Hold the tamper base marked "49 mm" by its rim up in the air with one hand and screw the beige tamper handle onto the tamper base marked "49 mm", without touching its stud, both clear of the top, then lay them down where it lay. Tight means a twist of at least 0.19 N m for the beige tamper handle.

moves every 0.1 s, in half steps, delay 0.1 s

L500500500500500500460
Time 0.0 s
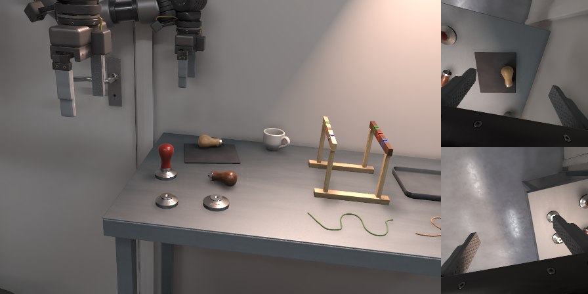C522 R447553419500600500512500599109e404471380 L481569531500600500512500599110e408530538

L504500500500498500500
L510498498502496498500
L520496494504490494500
L534494490506484490500
L548492486506476488500
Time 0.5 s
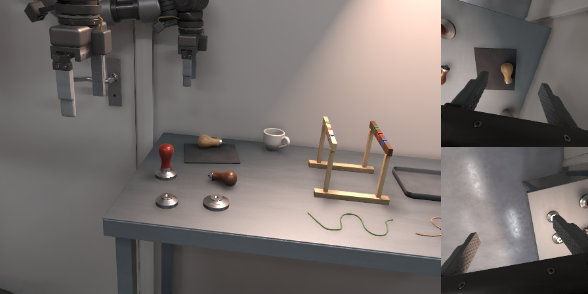C522 R447553419500600500512500599109e404471380 L484568530502600502508498600070e409529539

L560490484508472484500
L560490484508470484500
L554490486508474484500
L540492490504480488500
L528494492504486490500
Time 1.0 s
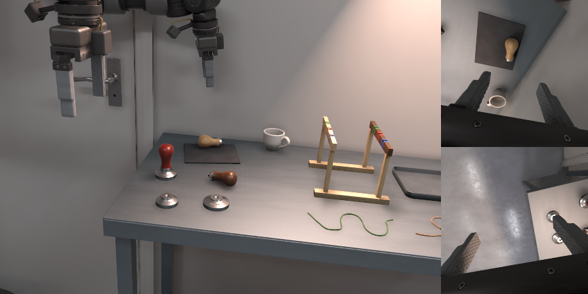C522 R447553419500600500512500599109e404471380 L496567527511599510486492599070e416519541

L516496496
L506498498
hold
hold
hold
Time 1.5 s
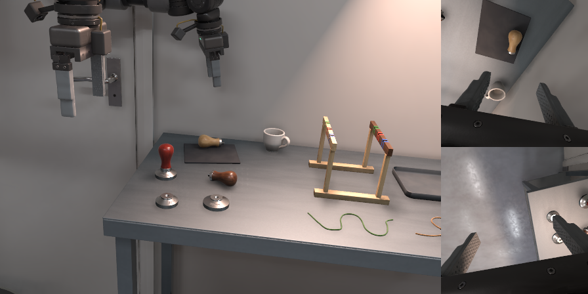C522 R447553419500600500512500599109e404471380 L500566526515598512480491598070e418515540

R500508500e500508500 L500508500e500510502
R500520500e500522500 L500520500e500524502
R498536500e500538500 L500536500e500538502
R500548500e500548500 L500548500e498548500
R500560500e500556500 L500560500e498550500
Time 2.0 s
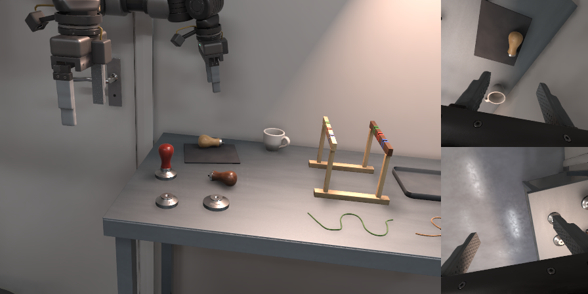C522 R446556419500600500512500599109e404475380 L500569526515598512480491598070e418519540

R500560500e500556502 L500560500e498550500
R500554500e500552500 L500554500e500548500
R500546500e500546500 L500546500e500548502
R500548500e500548500 L498548500e500550502
R500548500e500548500 L500548500e500550500
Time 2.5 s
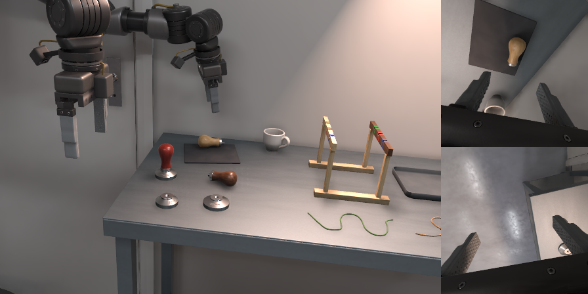C522 R446571419500600500512500599109e404488380 L500584526515598512480491598070e418531540

R500550500e500550500 L500550500e498550500
R500546500e500548500 L500546500e498548500
R500544500e500546500 L500544500e500546502
R498540500e500544500 L500540500e500548502
R498532500e500538498 L500534500e500546500
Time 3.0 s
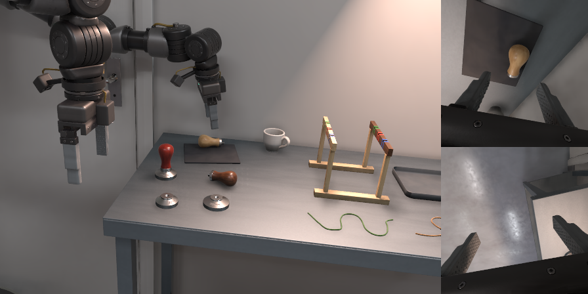C522 R447583419500600500512500599109e404500380 L500596526515598512480491598070e418543540

R500518500 L500518500
hold
hold
hold
hold
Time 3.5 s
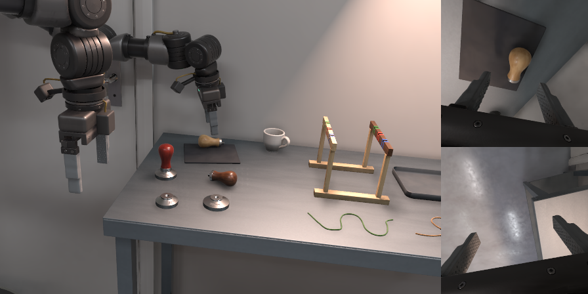C522 R447586419500600500512500599109e404505380 L500599526515598512480491598070e418548540

hold
L502510502500500500472
L502516504
L504530506500502498500
L508538508500502498481
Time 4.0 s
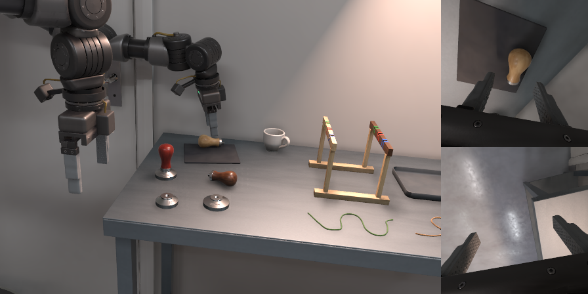C522 R447586419500600500512500599109e404505380 L501601527515598512480491598052e418548540

L508544508500502500500
L508538506
L506534502
L506528502
L504520502
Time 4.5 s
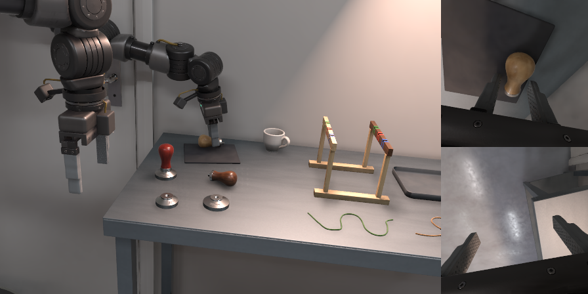C522 R447586419500600500512500599109e404505380 L502610528515598512481491598040e419545539

L502512502
hold
hold
hold
L500500502500502500460
hold
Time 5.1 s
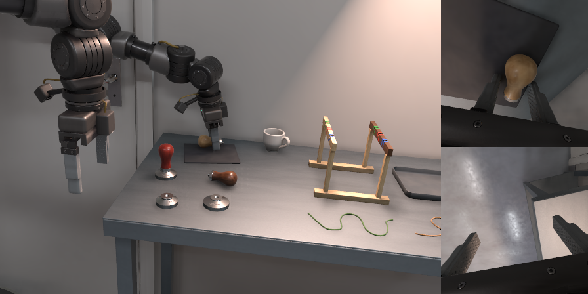C522 R447586419500600500512500599109e404505380 L503613529516598512481491598040e420542538

hold
hold
hold
hold
R500498500500498500460 L498496498
R500498500502496500460 L498490494
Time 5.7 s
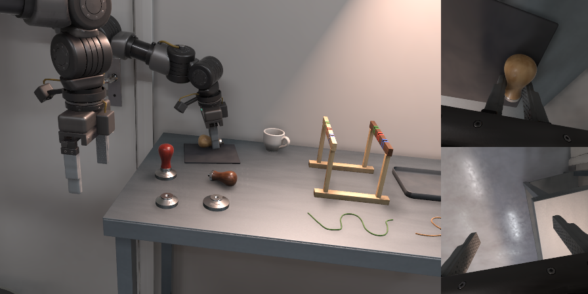C522 R447586419500600500512500599109e404505380 L503613529516598512482491598024e420542538

R500494500502492500460e498482496 L496480488
R502492500504486498500e496472494 L494468482
R504486500506478498470e494464492 L490454472500502500500
R504484500510472498500e492464490 L488444464500510498500
R504480498510466496500e490462488 L482444454502524498500
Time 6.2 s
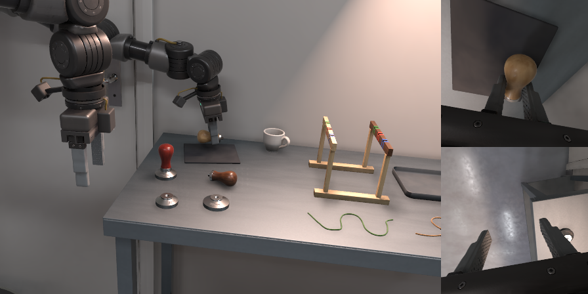C522 R447585419500600502505498600073e403501379 L502609526516598512482491598024e419545538

R506476498512460494500e486462482 L480444448504540498500
R506472498514454494500 L476452442508558498500
R508468498516452492500 L474460438510574496500
R510468498516450492500 L472466436514586494500
R510470500516448490500 L470470434516590492500
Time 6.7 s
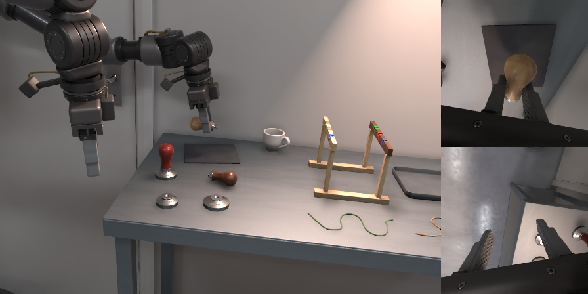C522 R449579419502599514468487594064e400493375 L497595512523597509520486597024e415552535

R510470500516448488500 L470470434520592490500e486514474
R508468500516448486500 L470470432522594488500e488506470
R508466498514448484500 L470468434524594488500
R508468498514448482500 L468470432526592488500
R508468498514450482500 L470470432530590486500
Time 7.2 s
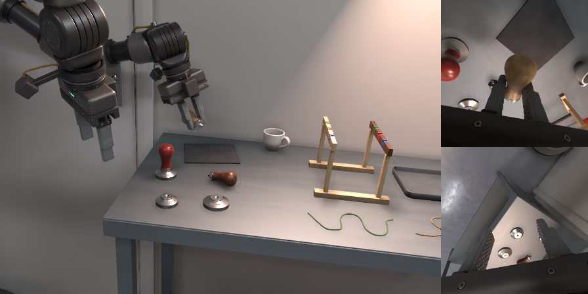C522 R451571419503596528429482568064e396489370 L490587496536593502579468552024e411556528

R510466498516450480500 L470470432532590484500e486504466
R510466500516450478500 L470468434534588482500e480512466
R508468498516450478500 L468468434536586482500e476518468
R508468498514452476500 L468468432538586480500e478518472
R510466498514452474500 L470466432540586478500e482512478
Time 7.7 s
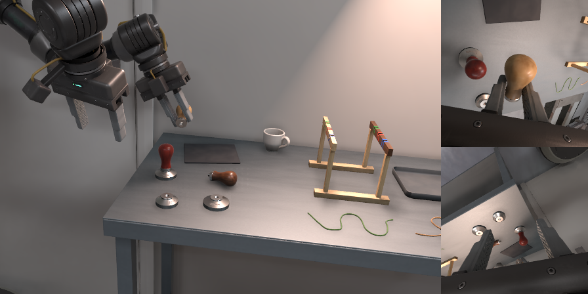C522 R453563419503591542405490530064e393487366 L483580480548588496584453474024e407558520

R510466500514454472500 L470468434542584476500e488506482
R510466500514454472500 L470468434544582474500e490502484
R508466498514454470500 L470468434546580474500e494498486
R508466498514456470500 L468468434548580474500e498494486
R508466498514456468500 L468466434552578472500e502488488
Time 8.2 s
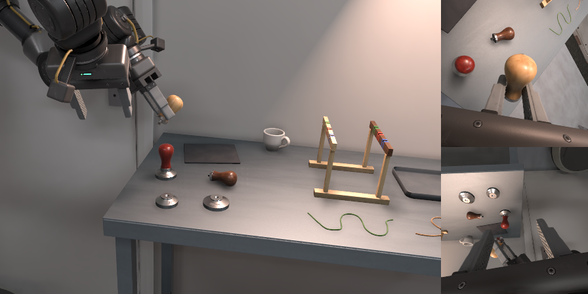C522 R456555418504584554401511490064e390484363 L476572463559580489534463413024e404560515

R508468498514458466500 L468468434552576470500e506484490
R510468498514460466500 L470466434554572468500e510478490
R508470498512464468500 L470466434556572468500e514472488
R508472500512468472500 L470468434556568468500e514468486
R506474500510470474500 L470468436556566468500e516460486
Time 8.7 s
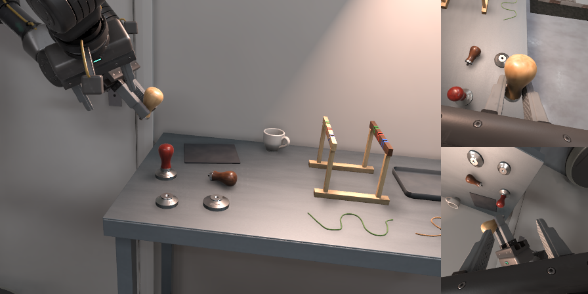C522 R458547418505576565417540461064e388482361 L469564447569570483469508405024e406555512

R504480500508476478500 L472470442552558470500e516460486
R504484500506482482500 L476474452546548474500e512462484
R502488500506488486500 L480482464536538480500e510470488
R502490500504490490500 L488486476524524486500e508478490
L494492486512514492500
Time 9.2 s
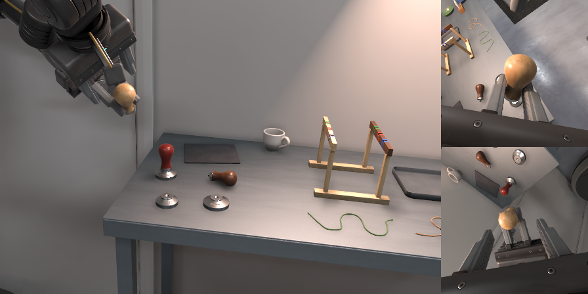C522 R459542418505570571434556450064e387482360 L462557433576562478439553441024e409546509

L498496494504506496500
hold
L500498502500500500500
hold
L498500500
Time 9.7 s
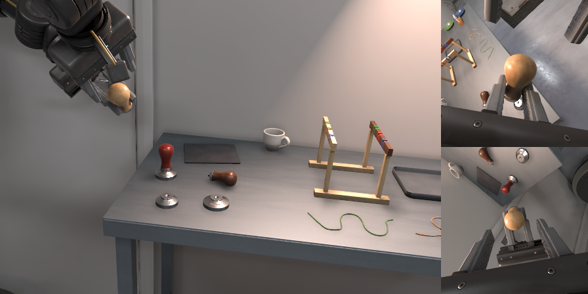C522 R459542418505569572437558449064e387482360 L462556431576560476438559448024e410544508

hold
hold
R500504506500500500487
R500508512
R498516524
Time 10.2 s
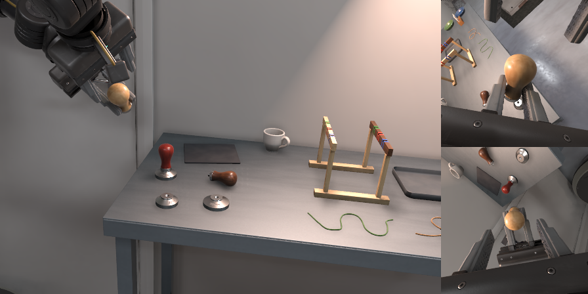C522 R459542418505569572437558449064e387482360 L462556431576560476438559448024e410544508

R498522532
R498526534
R502524530
R502522526500500498500
R500522522
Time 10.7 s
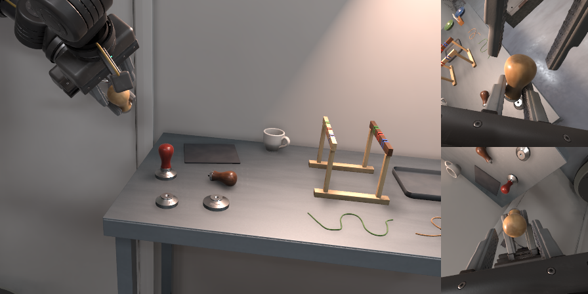C522 R459546424505569572437558449051e389485361 L462556431576560476438559448024e410544508

R500516516
R500510510
R500504506
hold
hold
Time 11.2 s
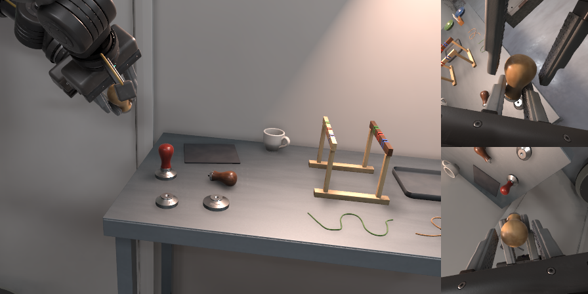C522 R459551428505569572437558449051e390488362 L462556431576560476438559448024e410544508

R500498500500500500460
R500498500500500500460
R500500500500500500460
R500500500500500500461
hold
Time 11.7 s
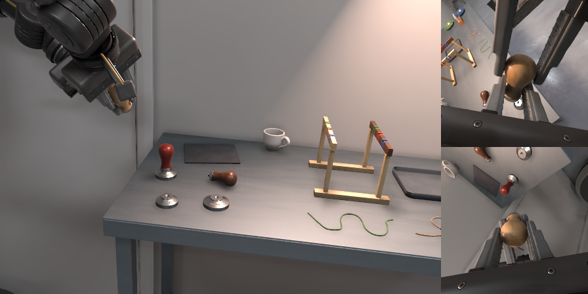C522 R459551428505569572437558449036e390488362 L462556431576560476438559448024e410544508

hold
hold
hold
L500500500500500500526
hold
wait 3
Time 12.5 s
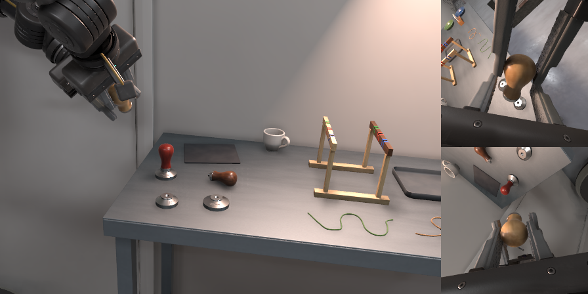C522 R459550428505569572437558449036e390488362 L462556431576560476438559448050e410544508

hold
L498498500500500500525
L496498502
L494496502
L492494504
L488490502e486520492
L484488504e480528490
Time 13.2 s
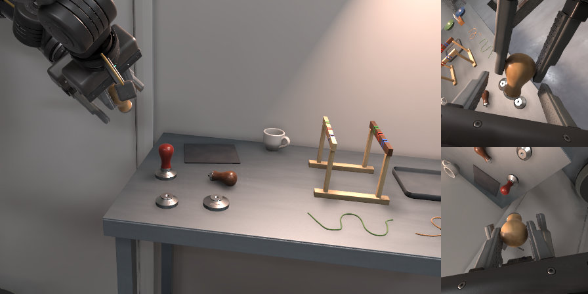C522 R459551428505569572437558449036e390488362 L461555432576560476438559448075e409545507

R500500502500498498500 L482486506e476530488
R500502502498496494500 L480486508e474530486
R502504504494488486500 L482490510498498500500e476528490
R506508506490476478500 L486496512496496500500e484526498
R508514510484462466500 L492504514492492500500
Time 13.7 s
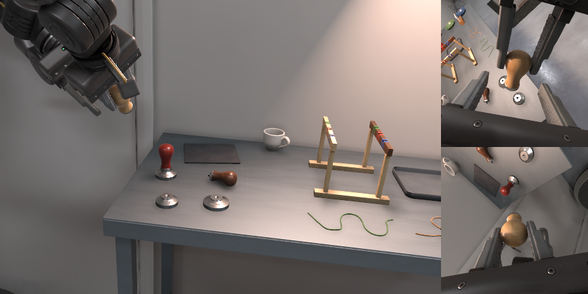C522 R460551428506570571444561444036e391487362 L456553433576560476438558447075e403552504

R512520514478452456500 L498514514488490500500
R516522516476442448500 L504526516486488498500
R516524516474434448500 L510536518482486498500
R516522514472430448500e526480552 L518546518480484500500
R516524516472428448500e524492546 L526556520476482502500
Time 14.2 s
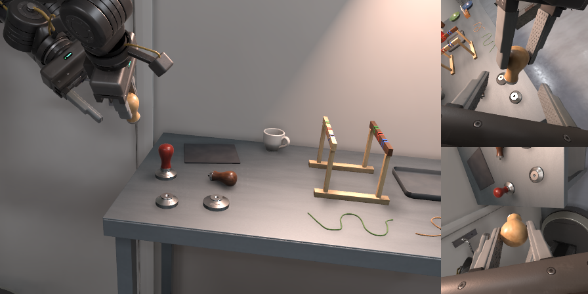C522 R463556432505580560501560420036e395481372 L457558437579557477444552435075e405555511

R518524516472426450500e524498546 L530564520474482500500
R516526514472424454500e526498552 L532570520472480500500
R516524514470420458500e526498556 L534572520470480500500
R516524514472420462500e524502556 L532572522470482502500
R516522516472418464500e524506558 L532570522470482500500
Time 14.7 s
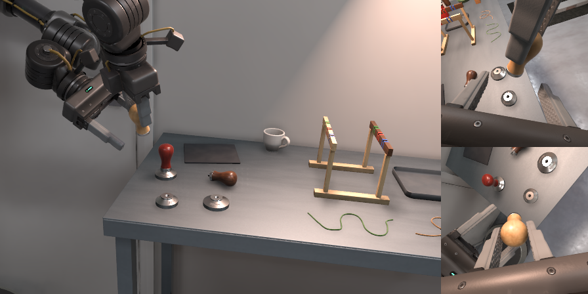C522 R467562435506590543570527434036e401480384 L464574441583551479457535417075e416547526

R516524516472416468500e522508560 L532572522470482500500
R516522516472416470500e522508562 L532566520472482500500
R516522514472416474500e520508564 L530562520474484500500
R516522514472416476500e520514566 L526554516476486500500
R514522514472416480500e516510568 L522550514478488500500
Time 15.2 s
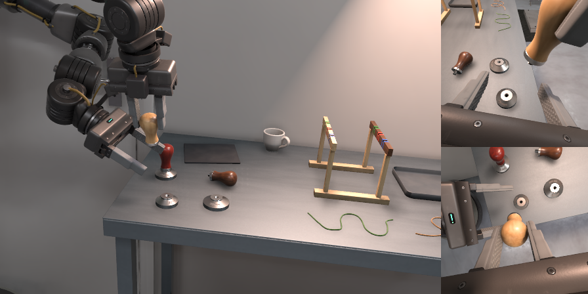C522 R471568439506596527599498487036e407482399 L471589446586546480470516406075e419542531

R512520512474424484500e512504566 L518540510482490500500
R512514510478434488500 L514534510486492500500
R510510508484450492500 L510524508490494498500
R506506504490466496500 L506516506494496500500
R502504502494480498500 L502508502496498500500
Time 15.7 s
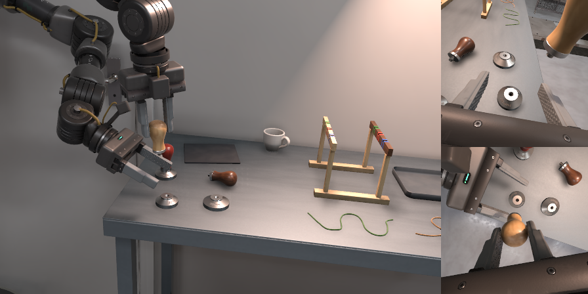C522 R474572442507599511586489550036e409483414 L476600449589542481478501402075e418544530

hold
hold
hold
L504506498500500500492
L506514498
L510526496
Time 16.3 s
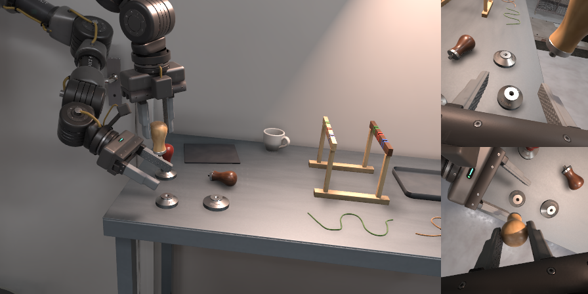C522 R474573442507599509583489555036e409483416 L477601449589542481479500402075e418544530

R500500500 L512534494500502500500
L512540492
L510538494
L504532498
L502524500
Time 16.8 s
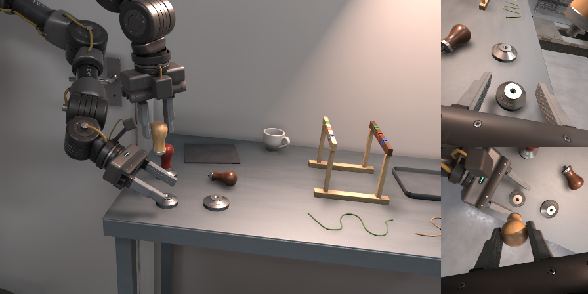C522 R474573442507599510583489555036e409483416 L480609448588542480478500402067e415547525

L500516500
L498510500
L498506500
hold
hold
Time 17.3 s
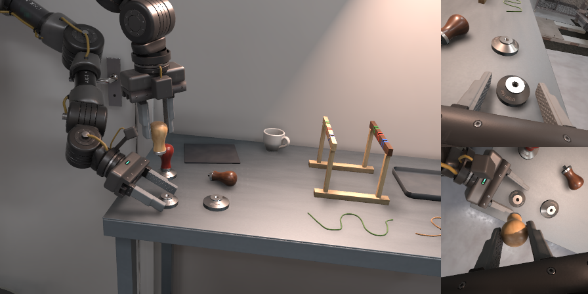C522 R474573442507599510583489555036e409483416 L480613448588542480478500402067e414549523

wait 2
L498500500500500500460
L498500502500500500460
L498500502500500500460
L500500500500500500460
L500500500500500498490
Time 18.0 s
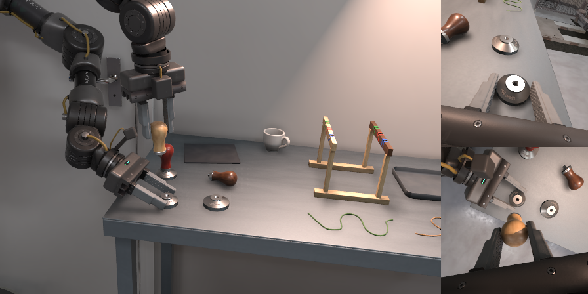C522 R474573442507599510583489555036e409483416 L479613448588542480478500402049e414549523

L500500500500500498490
L500498500500500500490
L500492500
L500482500502500500500
L498464496504502498500
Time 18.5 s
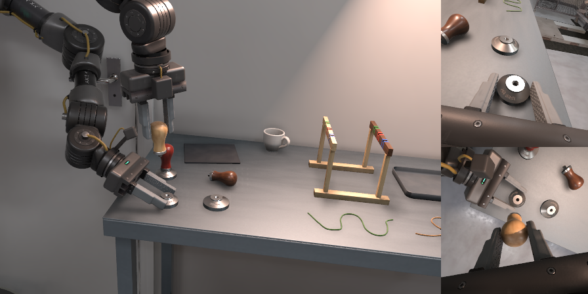C522 R474573442507599510583489555036e409483416 L480613448588542480478500402049e414549524

L494448490506504496500
L492434482508506492500
L490432478510508492500
L490442480510508492500
L492460484508506494500
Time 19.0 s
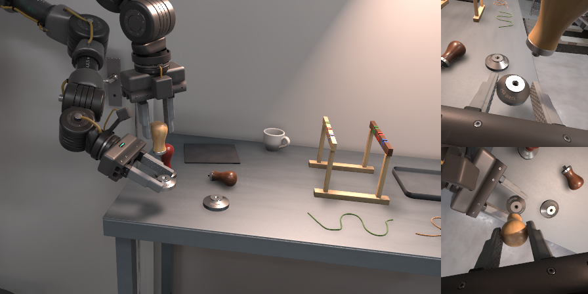C522 R474573442507599510583489555036e409483416 L478599445589540478473507404049e417543525

L496478490
L498492494502502498500
hold
hold
hold
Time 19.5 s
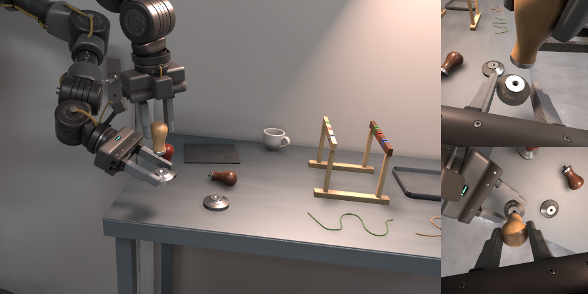C522 R474573442507599510583489555036e409483416 L477596443590539478471511405049e418540524

R500504500
R500510500
R500520500
R502526502500500498500
R502530502
R502528500 L498498502
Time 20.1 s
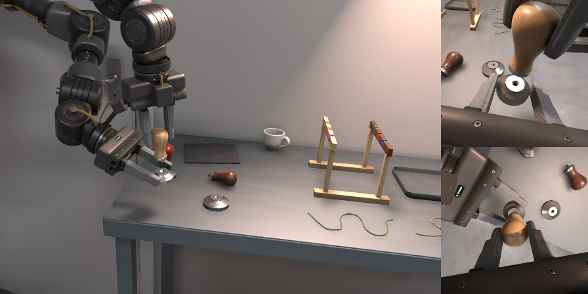C522 R475577442507599510583489555036e410485417 L477596443590539478472511405049e418540524

R500520500
R500512500
R500508502
R500506502
R500504502
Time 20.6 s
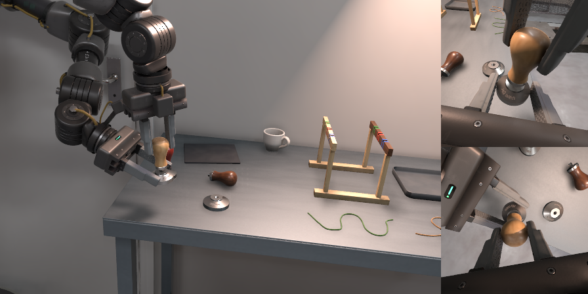C522 R475581442507599510583489555036e410489417 L477596443590539478472511405049e418540524

R500502500500506500500
R500502500502538502500
R500502500506576506500e504526490
R500500500508606508500
R500502500510616510500
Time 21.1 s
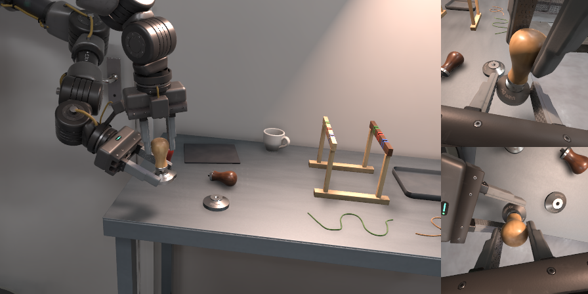C522 R475582442507599509596491525036e411491417 L477596443590539478472511405049e418540524

R500502500510618510500
R500502500510620510500
R500500500508622510500
R500502500508622510500
R500502500508620510500
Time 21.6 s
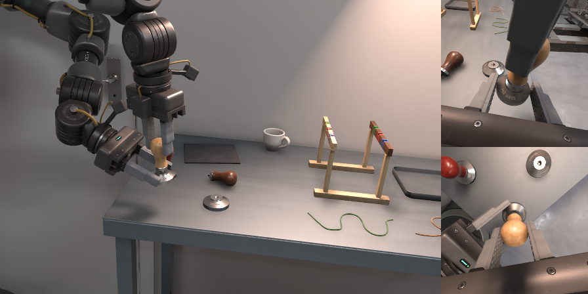C522 R475582442507599509573501431036e412498416 L477596443589539478472511405049e418540524

R500502498508620510500
R500502498508622510500e502508498
R500502498508622510500
R500500498508622510500e500496496
R500500500508622510500
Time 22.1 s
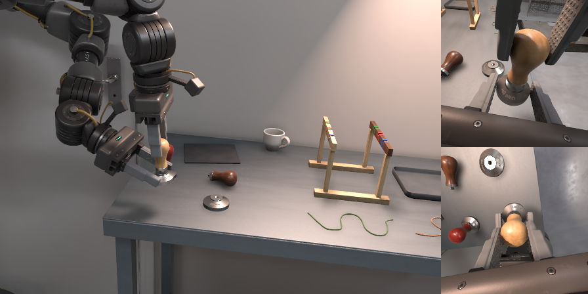C522 R475582442507599510490510401036e412502417 L477596443589539477471511405049e418540524

R500502500508620510500e502498496
R500502500510620510500e498498496
R500502498510618510500
R500500498510618510500e498502498
R500502498510620510500e500502494
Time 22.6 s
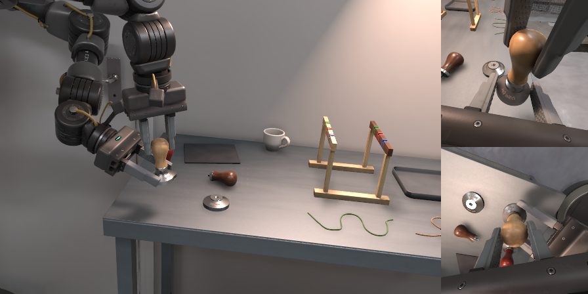C522 R475582442507599509410511458036e412502417 L477596443590539478471512405049e418540524

R502502500510620510500e500500496
R502502500510622510500e500502496
R502502500508620510500e502498500
R500502498508620510500
R500502498508620510500e502504496
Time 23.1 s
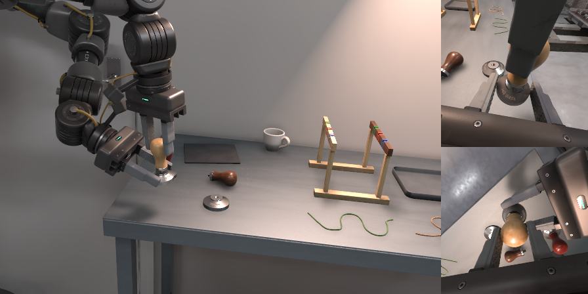C522 R475582442507599510422499563036e412502417 L477596443589539478471511405049e418540524

R500502498508622510500e502500494
R502502498508618510500e502498498
R500502498506602508500e500498496
R500502498504580506500
R500502498502548504500
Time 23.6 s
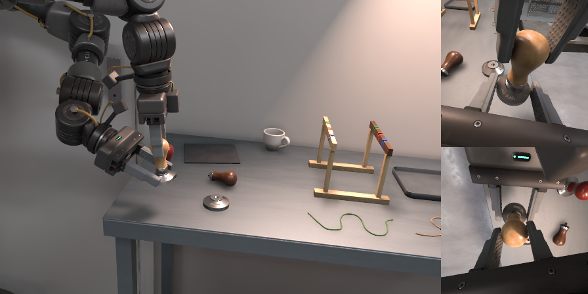C522 R475582442507599510499490600036e412502417 L477596443589539477471511405049e418540524

hold
hold
hold
R498502498498500500511
L498496500
hold
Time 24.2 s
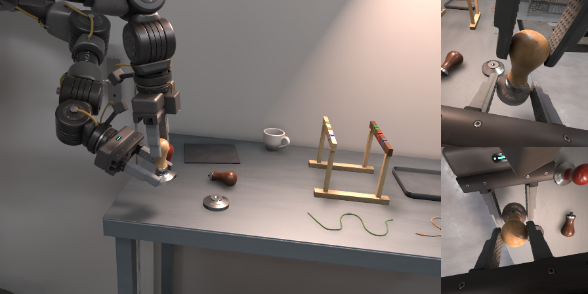C522 R475582442507599510520489597039e412502417 L477596443589539478471511405049e418540524

hold
R500498500498478498500
R500498500496442494500
R500498502494408490500
R500498500492390490500
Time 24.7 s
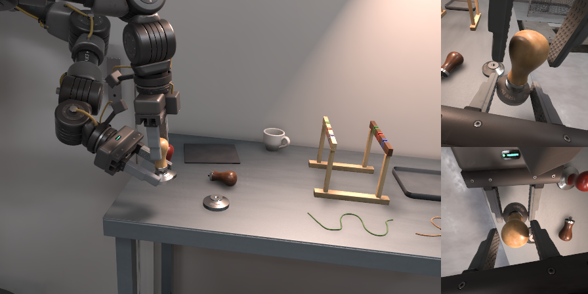C522 R475582442507599509504490599047e412502417 L477596443590539478472511405049e418540524

R498498500490382490500
R500498502490378488500e498468494
R498500502490378488500
R498500500490378488500
R498500500490380490500e500494500
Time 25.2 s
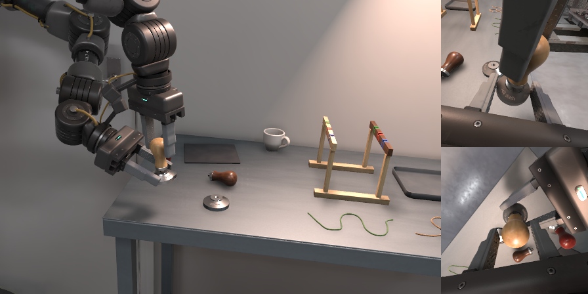C522 R475582442508599509425500567047e412496416 L477596443590539478472511405049e418539524

R500498500492380488500e500502496
R500500500492378490500e500502498
R500498498490378488500e498496500
R498498500490378488500e500502500
R500498502490378488500e500500500
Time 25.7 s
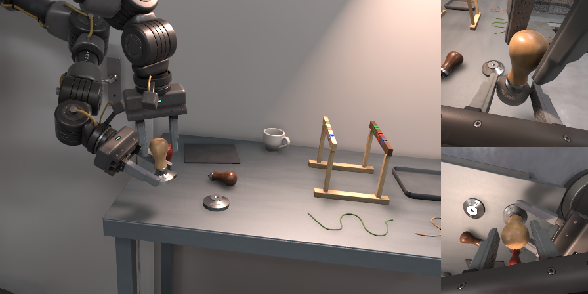C522 R475582442507599510409510461047e411494416 L477596443589539478471511405049e418540524

R500500500490378488500e500498504
R498502500490378488500e500500500
R500498500490380488500e500498498
R498500500490378488500e500502498
R498498500490378490500
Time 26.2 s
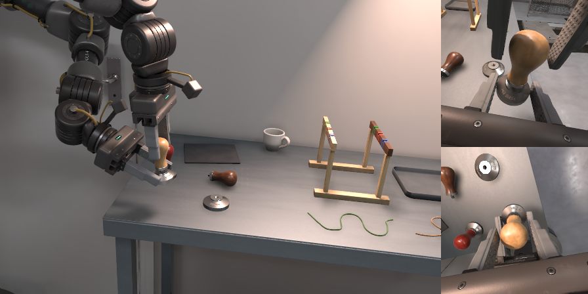C522 R475582442508599509488510401047e411494416 L477596443590539478472511405049e418539524

R500498500490380490500e500498500
R500500502490380488500e500502500
R500500502492380488500e500504496
R498500500490378490500e500498500
R498498498490378490500e500500500
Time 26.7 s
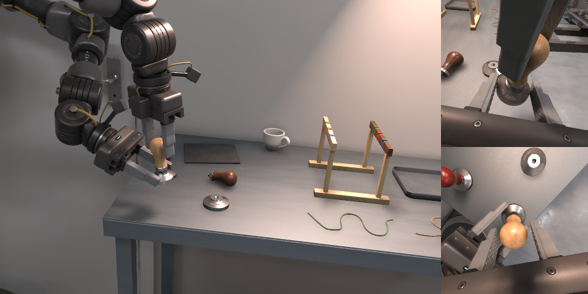C522 R475582442508599509572500431047e411494416 L477596443590539478472511405049e418540524

R498498500492390490500e500502502
R500500500494406492500
R500500500494434494460
R498500500496468496460
R498498500500492498460
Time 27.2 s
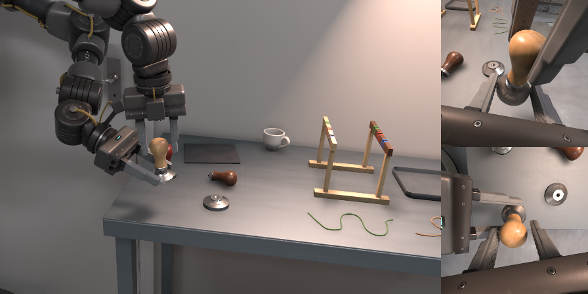C522 R475582442507599509598491519043e411493416 L477596443590539478472511405049e418540524

R500498500502500500490
R500498500502522502490e502512500
R500498502504558506490
R500500502508592508500
R500500502510612510500
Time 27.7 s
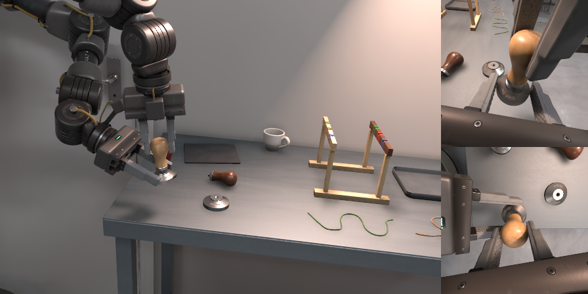C522 R475582442508599509599491514036e411495416 L477596443590539478472511405049e418540524

R500498500510620510500
R500498500510622510500
R500498500510622510500
R500498500508622510500
R502498500508622510500e502508504
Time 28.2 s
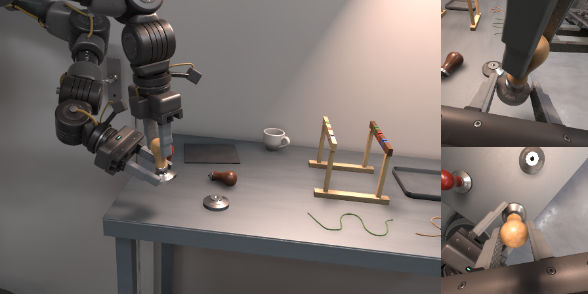C522 R475582442507599510560503420036e412501416 L477596443590539478472511405049e418540524

R502500500508622510500e500502504
R502498500508624510500e502496500
R500498498508624510500e498496500
R500498498510622510500
R500498498510624510500e498500496
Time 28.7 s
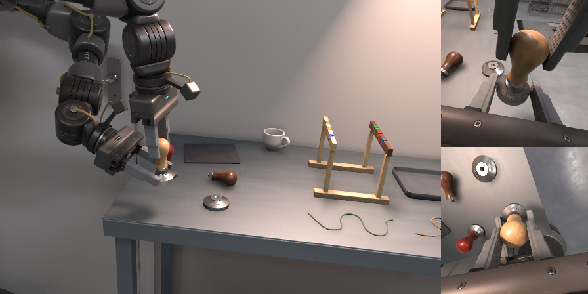C522 R475582442508599509462511408036e412502417 L477596443589539477471511405049e418540524

R500500500510624510500e498498498
R502498500510624510500e500494500 Le500504502
R500498500510622510500e498500496
R500500500510622510500e498500496
R502498500510622510500e500498496
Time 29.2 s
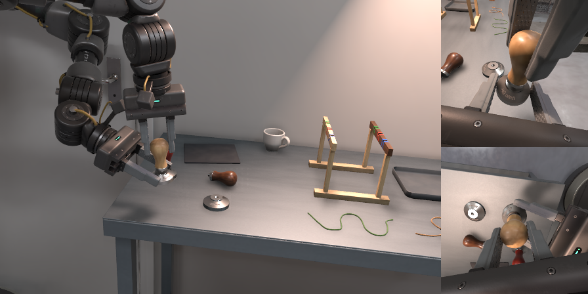C522 R475582442507599509403509478036e412502417 L477596443590538478471512405049e418540524

R502498498510624510500e502500496
R500500498510624510500e498502496
R500498498510624510500e498498494
R500500498508622510500e500496496
R500500498508622510500e498500498
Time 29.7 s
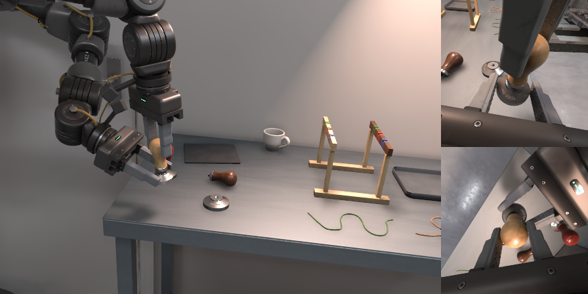C522 R475582442507599510440497580036e412502417 L477596443590538477471511405049e418540524

R500500498508622510500e500504498
R500498498508622510500e500506500
R500500498508614510500
R498500498506594508500
R500500500504564506500
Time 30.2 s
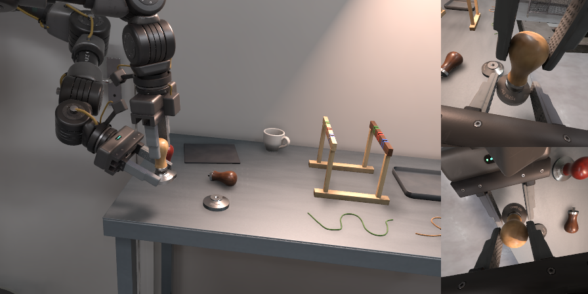C522 R475582442508599510536488592036e412503417 L477596443589539477471511405049e418540524

R498500500502532504500
hold
R498498500
hold
hold
hold
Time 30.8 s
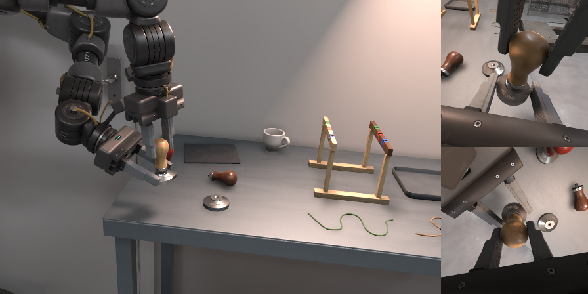C522 R475583442508599510562488578036e412505418 L477596443589539478471511405049e418540524

hold
hold
R496498500
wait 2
R498498500
hold
R498498500500500500511
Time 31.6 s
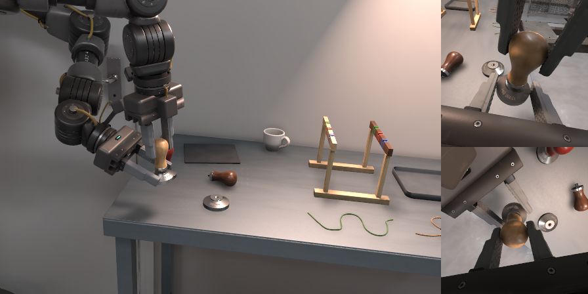C522 R475582442508599510562487578036e412505417 L477596443589539478471511405049e418540524

hold
R498498500
hold
R498500502498494500500
R498500502496462496500e500490496
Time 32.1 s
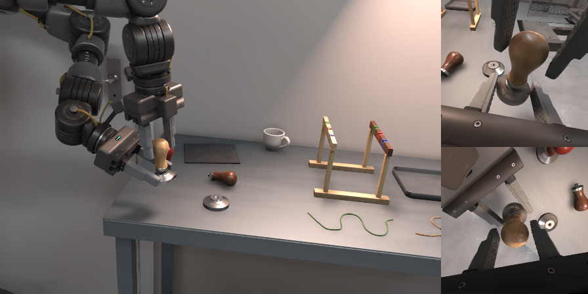C522 R475582442508599510562487578047e412505417 L477596443590539478472511405049e418540524

R500498500494424494500
R500498498492396490500
R500500500490384490500e500476494
R500498500490380488500
R498498500490378490500
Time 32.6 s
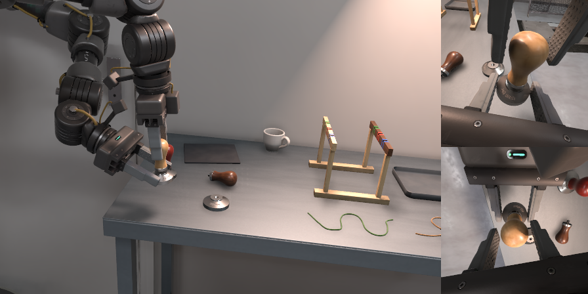C522 R475582442508599509504490599047e412501416 L477596443590539478471511405049e418540524

R500496500492380488500
R498500500490380488500
R498500500490382488500
R498500502490380490500e500488502
R500498502490380490500
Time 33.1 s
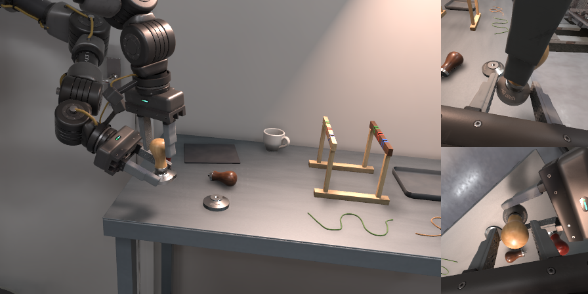C522 R475582442508599509411503546047e411495415 L477596443590539478472511405049e418540525

R500498502490380490500e500498500
R498500500490378488500e500504498
R498500498492380488500
R500498498492380488500e500502496
R500498500490380488500
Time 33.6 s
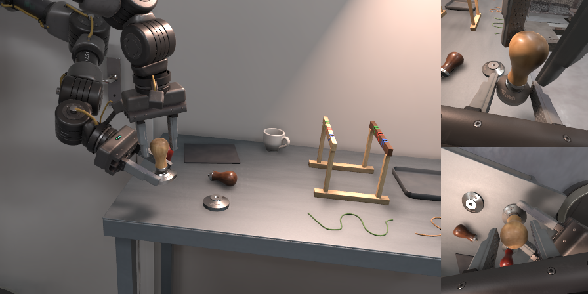C522 R475582442508599510415512448047e411494415 L477596443590539478472511405049e418540524

R500500502490380488500e500504504
R500498502490378488500e500502502
R498500500490378490500e502508498
R498500500490380490500e502504500
R498500500490380490500e500498504
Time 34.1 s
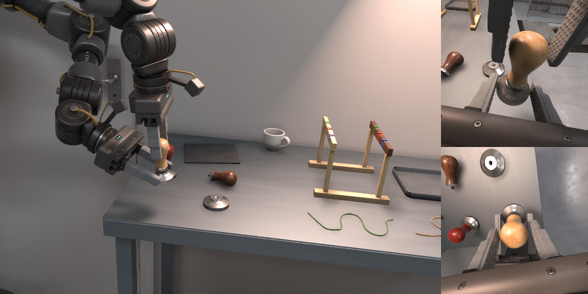C522 R475582442508599509502509400047e411495415 L477596443590539478472511405049e418540524

R500500500490380488500e500498498
R500498500490380488500
R500498500492380488500e500500496
R498498500490380490500e500502500
R498500500492384490500e500504500
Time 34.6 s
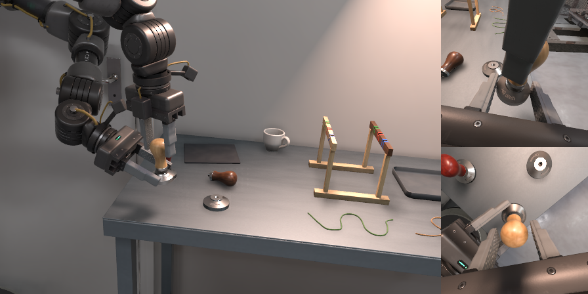C522 R475582442508599509586498449047e411494416 L477596443590539478472511405049e418540524

R500500502492398490500e500502500
R500500500494418492460
R498500500496452496460
R498498500498480498460
R500498500500498500462
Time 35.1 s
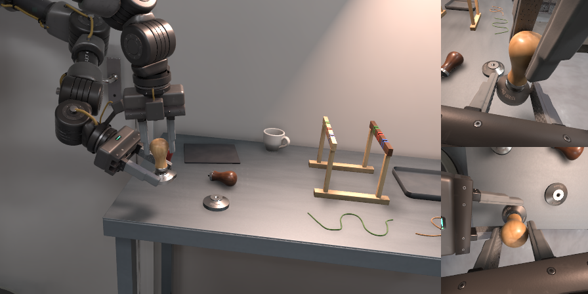C522 R475582442508599509598491515036e411494416 L477596443590539478472511405049e418540524

R500500500500508500500
R500500500502540504500
R500500500506576506500
R500498500508604510500
R500500500510616510500
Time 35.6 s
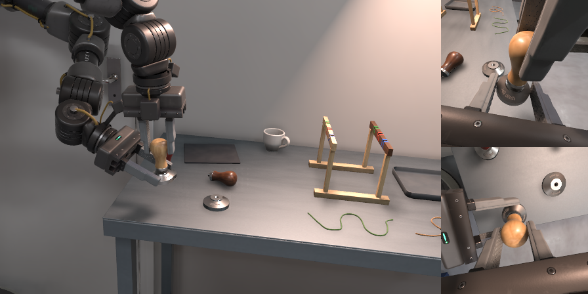C522 R475582442508599509598494482036e411495416 L477596443590539478472511405049e418540524

R500500500510622510500
R500500500510624510500
R500500500510622510500
R500500500508622510500e502516504
R500500500508622512500e502504506
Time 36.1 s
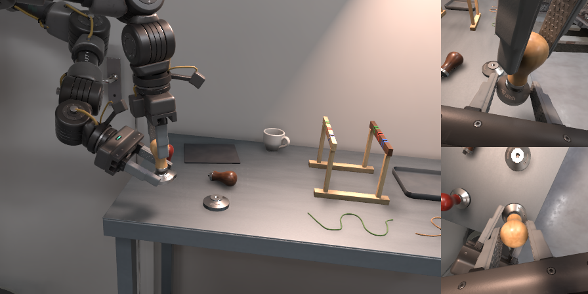C522 R475582442508599510535506407036e412501416 L477596443589539478471511405049e418540524

R500498500508624512500e502498504
R500498500508622510500e500496498
R500498500508622510500
R500500498510622510500e498500498
R498502498510622512500e498498500
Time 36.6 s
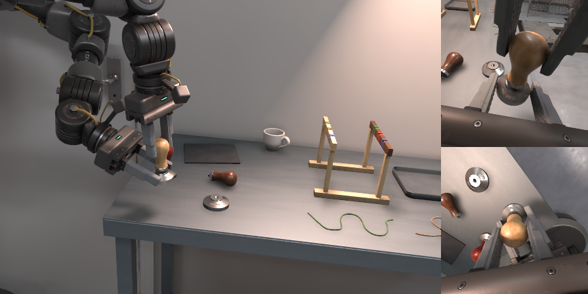C522 R475582442508599509437512424036e412502416 L477596443589539478471511405049e418540524

R500500500510622512500
R500500500508622512500e502502502
R500498500508624510500e500496494
R500500500508624510500e500496496
R500498498510622510500e498496496
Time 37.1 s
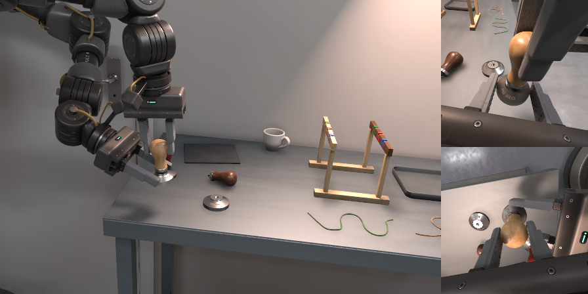C522 R475583442507599509400507506036e412502417 L477596443589539477471511405049e418541524

R498500498510622510500
R500500498510622510500e498502496
R500500500510624512500e500500500 Le500500500
R500500500510624512500e500498500
R498502500508624512500e500502502
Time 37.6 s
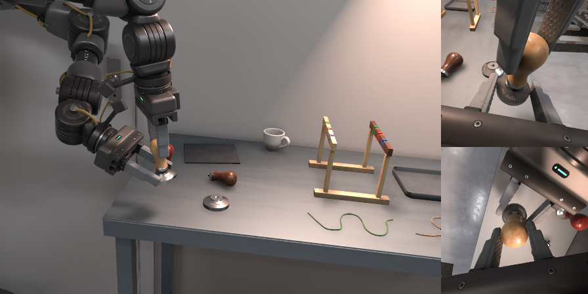C522 R475583442507599510465493593036e412502417 L477596443589539478471511405049e418539524

R500496500508622510500
R500500498508620510500
R500500498508604510500
R498500498506582508500
R498500500502548504500
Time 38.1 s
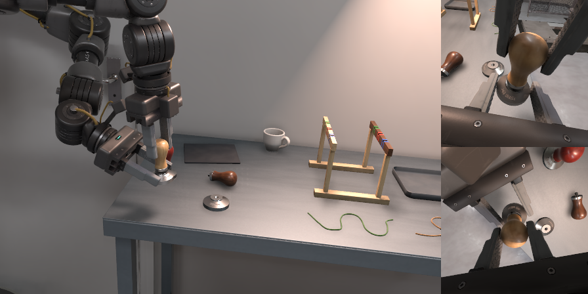C522 R475583442508599510557487581036e412505417 L477596443589539478471511405049e418540524

hold
hold
hold
R498500500500500502511
hold
hold
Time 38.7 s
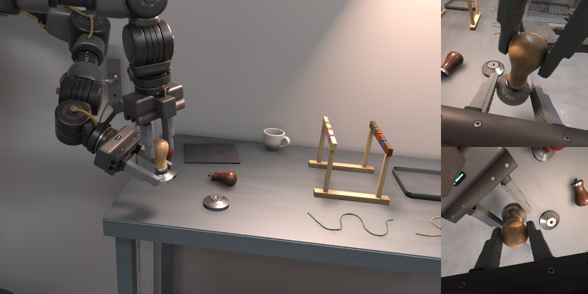C522 R475583442508599510568487572036e412506418 L477596443589539478471511405049e418540524

hold
R500498500498480498500
R500498500494442494500e502484492
R500498500492408490500
R498500500492388490500
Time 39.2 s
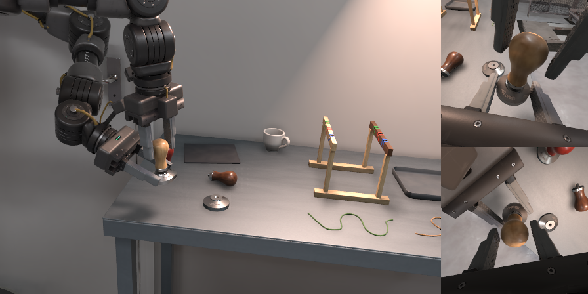C522 R475583442508599509556488582047e412505418 L477596443590539478472511405049e418540524

R498498500492382490500
R498500502490376488500
R500498500490378488500
R500500500490380488500e496470500
R500498500490380488500
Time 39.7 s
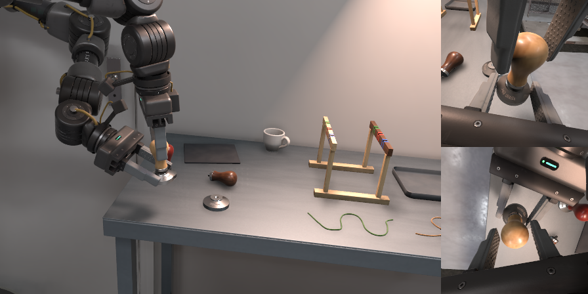C522 R475583442508599509460495592047e412500416 L477596443590539478472511405049e418540524

R498498502490378490500
R498498500490378490500e500490500
R500498500490378488500
R500500500492380488500e500502494
R500500500490378488500
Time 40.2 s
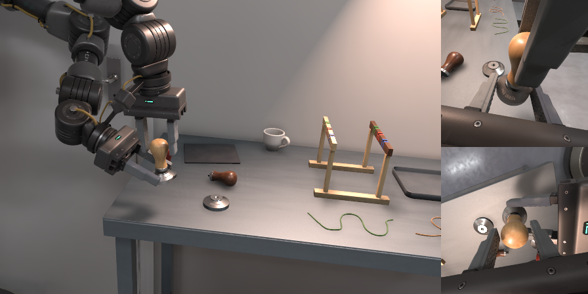C522 R475583442508599509401507513047e411495416 L477596443590539478472511405049e418540524

R498500500490378490500e500502502
R500498500490378488500e500500500
R498500500490380490500e502508498
R500500500490378488500e500500500
R498500500490378488500e500502498
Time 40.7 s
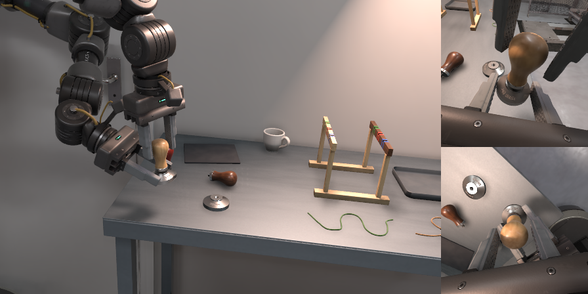C522 R475583442508599509440512421047e411495416 L477596443590539478472511405049e418540524

R500498500490378488500
R500498500492378490500e500500500
R500498500490378490500e500500504
R498500500490378490500e500504498
R500498500490378488500e500500498
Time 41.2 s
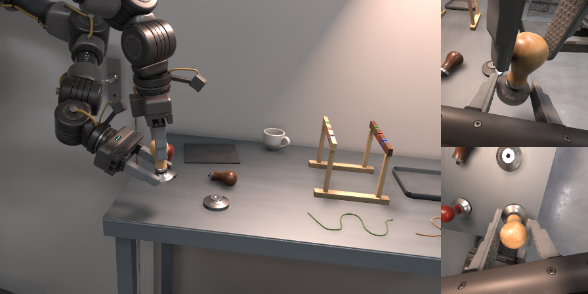C522 R475583442507599509538506408047e411495416 L477596443589539478471511405049e418540524

R498500500490378488500e500502498
R500500500490378488500e500498498
R498500502492388490500e500500500
R500498502494406492500
R498498500496438494460e500504498
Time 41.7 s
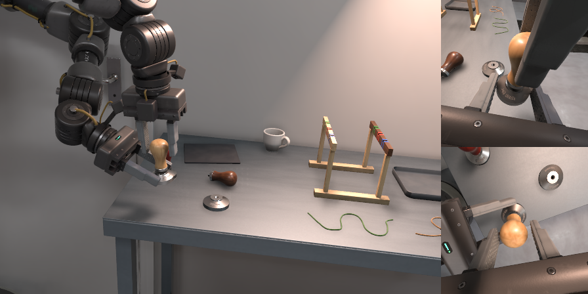C522 R475583442508599509599494484047e411494416 L477596443590539478472511405049e418540524

R498500500496468498460
R498500500498490500460
R500500500500498500490
R500500500502522502490
R500500500504558506490
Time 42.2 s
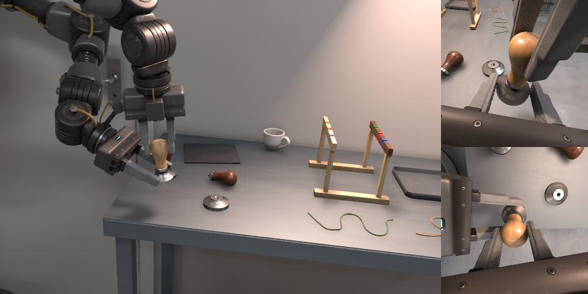C522 R475583442508599509599491513036e411495416 L477596443589539478472511405049e418540524

R498500500508594508500
R498500500508612510500
R500500500510620510500
R500500500510622510500
R500500500510622510500
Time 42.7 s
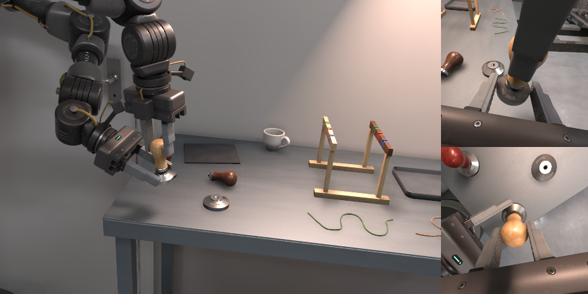C522 R475583442507599509582499443036e412500416 L477596443589539478471511405049e418540524

R500500500510622512500e502510504
R500500500508622512500
R500500500508622510500e498500500
R500500500508624510500e500496496
R500500500510622510500
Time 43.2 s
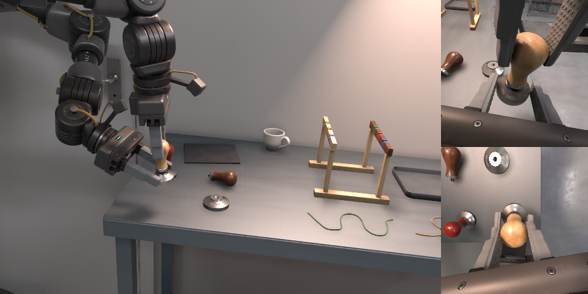C522 R475583442507599509492510401036e412503417 L477596443589539478471511405049e418540524

R500500498510622510500e500500502
R500500500510622512500e500500500 Le500498500
R500500500508624512500e502496500
R498504500508624512500e502500498
R502496500508624510500
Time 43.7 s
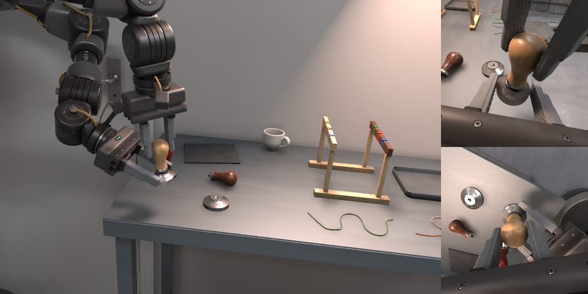C522 R475583442507599510410511457036e412503417 L477596443589539478471512405049e418540524

R502498500510622510500e500498498
R498504498510622510500e500504494
R500500498510622510500e498500494
R500500498508622510500e500504498
R500502500508624512500e502500502
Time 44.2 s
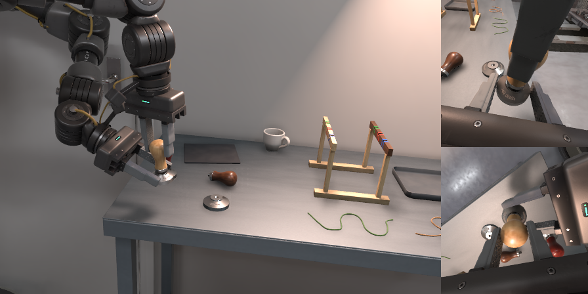C522 R475583442507599510417501556036e412502417 L477596443590538478471511405049e418540524

R500500500508624510500e500500498
R500500500508624510500e502500498
R500498498508622510500
R498502498510624512500
R500502498508614510500
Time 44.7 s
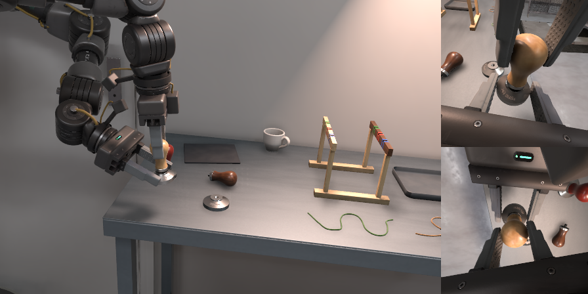C522 R475583442508599510507490599036e412503417 L477596443589539477471511405049e418540524

R500502500506594510500
R498500500504564506500
R498500500502532504500
hold
hold
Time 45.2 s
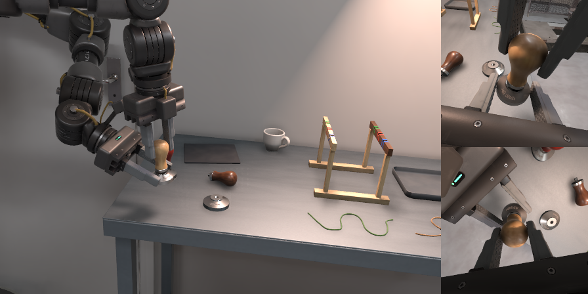C522 R475583442508599510569488572036e412507418 L477596443589539477471511405049e418540524

hold
R498500500498500500511
hold
hold
hold
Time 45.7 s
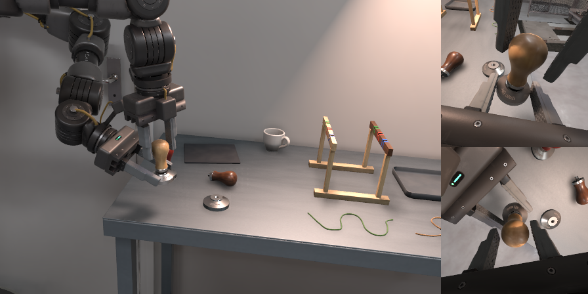C522 R475583442508599509570488571047e412507419 L477596443590539478472511405049e418540524

R498500502500492498500
R500498502498460496500e498488492
R500498500494424492500
R500498500490398490500
R498500500490384490500
R500498500490380490500
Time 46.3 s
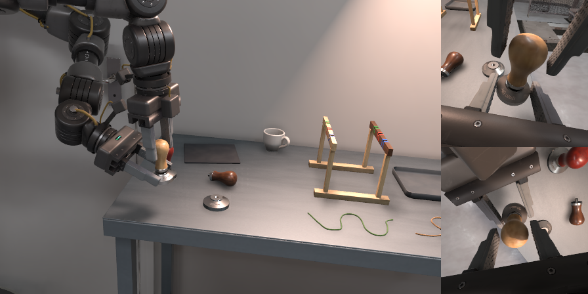C522 R475583442508599509533489594047e412504417 L477596443590539478472511405049e418540524

R500498500492380488500
R498500500492380488500e496472486
R498500498490378488500
R498500500490378490500
R500498502490380490500
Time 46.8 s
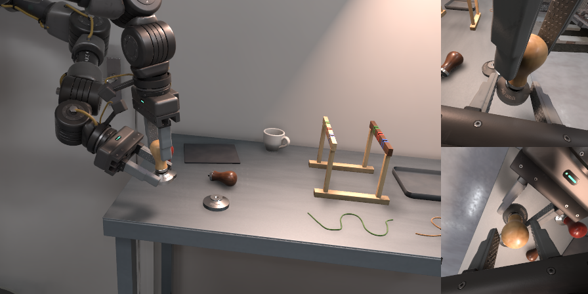C522 R475583442508599509436498577047e412498415 L477596443589539478471511405049e418540524

R500498502490380488500
R498498500490380488500e500490494
R500498498492380488500
R500500498492378488500e500504500
R500500500490378488500e500504500
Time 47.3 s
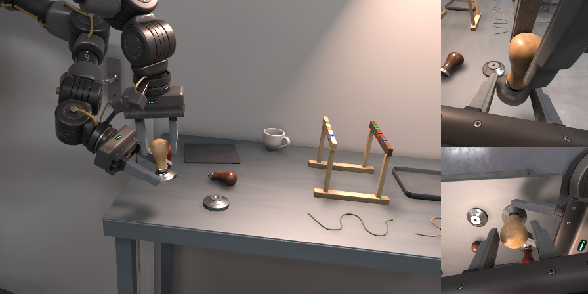C522 R475583442508599509402509485047e411495416 L477595443590539478472511405049e418539524

R500500502490380488500e500504500
R500498502490380488500e500500500
R498500502490380488500e500502500
R498498500490378488500e500502498
R498500498490378490500
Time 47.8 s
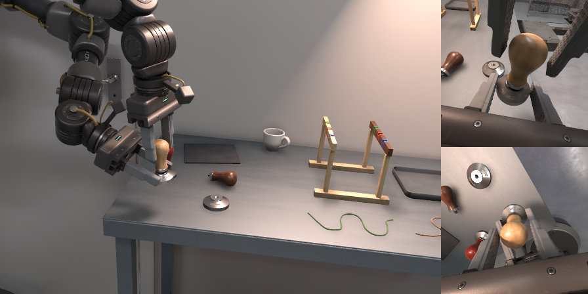C522 R475583442508599509463512408047e411495416 L477596443590539478472511405049e418540524

R500500498490378490500e500498502
R500498502490378488500e500500500
R498498502490378488500e500502498
R498498500490378488500e500502498
R498500500492378490500
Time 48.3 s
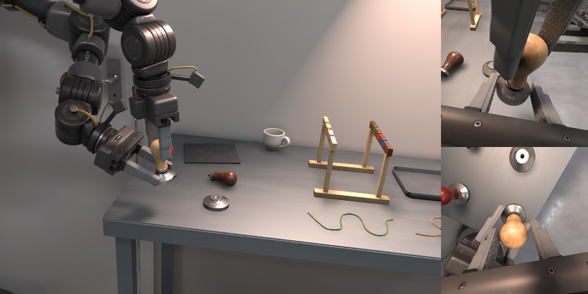C522 R475583442508599509561502421047e411495416 L477596443590539478472511405049e418540524

R500500500492382490500e500500500
R500498500492398490500
R500500502494420492460e500500500
R498498500496452496460
R498500500498480498460
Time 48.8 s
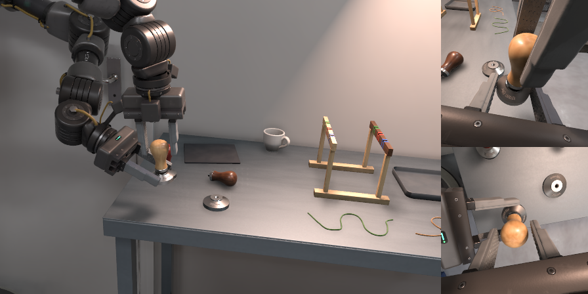C522 R475583442508599509600492500047e411494416 L477596443589539478472511405049e418540524

R500498500500498500463
R500500500500508500500
R500500500502540504500
R500500500506576506500
R500498500508606510500
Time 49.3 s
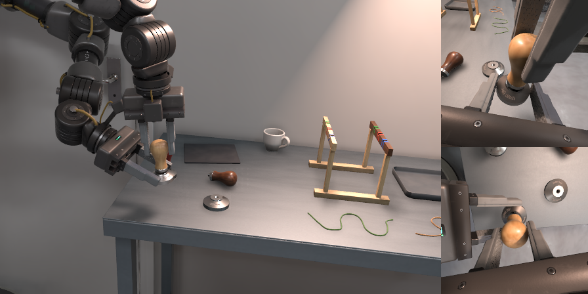C522 R475583442508599509600492500036e411495416 L477596443589539478471511405049e418540524

R500500500510616510500
R500500500510620510500
R500500500510622510500
R500498500508622510500
R500500500508622512500e502512506
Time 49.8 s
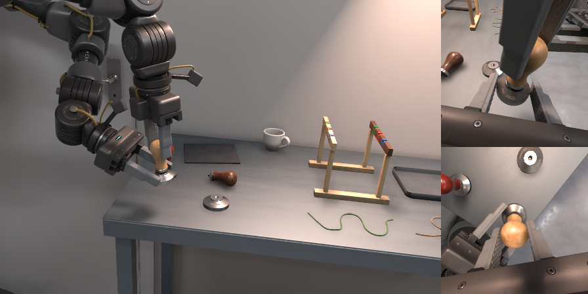C522 R475583442508599510557504418036e412501416 L477596443590539478471511405049e418540524

R500500500510622512500 Le500500500
R500498500508620510500
R500496500508624510500e500496500
R496504498508622510500
R500500498510624510500e498498494
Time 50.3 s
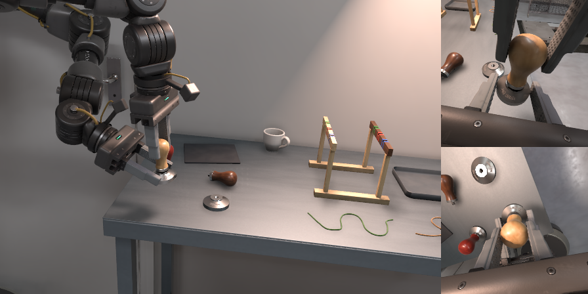C522 R475583442508599509458512410036e412503417 L477596443589539478471511405049e418540524

R500500500510622512500e502498500
R500500500510622512500e500496500
R500500500508622512500e502498502
R500498500508622510500
R500498500508622510500e502498498
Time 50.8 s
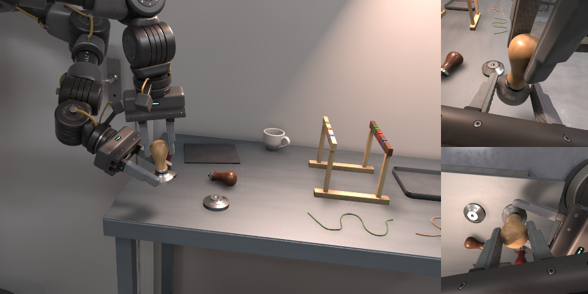C522 R475583442507599510401508493036e412503417 L477596443589539478471511405049e418540524

R500498500510624510500e498496496
R500500498510622510500
R498502498510624510500e500506496
R500500500508624510500e500498498 Le500502502
R500500500508624512500e502494502
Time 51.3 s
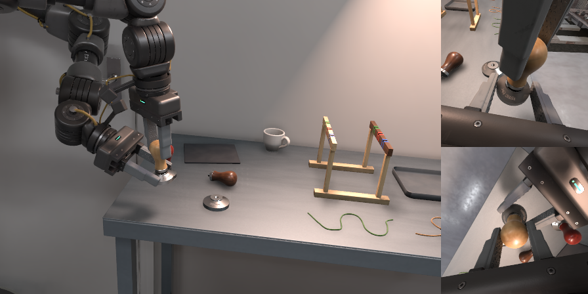C522 R475583442508599510434498575036e412504417 L477596443590538478471511405049e418539524

R498502500508622512500e502502502
R502496500508622510500
R500500498508618510500
R498500498508604510500
R498500498506582508500
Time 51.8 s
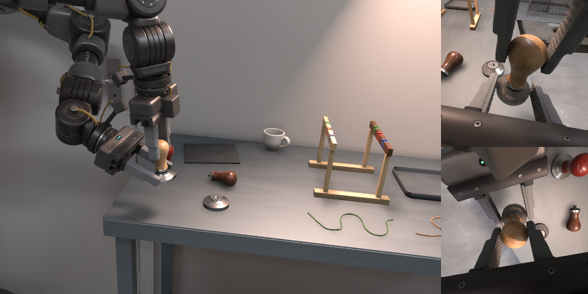C522 R475583442508599510542488590036e412505417 L477596443589539477471511405049e418540524

R498500500502548504500
hold
hold
hold
R500500498500500500511
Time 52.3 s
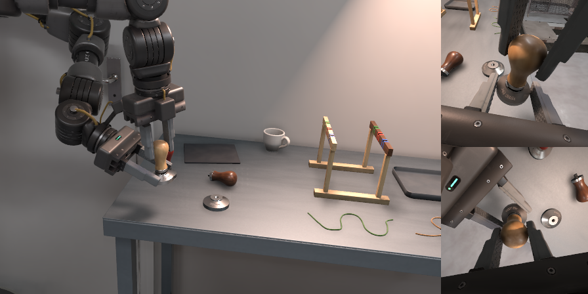C522 R475583442508599510573488567036e412506418 L477596443589539477471511405049e418540524

hold
hold
R498498502
R498498502498494500500
R498498502496462498500
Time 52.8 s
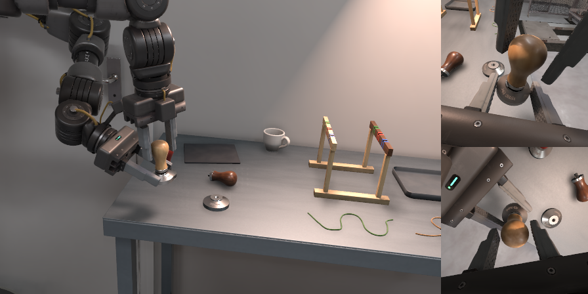C522 R475584442508599510573488567047e412507418 L477596443590539478472511405049e418540524

R500498502494424494500e502484498
R500498500492394490500 Le500498498
R498500500490382488500
R498498500490380488500
R498500500490378490500
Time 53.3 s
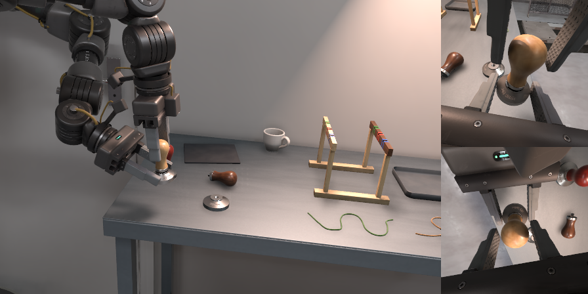C522 R475583442508599509507490599047e412502417 L477596443590539478472511405049e418540524

R500498500490378490500
R500500502490376488500
R500500500492376488500
R498498498492378490500
R500498500490378488500e498486504
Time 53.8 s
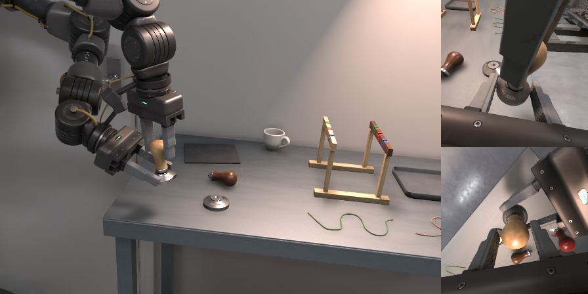C522 R475584442508599510417501556047e412497416 L477596443590539478472511405049e418540524

R500498502490380488500e500496500
R500500502490378488500
R500498500490378488500e500500498
R498500500490376488500
R498500500490378488500e500502498
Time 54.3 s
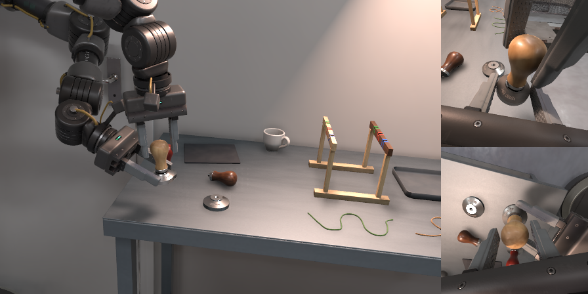C522 R475583442508599509406510467047e411495416 L477596443590539478472511405049e418540524

R498498500490376488500e500502498
R500498500490378490500
R500500500490378490500e500498504
R500498502490378488500e500500500
R498500500492378488500e500504494
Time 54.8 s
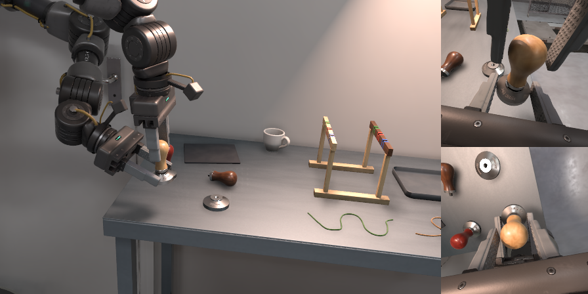C522 R475583442507599509492510401047e411495417 L477596443589539478472511405049e418540524

R498498498490376488500e500502496
R498500500490376488500
R500500502490376488500e500500502
R500498502490378490500e500500504
R500500502490380490500e502508502
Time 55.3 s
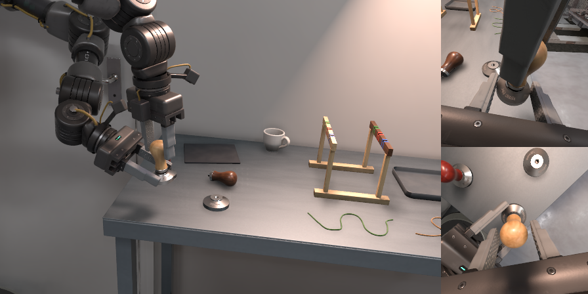C522 R475583442508599509582499443047e411494416 L477596443590539478472511405049e418540524

R500498498492398490500
R498500498494420492460e500504496
R498500498496452496460
R498500502498480500460
R500498502500498500463
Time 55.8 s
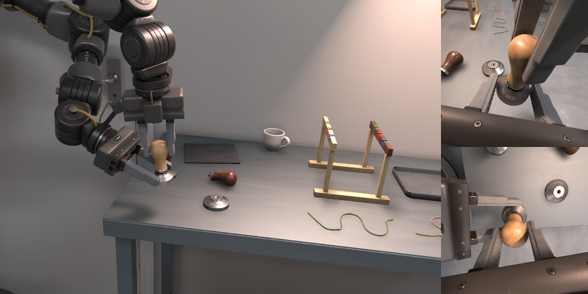C522 R475583442508599509599491508036e411495416 L477596443589539478472511405049e418540524

R498500502500508500500
R498498500504540504500
R500498500506576508500
R500500500508604510500
R500500502510616510500
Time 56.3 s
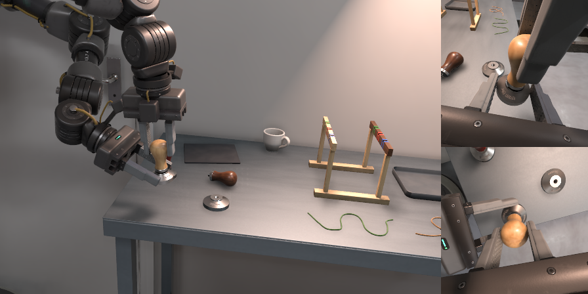C522 R475583442507599509597495476036e412497416 L477596443589539478472511405049e418540524

R500500502510622510500
R500500500510622510500
R500500498510622510500
R500500500510622510500e498508500
R500500500508622512500e502498504
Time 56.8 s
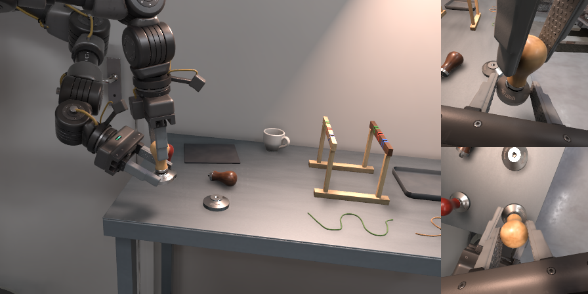C522 R475583442508599510539506408036e412503417 L477596443589539478472511405049e418540524

R500498500508622512500
R498500500508622510500e498502498
R502496500510624510500e500496494
R500500498510624510500e498496496
R498502498510624512500e500506502
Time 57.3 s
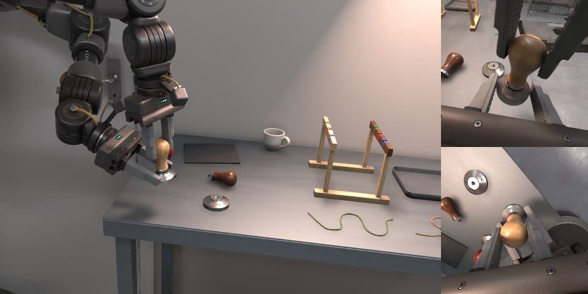C522 R475583442508599509440512421036e412503417 L478595443590538478471511405049e418539524

R500498500508622510500e500498498
R500500502510622510500e500502496
R500500500510622510500e500500496 Le500500502
R500500498510624512500e502500500
R500502498510622512500e500500498 Le502508504
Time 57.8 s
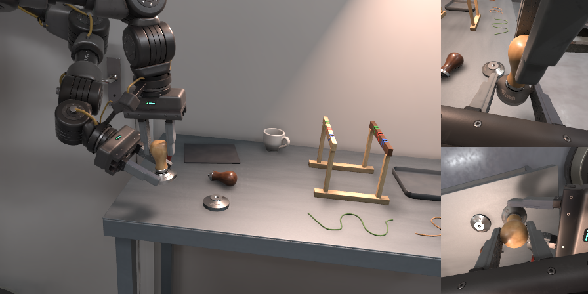C522 R475583442508599509401506513036e412503417 L477595443590538478471512405049e418539524

R502498498508624510500e500496498
R500496500508624510500
R496502498508624510500e500506496
R498500498510622512500e500498498
R500500498510622512500
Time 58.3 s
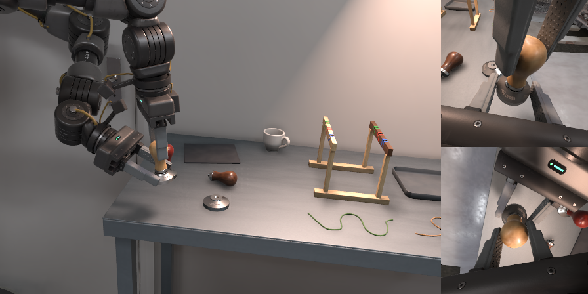C522 R475584442508599509471493595036e412504417 L477596443590538477471511405049e418540524

R500500500508622512500
R500500500508620510500e500516506
R498500500506604510500
R498500498506582508500
R498500498502546504500
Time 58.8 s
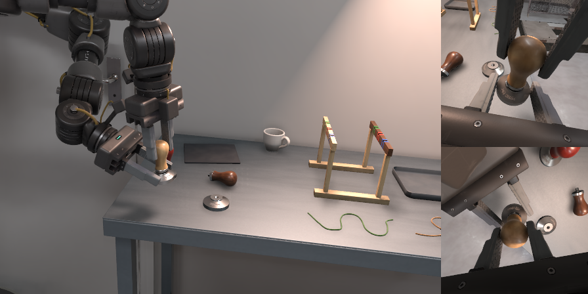C522 R475584442508599510562487577036e412506418 L477596443589539477471510405049e418539524

R498500500500518502500
hold
hold
hold
R498498500500500500511
hold
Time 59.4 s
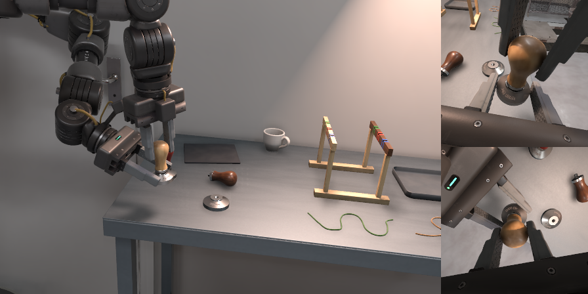C522 R475584442508599510573488568036e412507419 L477596443589539478471511405049e418540524

hold
R498500500
R498500500498480498500
R498500500494442496500
R500498500492408492500
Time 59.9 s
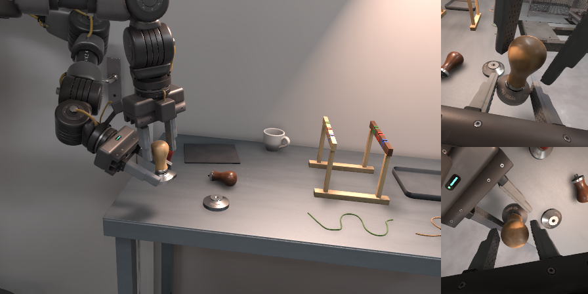C522 R475584442508599510570487570047e412507418 L477596443590539478472511405049e418539524

R500498502490388490500e502478494
R500498502490382488500
R498500500490378488500
R500498498492378490500
R498498498490378490500
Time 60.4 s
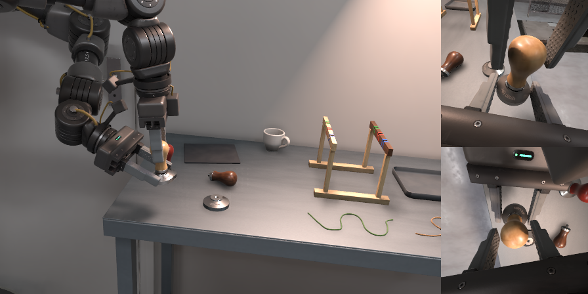C522 R475584442508599509487492599047e412502417 L477596443590539478472511405049e418540524

R500498502490378488500
R500498502490378488500e498468492
R498498500490378488500
R498498500490378490500e498482502
R498500500490380490500e500498500
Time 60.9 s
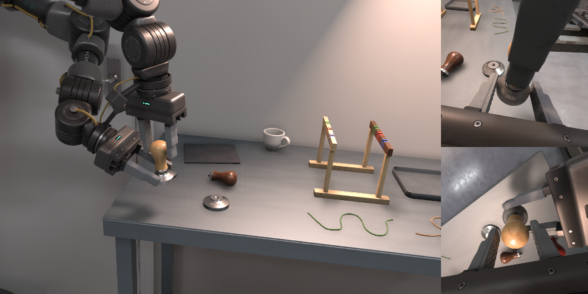C522 R475584442508599509408504538047e412496416 L477596443590539478472511405049e418540524

R500500502492380490500e500502502
R500500500492378488500e500502496
R500500500490378488500e500500500
R500498498490378488500e500498500
R498498500490376488500e500500498
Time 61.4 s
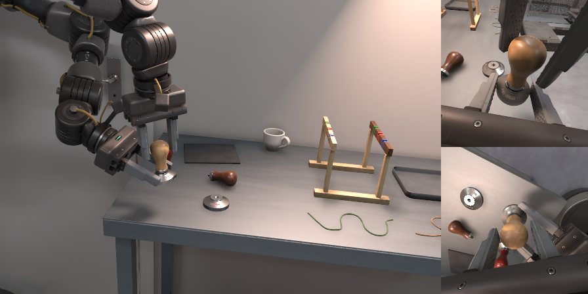C522 R475584442508599509421512440047e411495416 L477596443590539478472511405049e418540524

R500498500490378488500e500502500
R500500500490378488500e500502500
R500500502490376488500e500500502
R498498502490376488500e500502498
R498498500490378490500
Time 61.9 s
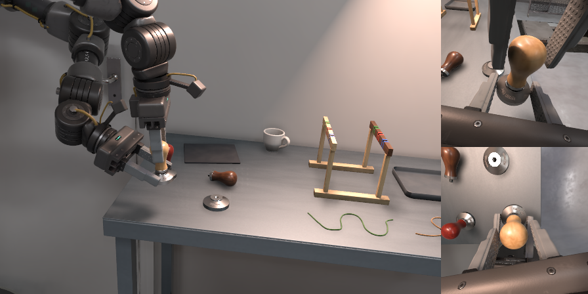C522 R475584442508599509513508401047e411496416 L477596443589539478471511405049e418540524

R498500500490378490500e500498500
R500500500490376488500e500502498
R500500500492378488500e500504496
R500500500492388490500e500502502
R500498500492406492500
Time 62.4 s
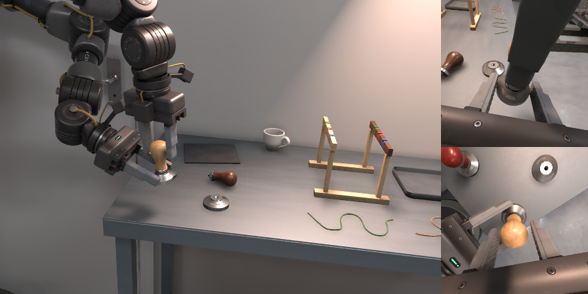C522 R475584442508599509592496462047e411495416 L477596443589539478471511405049e418540524

R498498502494436494460
R498498500498470498460
R498500500500492500460
hold
hold
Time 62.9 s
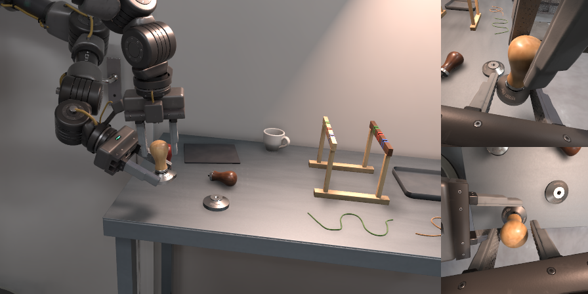C522 R475584442507599509599492508047e411494416 L477596443590539478472511405049e418540524

hold
hold
R500498500500500500463
hold
R500500500
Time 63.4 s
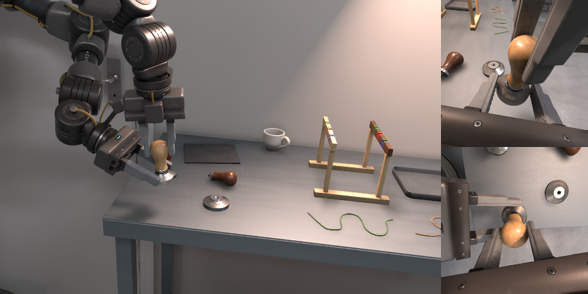C522 R475584442507599509599492508036e411494416 L477596443590539478472511405049e418540524

R498500500502520500500
R498500502504558504500
R500498500508592508500
R500498500510612510500
R500500500510620510500
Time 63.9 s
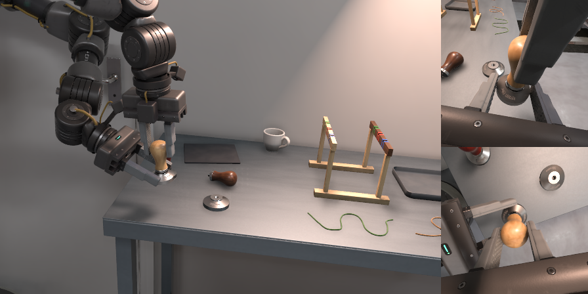C522 R475584442508599510594496466036e412496416 L477596443590539478472511405049e418540524

R500500500508622510500
R500500500508622512500
R500500500510622510500
R500500500510624510500e498514500
R500500500508624510500e502504500
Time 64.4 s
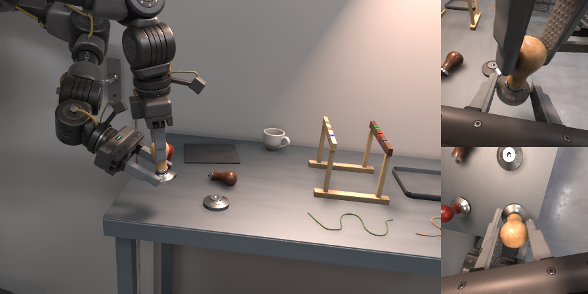C522 R475584442507599510529507405036e412503417 L477596443589539478471511405049e418540524

R500500498508622512500e502498506
R500500500508622512500
R502498500508624510500e500502502
R500500500508624510500e498498498
R500500498510622510500e500498494
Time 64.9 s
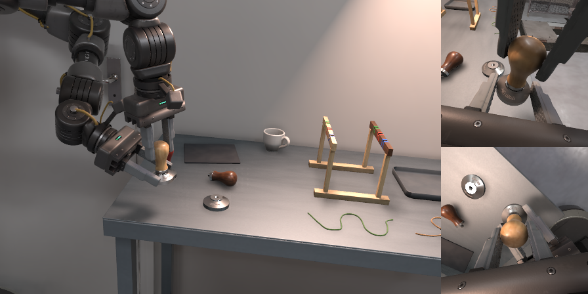C522 R475584442508599509425512435036e412504418 L477596443589539478471511405049e418540524

R500498498510622512500e500500500 Le498504500
R500500498510622512500e500500502
R500502500508624512500e502500500
R500498500508624510500e500498496 Le502496500
R500500500508624510500e502500498
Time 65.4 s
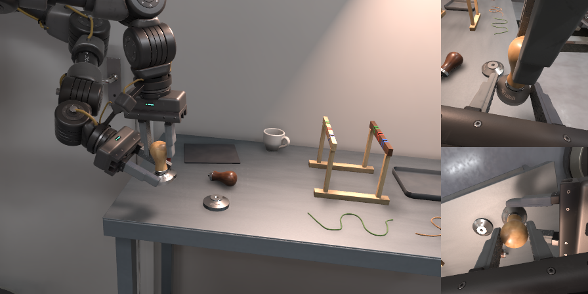C522 R475584442507599509406504533036e412503418 L477596443589539477471511405049e418541524

R500496498510622510500e500498496
R498502498510624510500e498502496
R500500498510624510500e500504496
R500500500510622512500e500500500 Le500502500
R500500500510622512500
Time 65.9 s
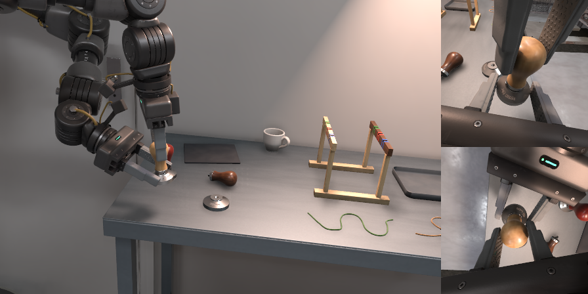C522 R475584442508599510481492598036e412504417 L477596443590538477471511405049e418540524

R498502500508624512500e502510506
R500498500508614510500
R498500498506594508500
R498500498504564506500
R498500498502532504500
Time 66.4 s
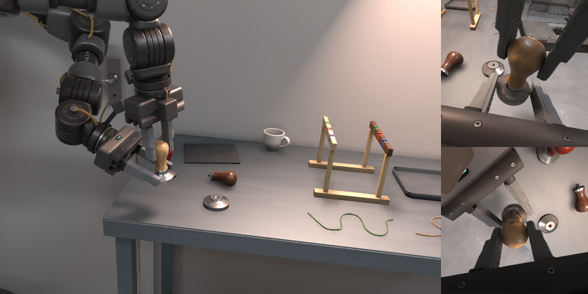C522 R475584442508599510567487574036e412506418 L477596443589539477471511405049e418540524

hold
hold
R498500500498500500511
hold
hold
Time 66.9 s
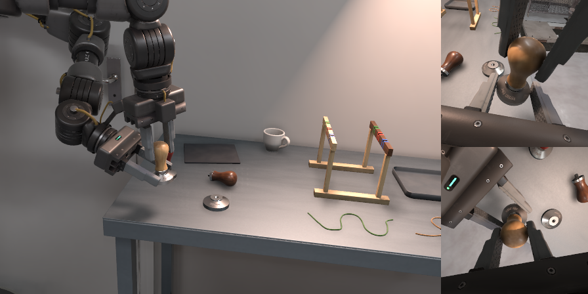C522 R475584442508599510573488568036e412506418 L477596443589539478471511405049e418540524

hold
R500498502500494500500
R500498502498462496500
R500498502494424492500
R498498500492396490500
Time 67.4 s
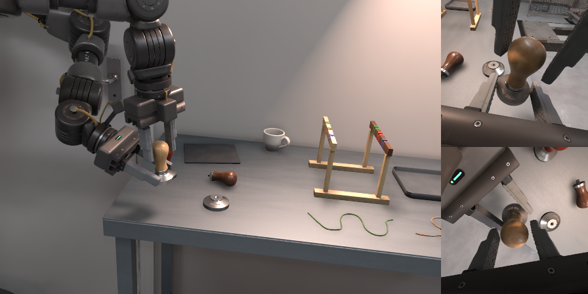C522 R475584442508599510561488578047e412506419 L477596443590539478472511405049e418540524

R498498500490384490500
R500500500490380488500e498476490
R500500502490378488500
R498500500490378490500
R498498500490376490500
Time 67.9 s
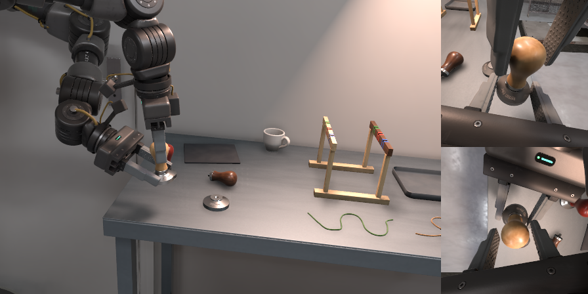C522 R475584442508599509467494594047e412501416 L477596443590539478472511405049e418540524

R500498500490376488500
R500498500490378488500
R498500500490378488500e498484498
R498498500490378488500e498494500
R500500500492378488500
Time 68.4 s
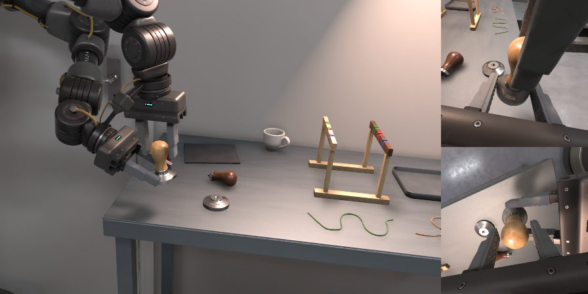C522 R475584442508599509402506518047e412496416 L477596443590539478472511405049e418540524

R500500500492380490500e500500502
R500498500490378490500e502502500
R498498502490378488500e500502502
R500500500490378488500e500498500
R500498500490378488500e500500498
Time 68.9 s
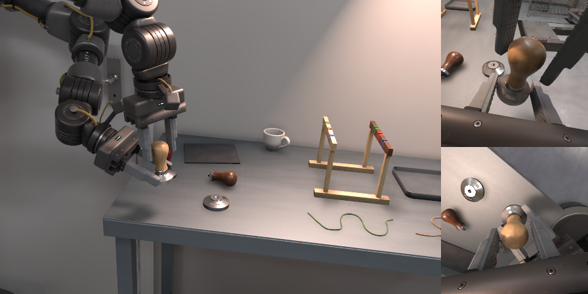C522 R475584442507599509435512425047e412496416 L477596443589539478471511405049e418540524

R500498500490376488500e500500500
R498500500490376488500e500500496
R498500500490376488500e500502498
R500500500490378490500e502502498
R500500500490378490500e500500504
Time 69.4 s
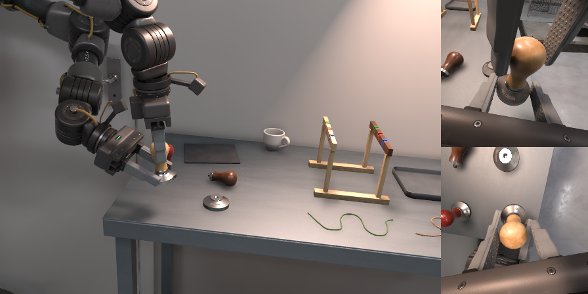C522 R475584442508599509524507403047e412496416 L477596443590539478472511405049e418540524

R500500500490378490500e500498502
R498498502492378488500e498500500
R500498500492380488500e500502496
R498498500492396490500
R500498500494420492460e500498502
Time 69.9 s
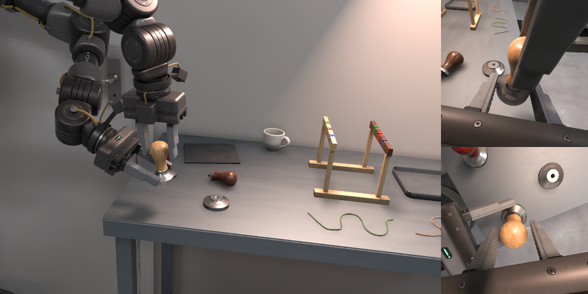C522 R475584442508599510598494480047e411496416 L477596443590539478472511405049e418541525

R498500502496454496460
R500500500498480498460
R498500500500496500490
R498500500500506500490
R498500500502540504490
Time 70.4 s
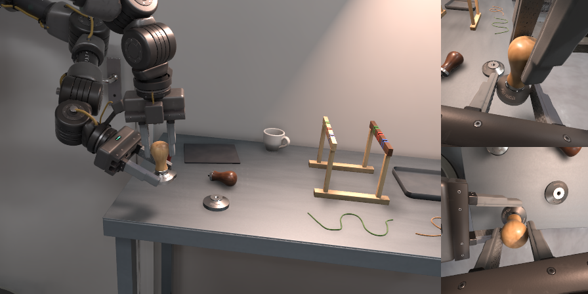C522 R475584442508599509599491509036e411495416 L477596443589539478472511405049e418540524

R498500500506576508500
R500500500508606510500
R500500500510616510500
R500500500510620510500
R498500500510620510500
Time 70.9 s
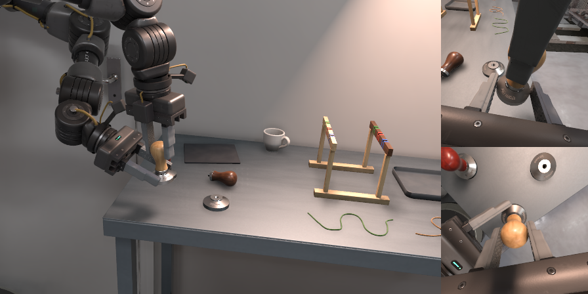C522 R475584442508599509585498448036e412499416 L477596443590539478471511405049e418540524

R498500500510620512500
R500500500510620512500e502512508
R500500500510620510500
R500500500508620510500e500496498
R498500500510620510500
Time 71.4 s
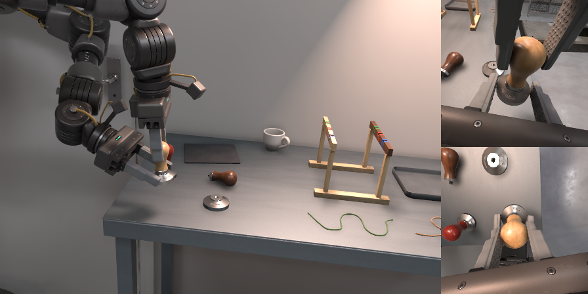C522 R475584442508599509490510401036e412504417 L477596443590539478471511405049e418540524

R500500500510620510500e498498498
R500500500510620510500e498500498
R500500500510622512500e502498502
R500500500510622510500e500504498
R500500500510620510500e500498494
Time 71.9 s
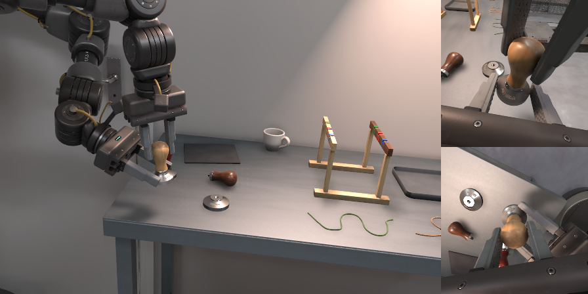C522 R475584442507599509409510459036e412503418 L477596443590538478471512405049e418540524

R500500500510620510500
R500500498510620510500e498500496
R502500500510622510500e500500496
R500500500508622510500e502496496
R500502500508622510500e500504500
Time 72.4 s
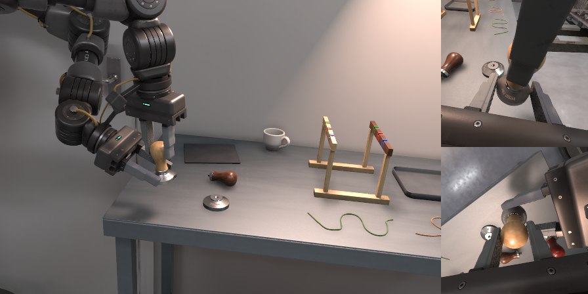C522 R475584442507599510412502547036e412504417 L477596443590538478471511405049e418540524

R500498498508618510500e498500500
R500500498508610510500e500502502
R500500498506598508500e502498498
R500502498506584508500
R500500498504568506500
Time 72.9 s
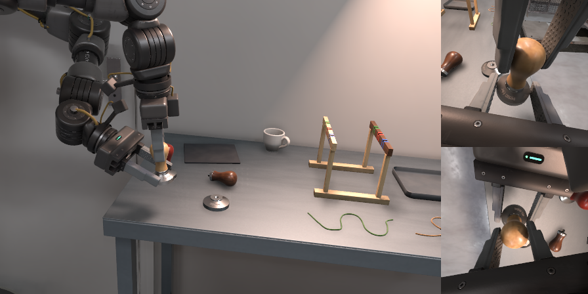C522 R475584442508599510495490599036e412504417 L477596443589539477471510405049e418540524

R500500500502542504500
R500500500
hold
hold
R498500500500502500519
hold
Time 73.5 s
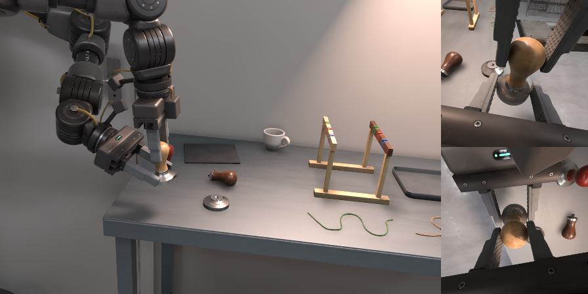C522 R475584442508599510518489598036e412505418 L477596443589539476470511405049e419540525

hold
hold
R498494500500502500520
R498488500
R498474498e498476492 L500500502
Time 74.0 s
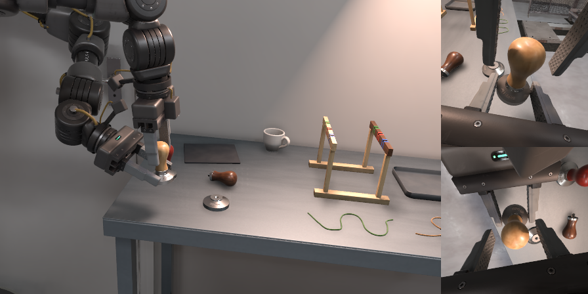C522 R475584442508599510520489597069e412505417 L477596443590539478472511405049e418540524

R496458496e496460488 L500504502498500500500
R496446494e494446486 L502514508496496502500
R494444496e494450488 L504530516492494506500
R494450496e494456490 L508542522488492508500
R496462498e496468494 L510550524488492508500
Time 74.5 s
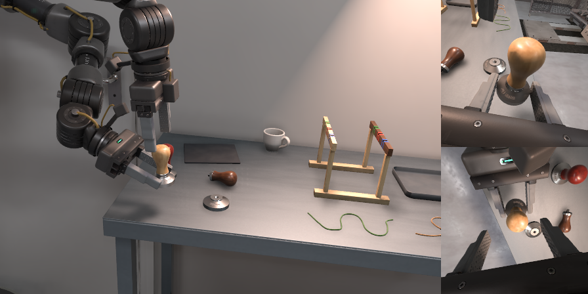C522 R474575441508599509520489597075e411496414 L478599444589540479473508404049e418542525

R496482498e498486500 L506552518490494506500
L504544512494496502500
R500498500 L502532504
L500526500
L498516500500500500500
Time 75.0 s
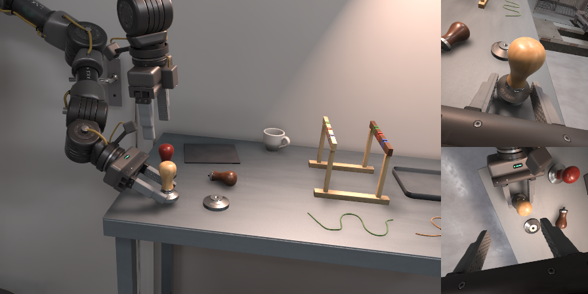C522 R474570441508599510520489597075e411492413 L480610448589542480478500403049e415548525

L498512502
hold
L500502500
hold
hold
L498500500
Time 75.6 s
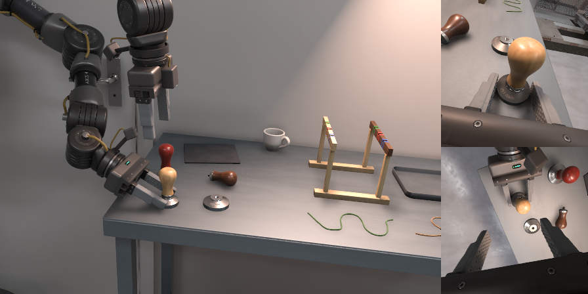C522 R474569441508599510520489597075e411492413 L480613448589542480478500403049e414549524

hold
hold
L500500500500500500520
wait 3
L496498502500500500505
L492494502
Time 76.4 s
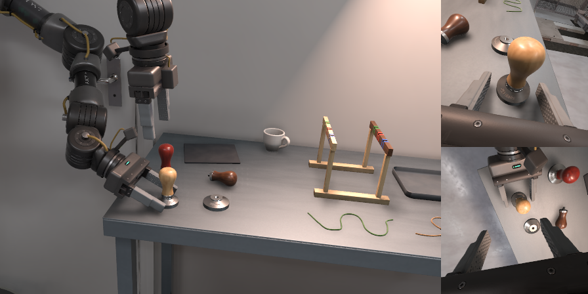C522 R474569441508599510520489597075e411492413 L480613448588542480478500403069e414549524

L484484504
L476472506
L470458508
L466444508
L468436508
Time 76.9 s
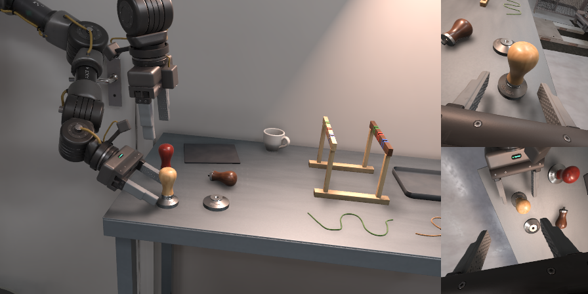C522 R474569441508599510520489597075e411492413 L475608449588542480478500403074e416547528

L472434508
L480442506
L486458504
L492476502
hold
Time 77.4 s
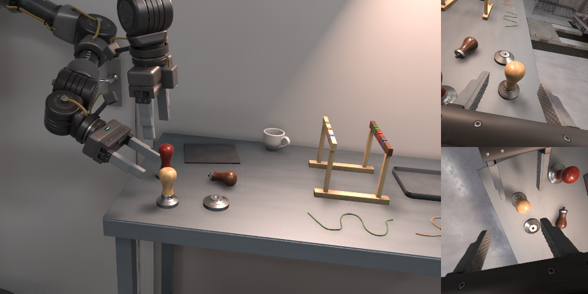C522 R474569441508599510520489597075e411492413 L469594451588542480478500403074e419543535

hold
L500500500
hold
hold
hold
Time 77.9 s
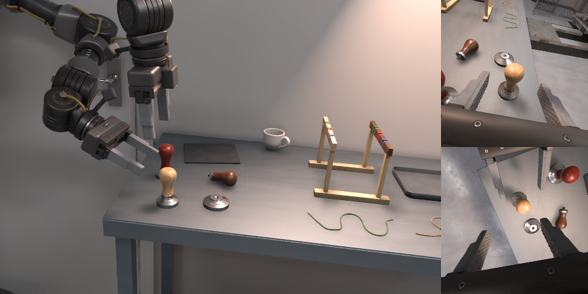C522 R474569441508599510520489597075e411492413 L468593451588542480478500403074e420543535

hold
hold
hold
hold
hold
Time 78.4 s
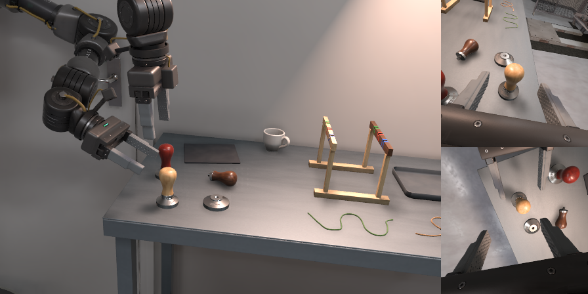C522 R474569441508599510520489597075e411492413 L468593451588542480478500403074e420543535

done
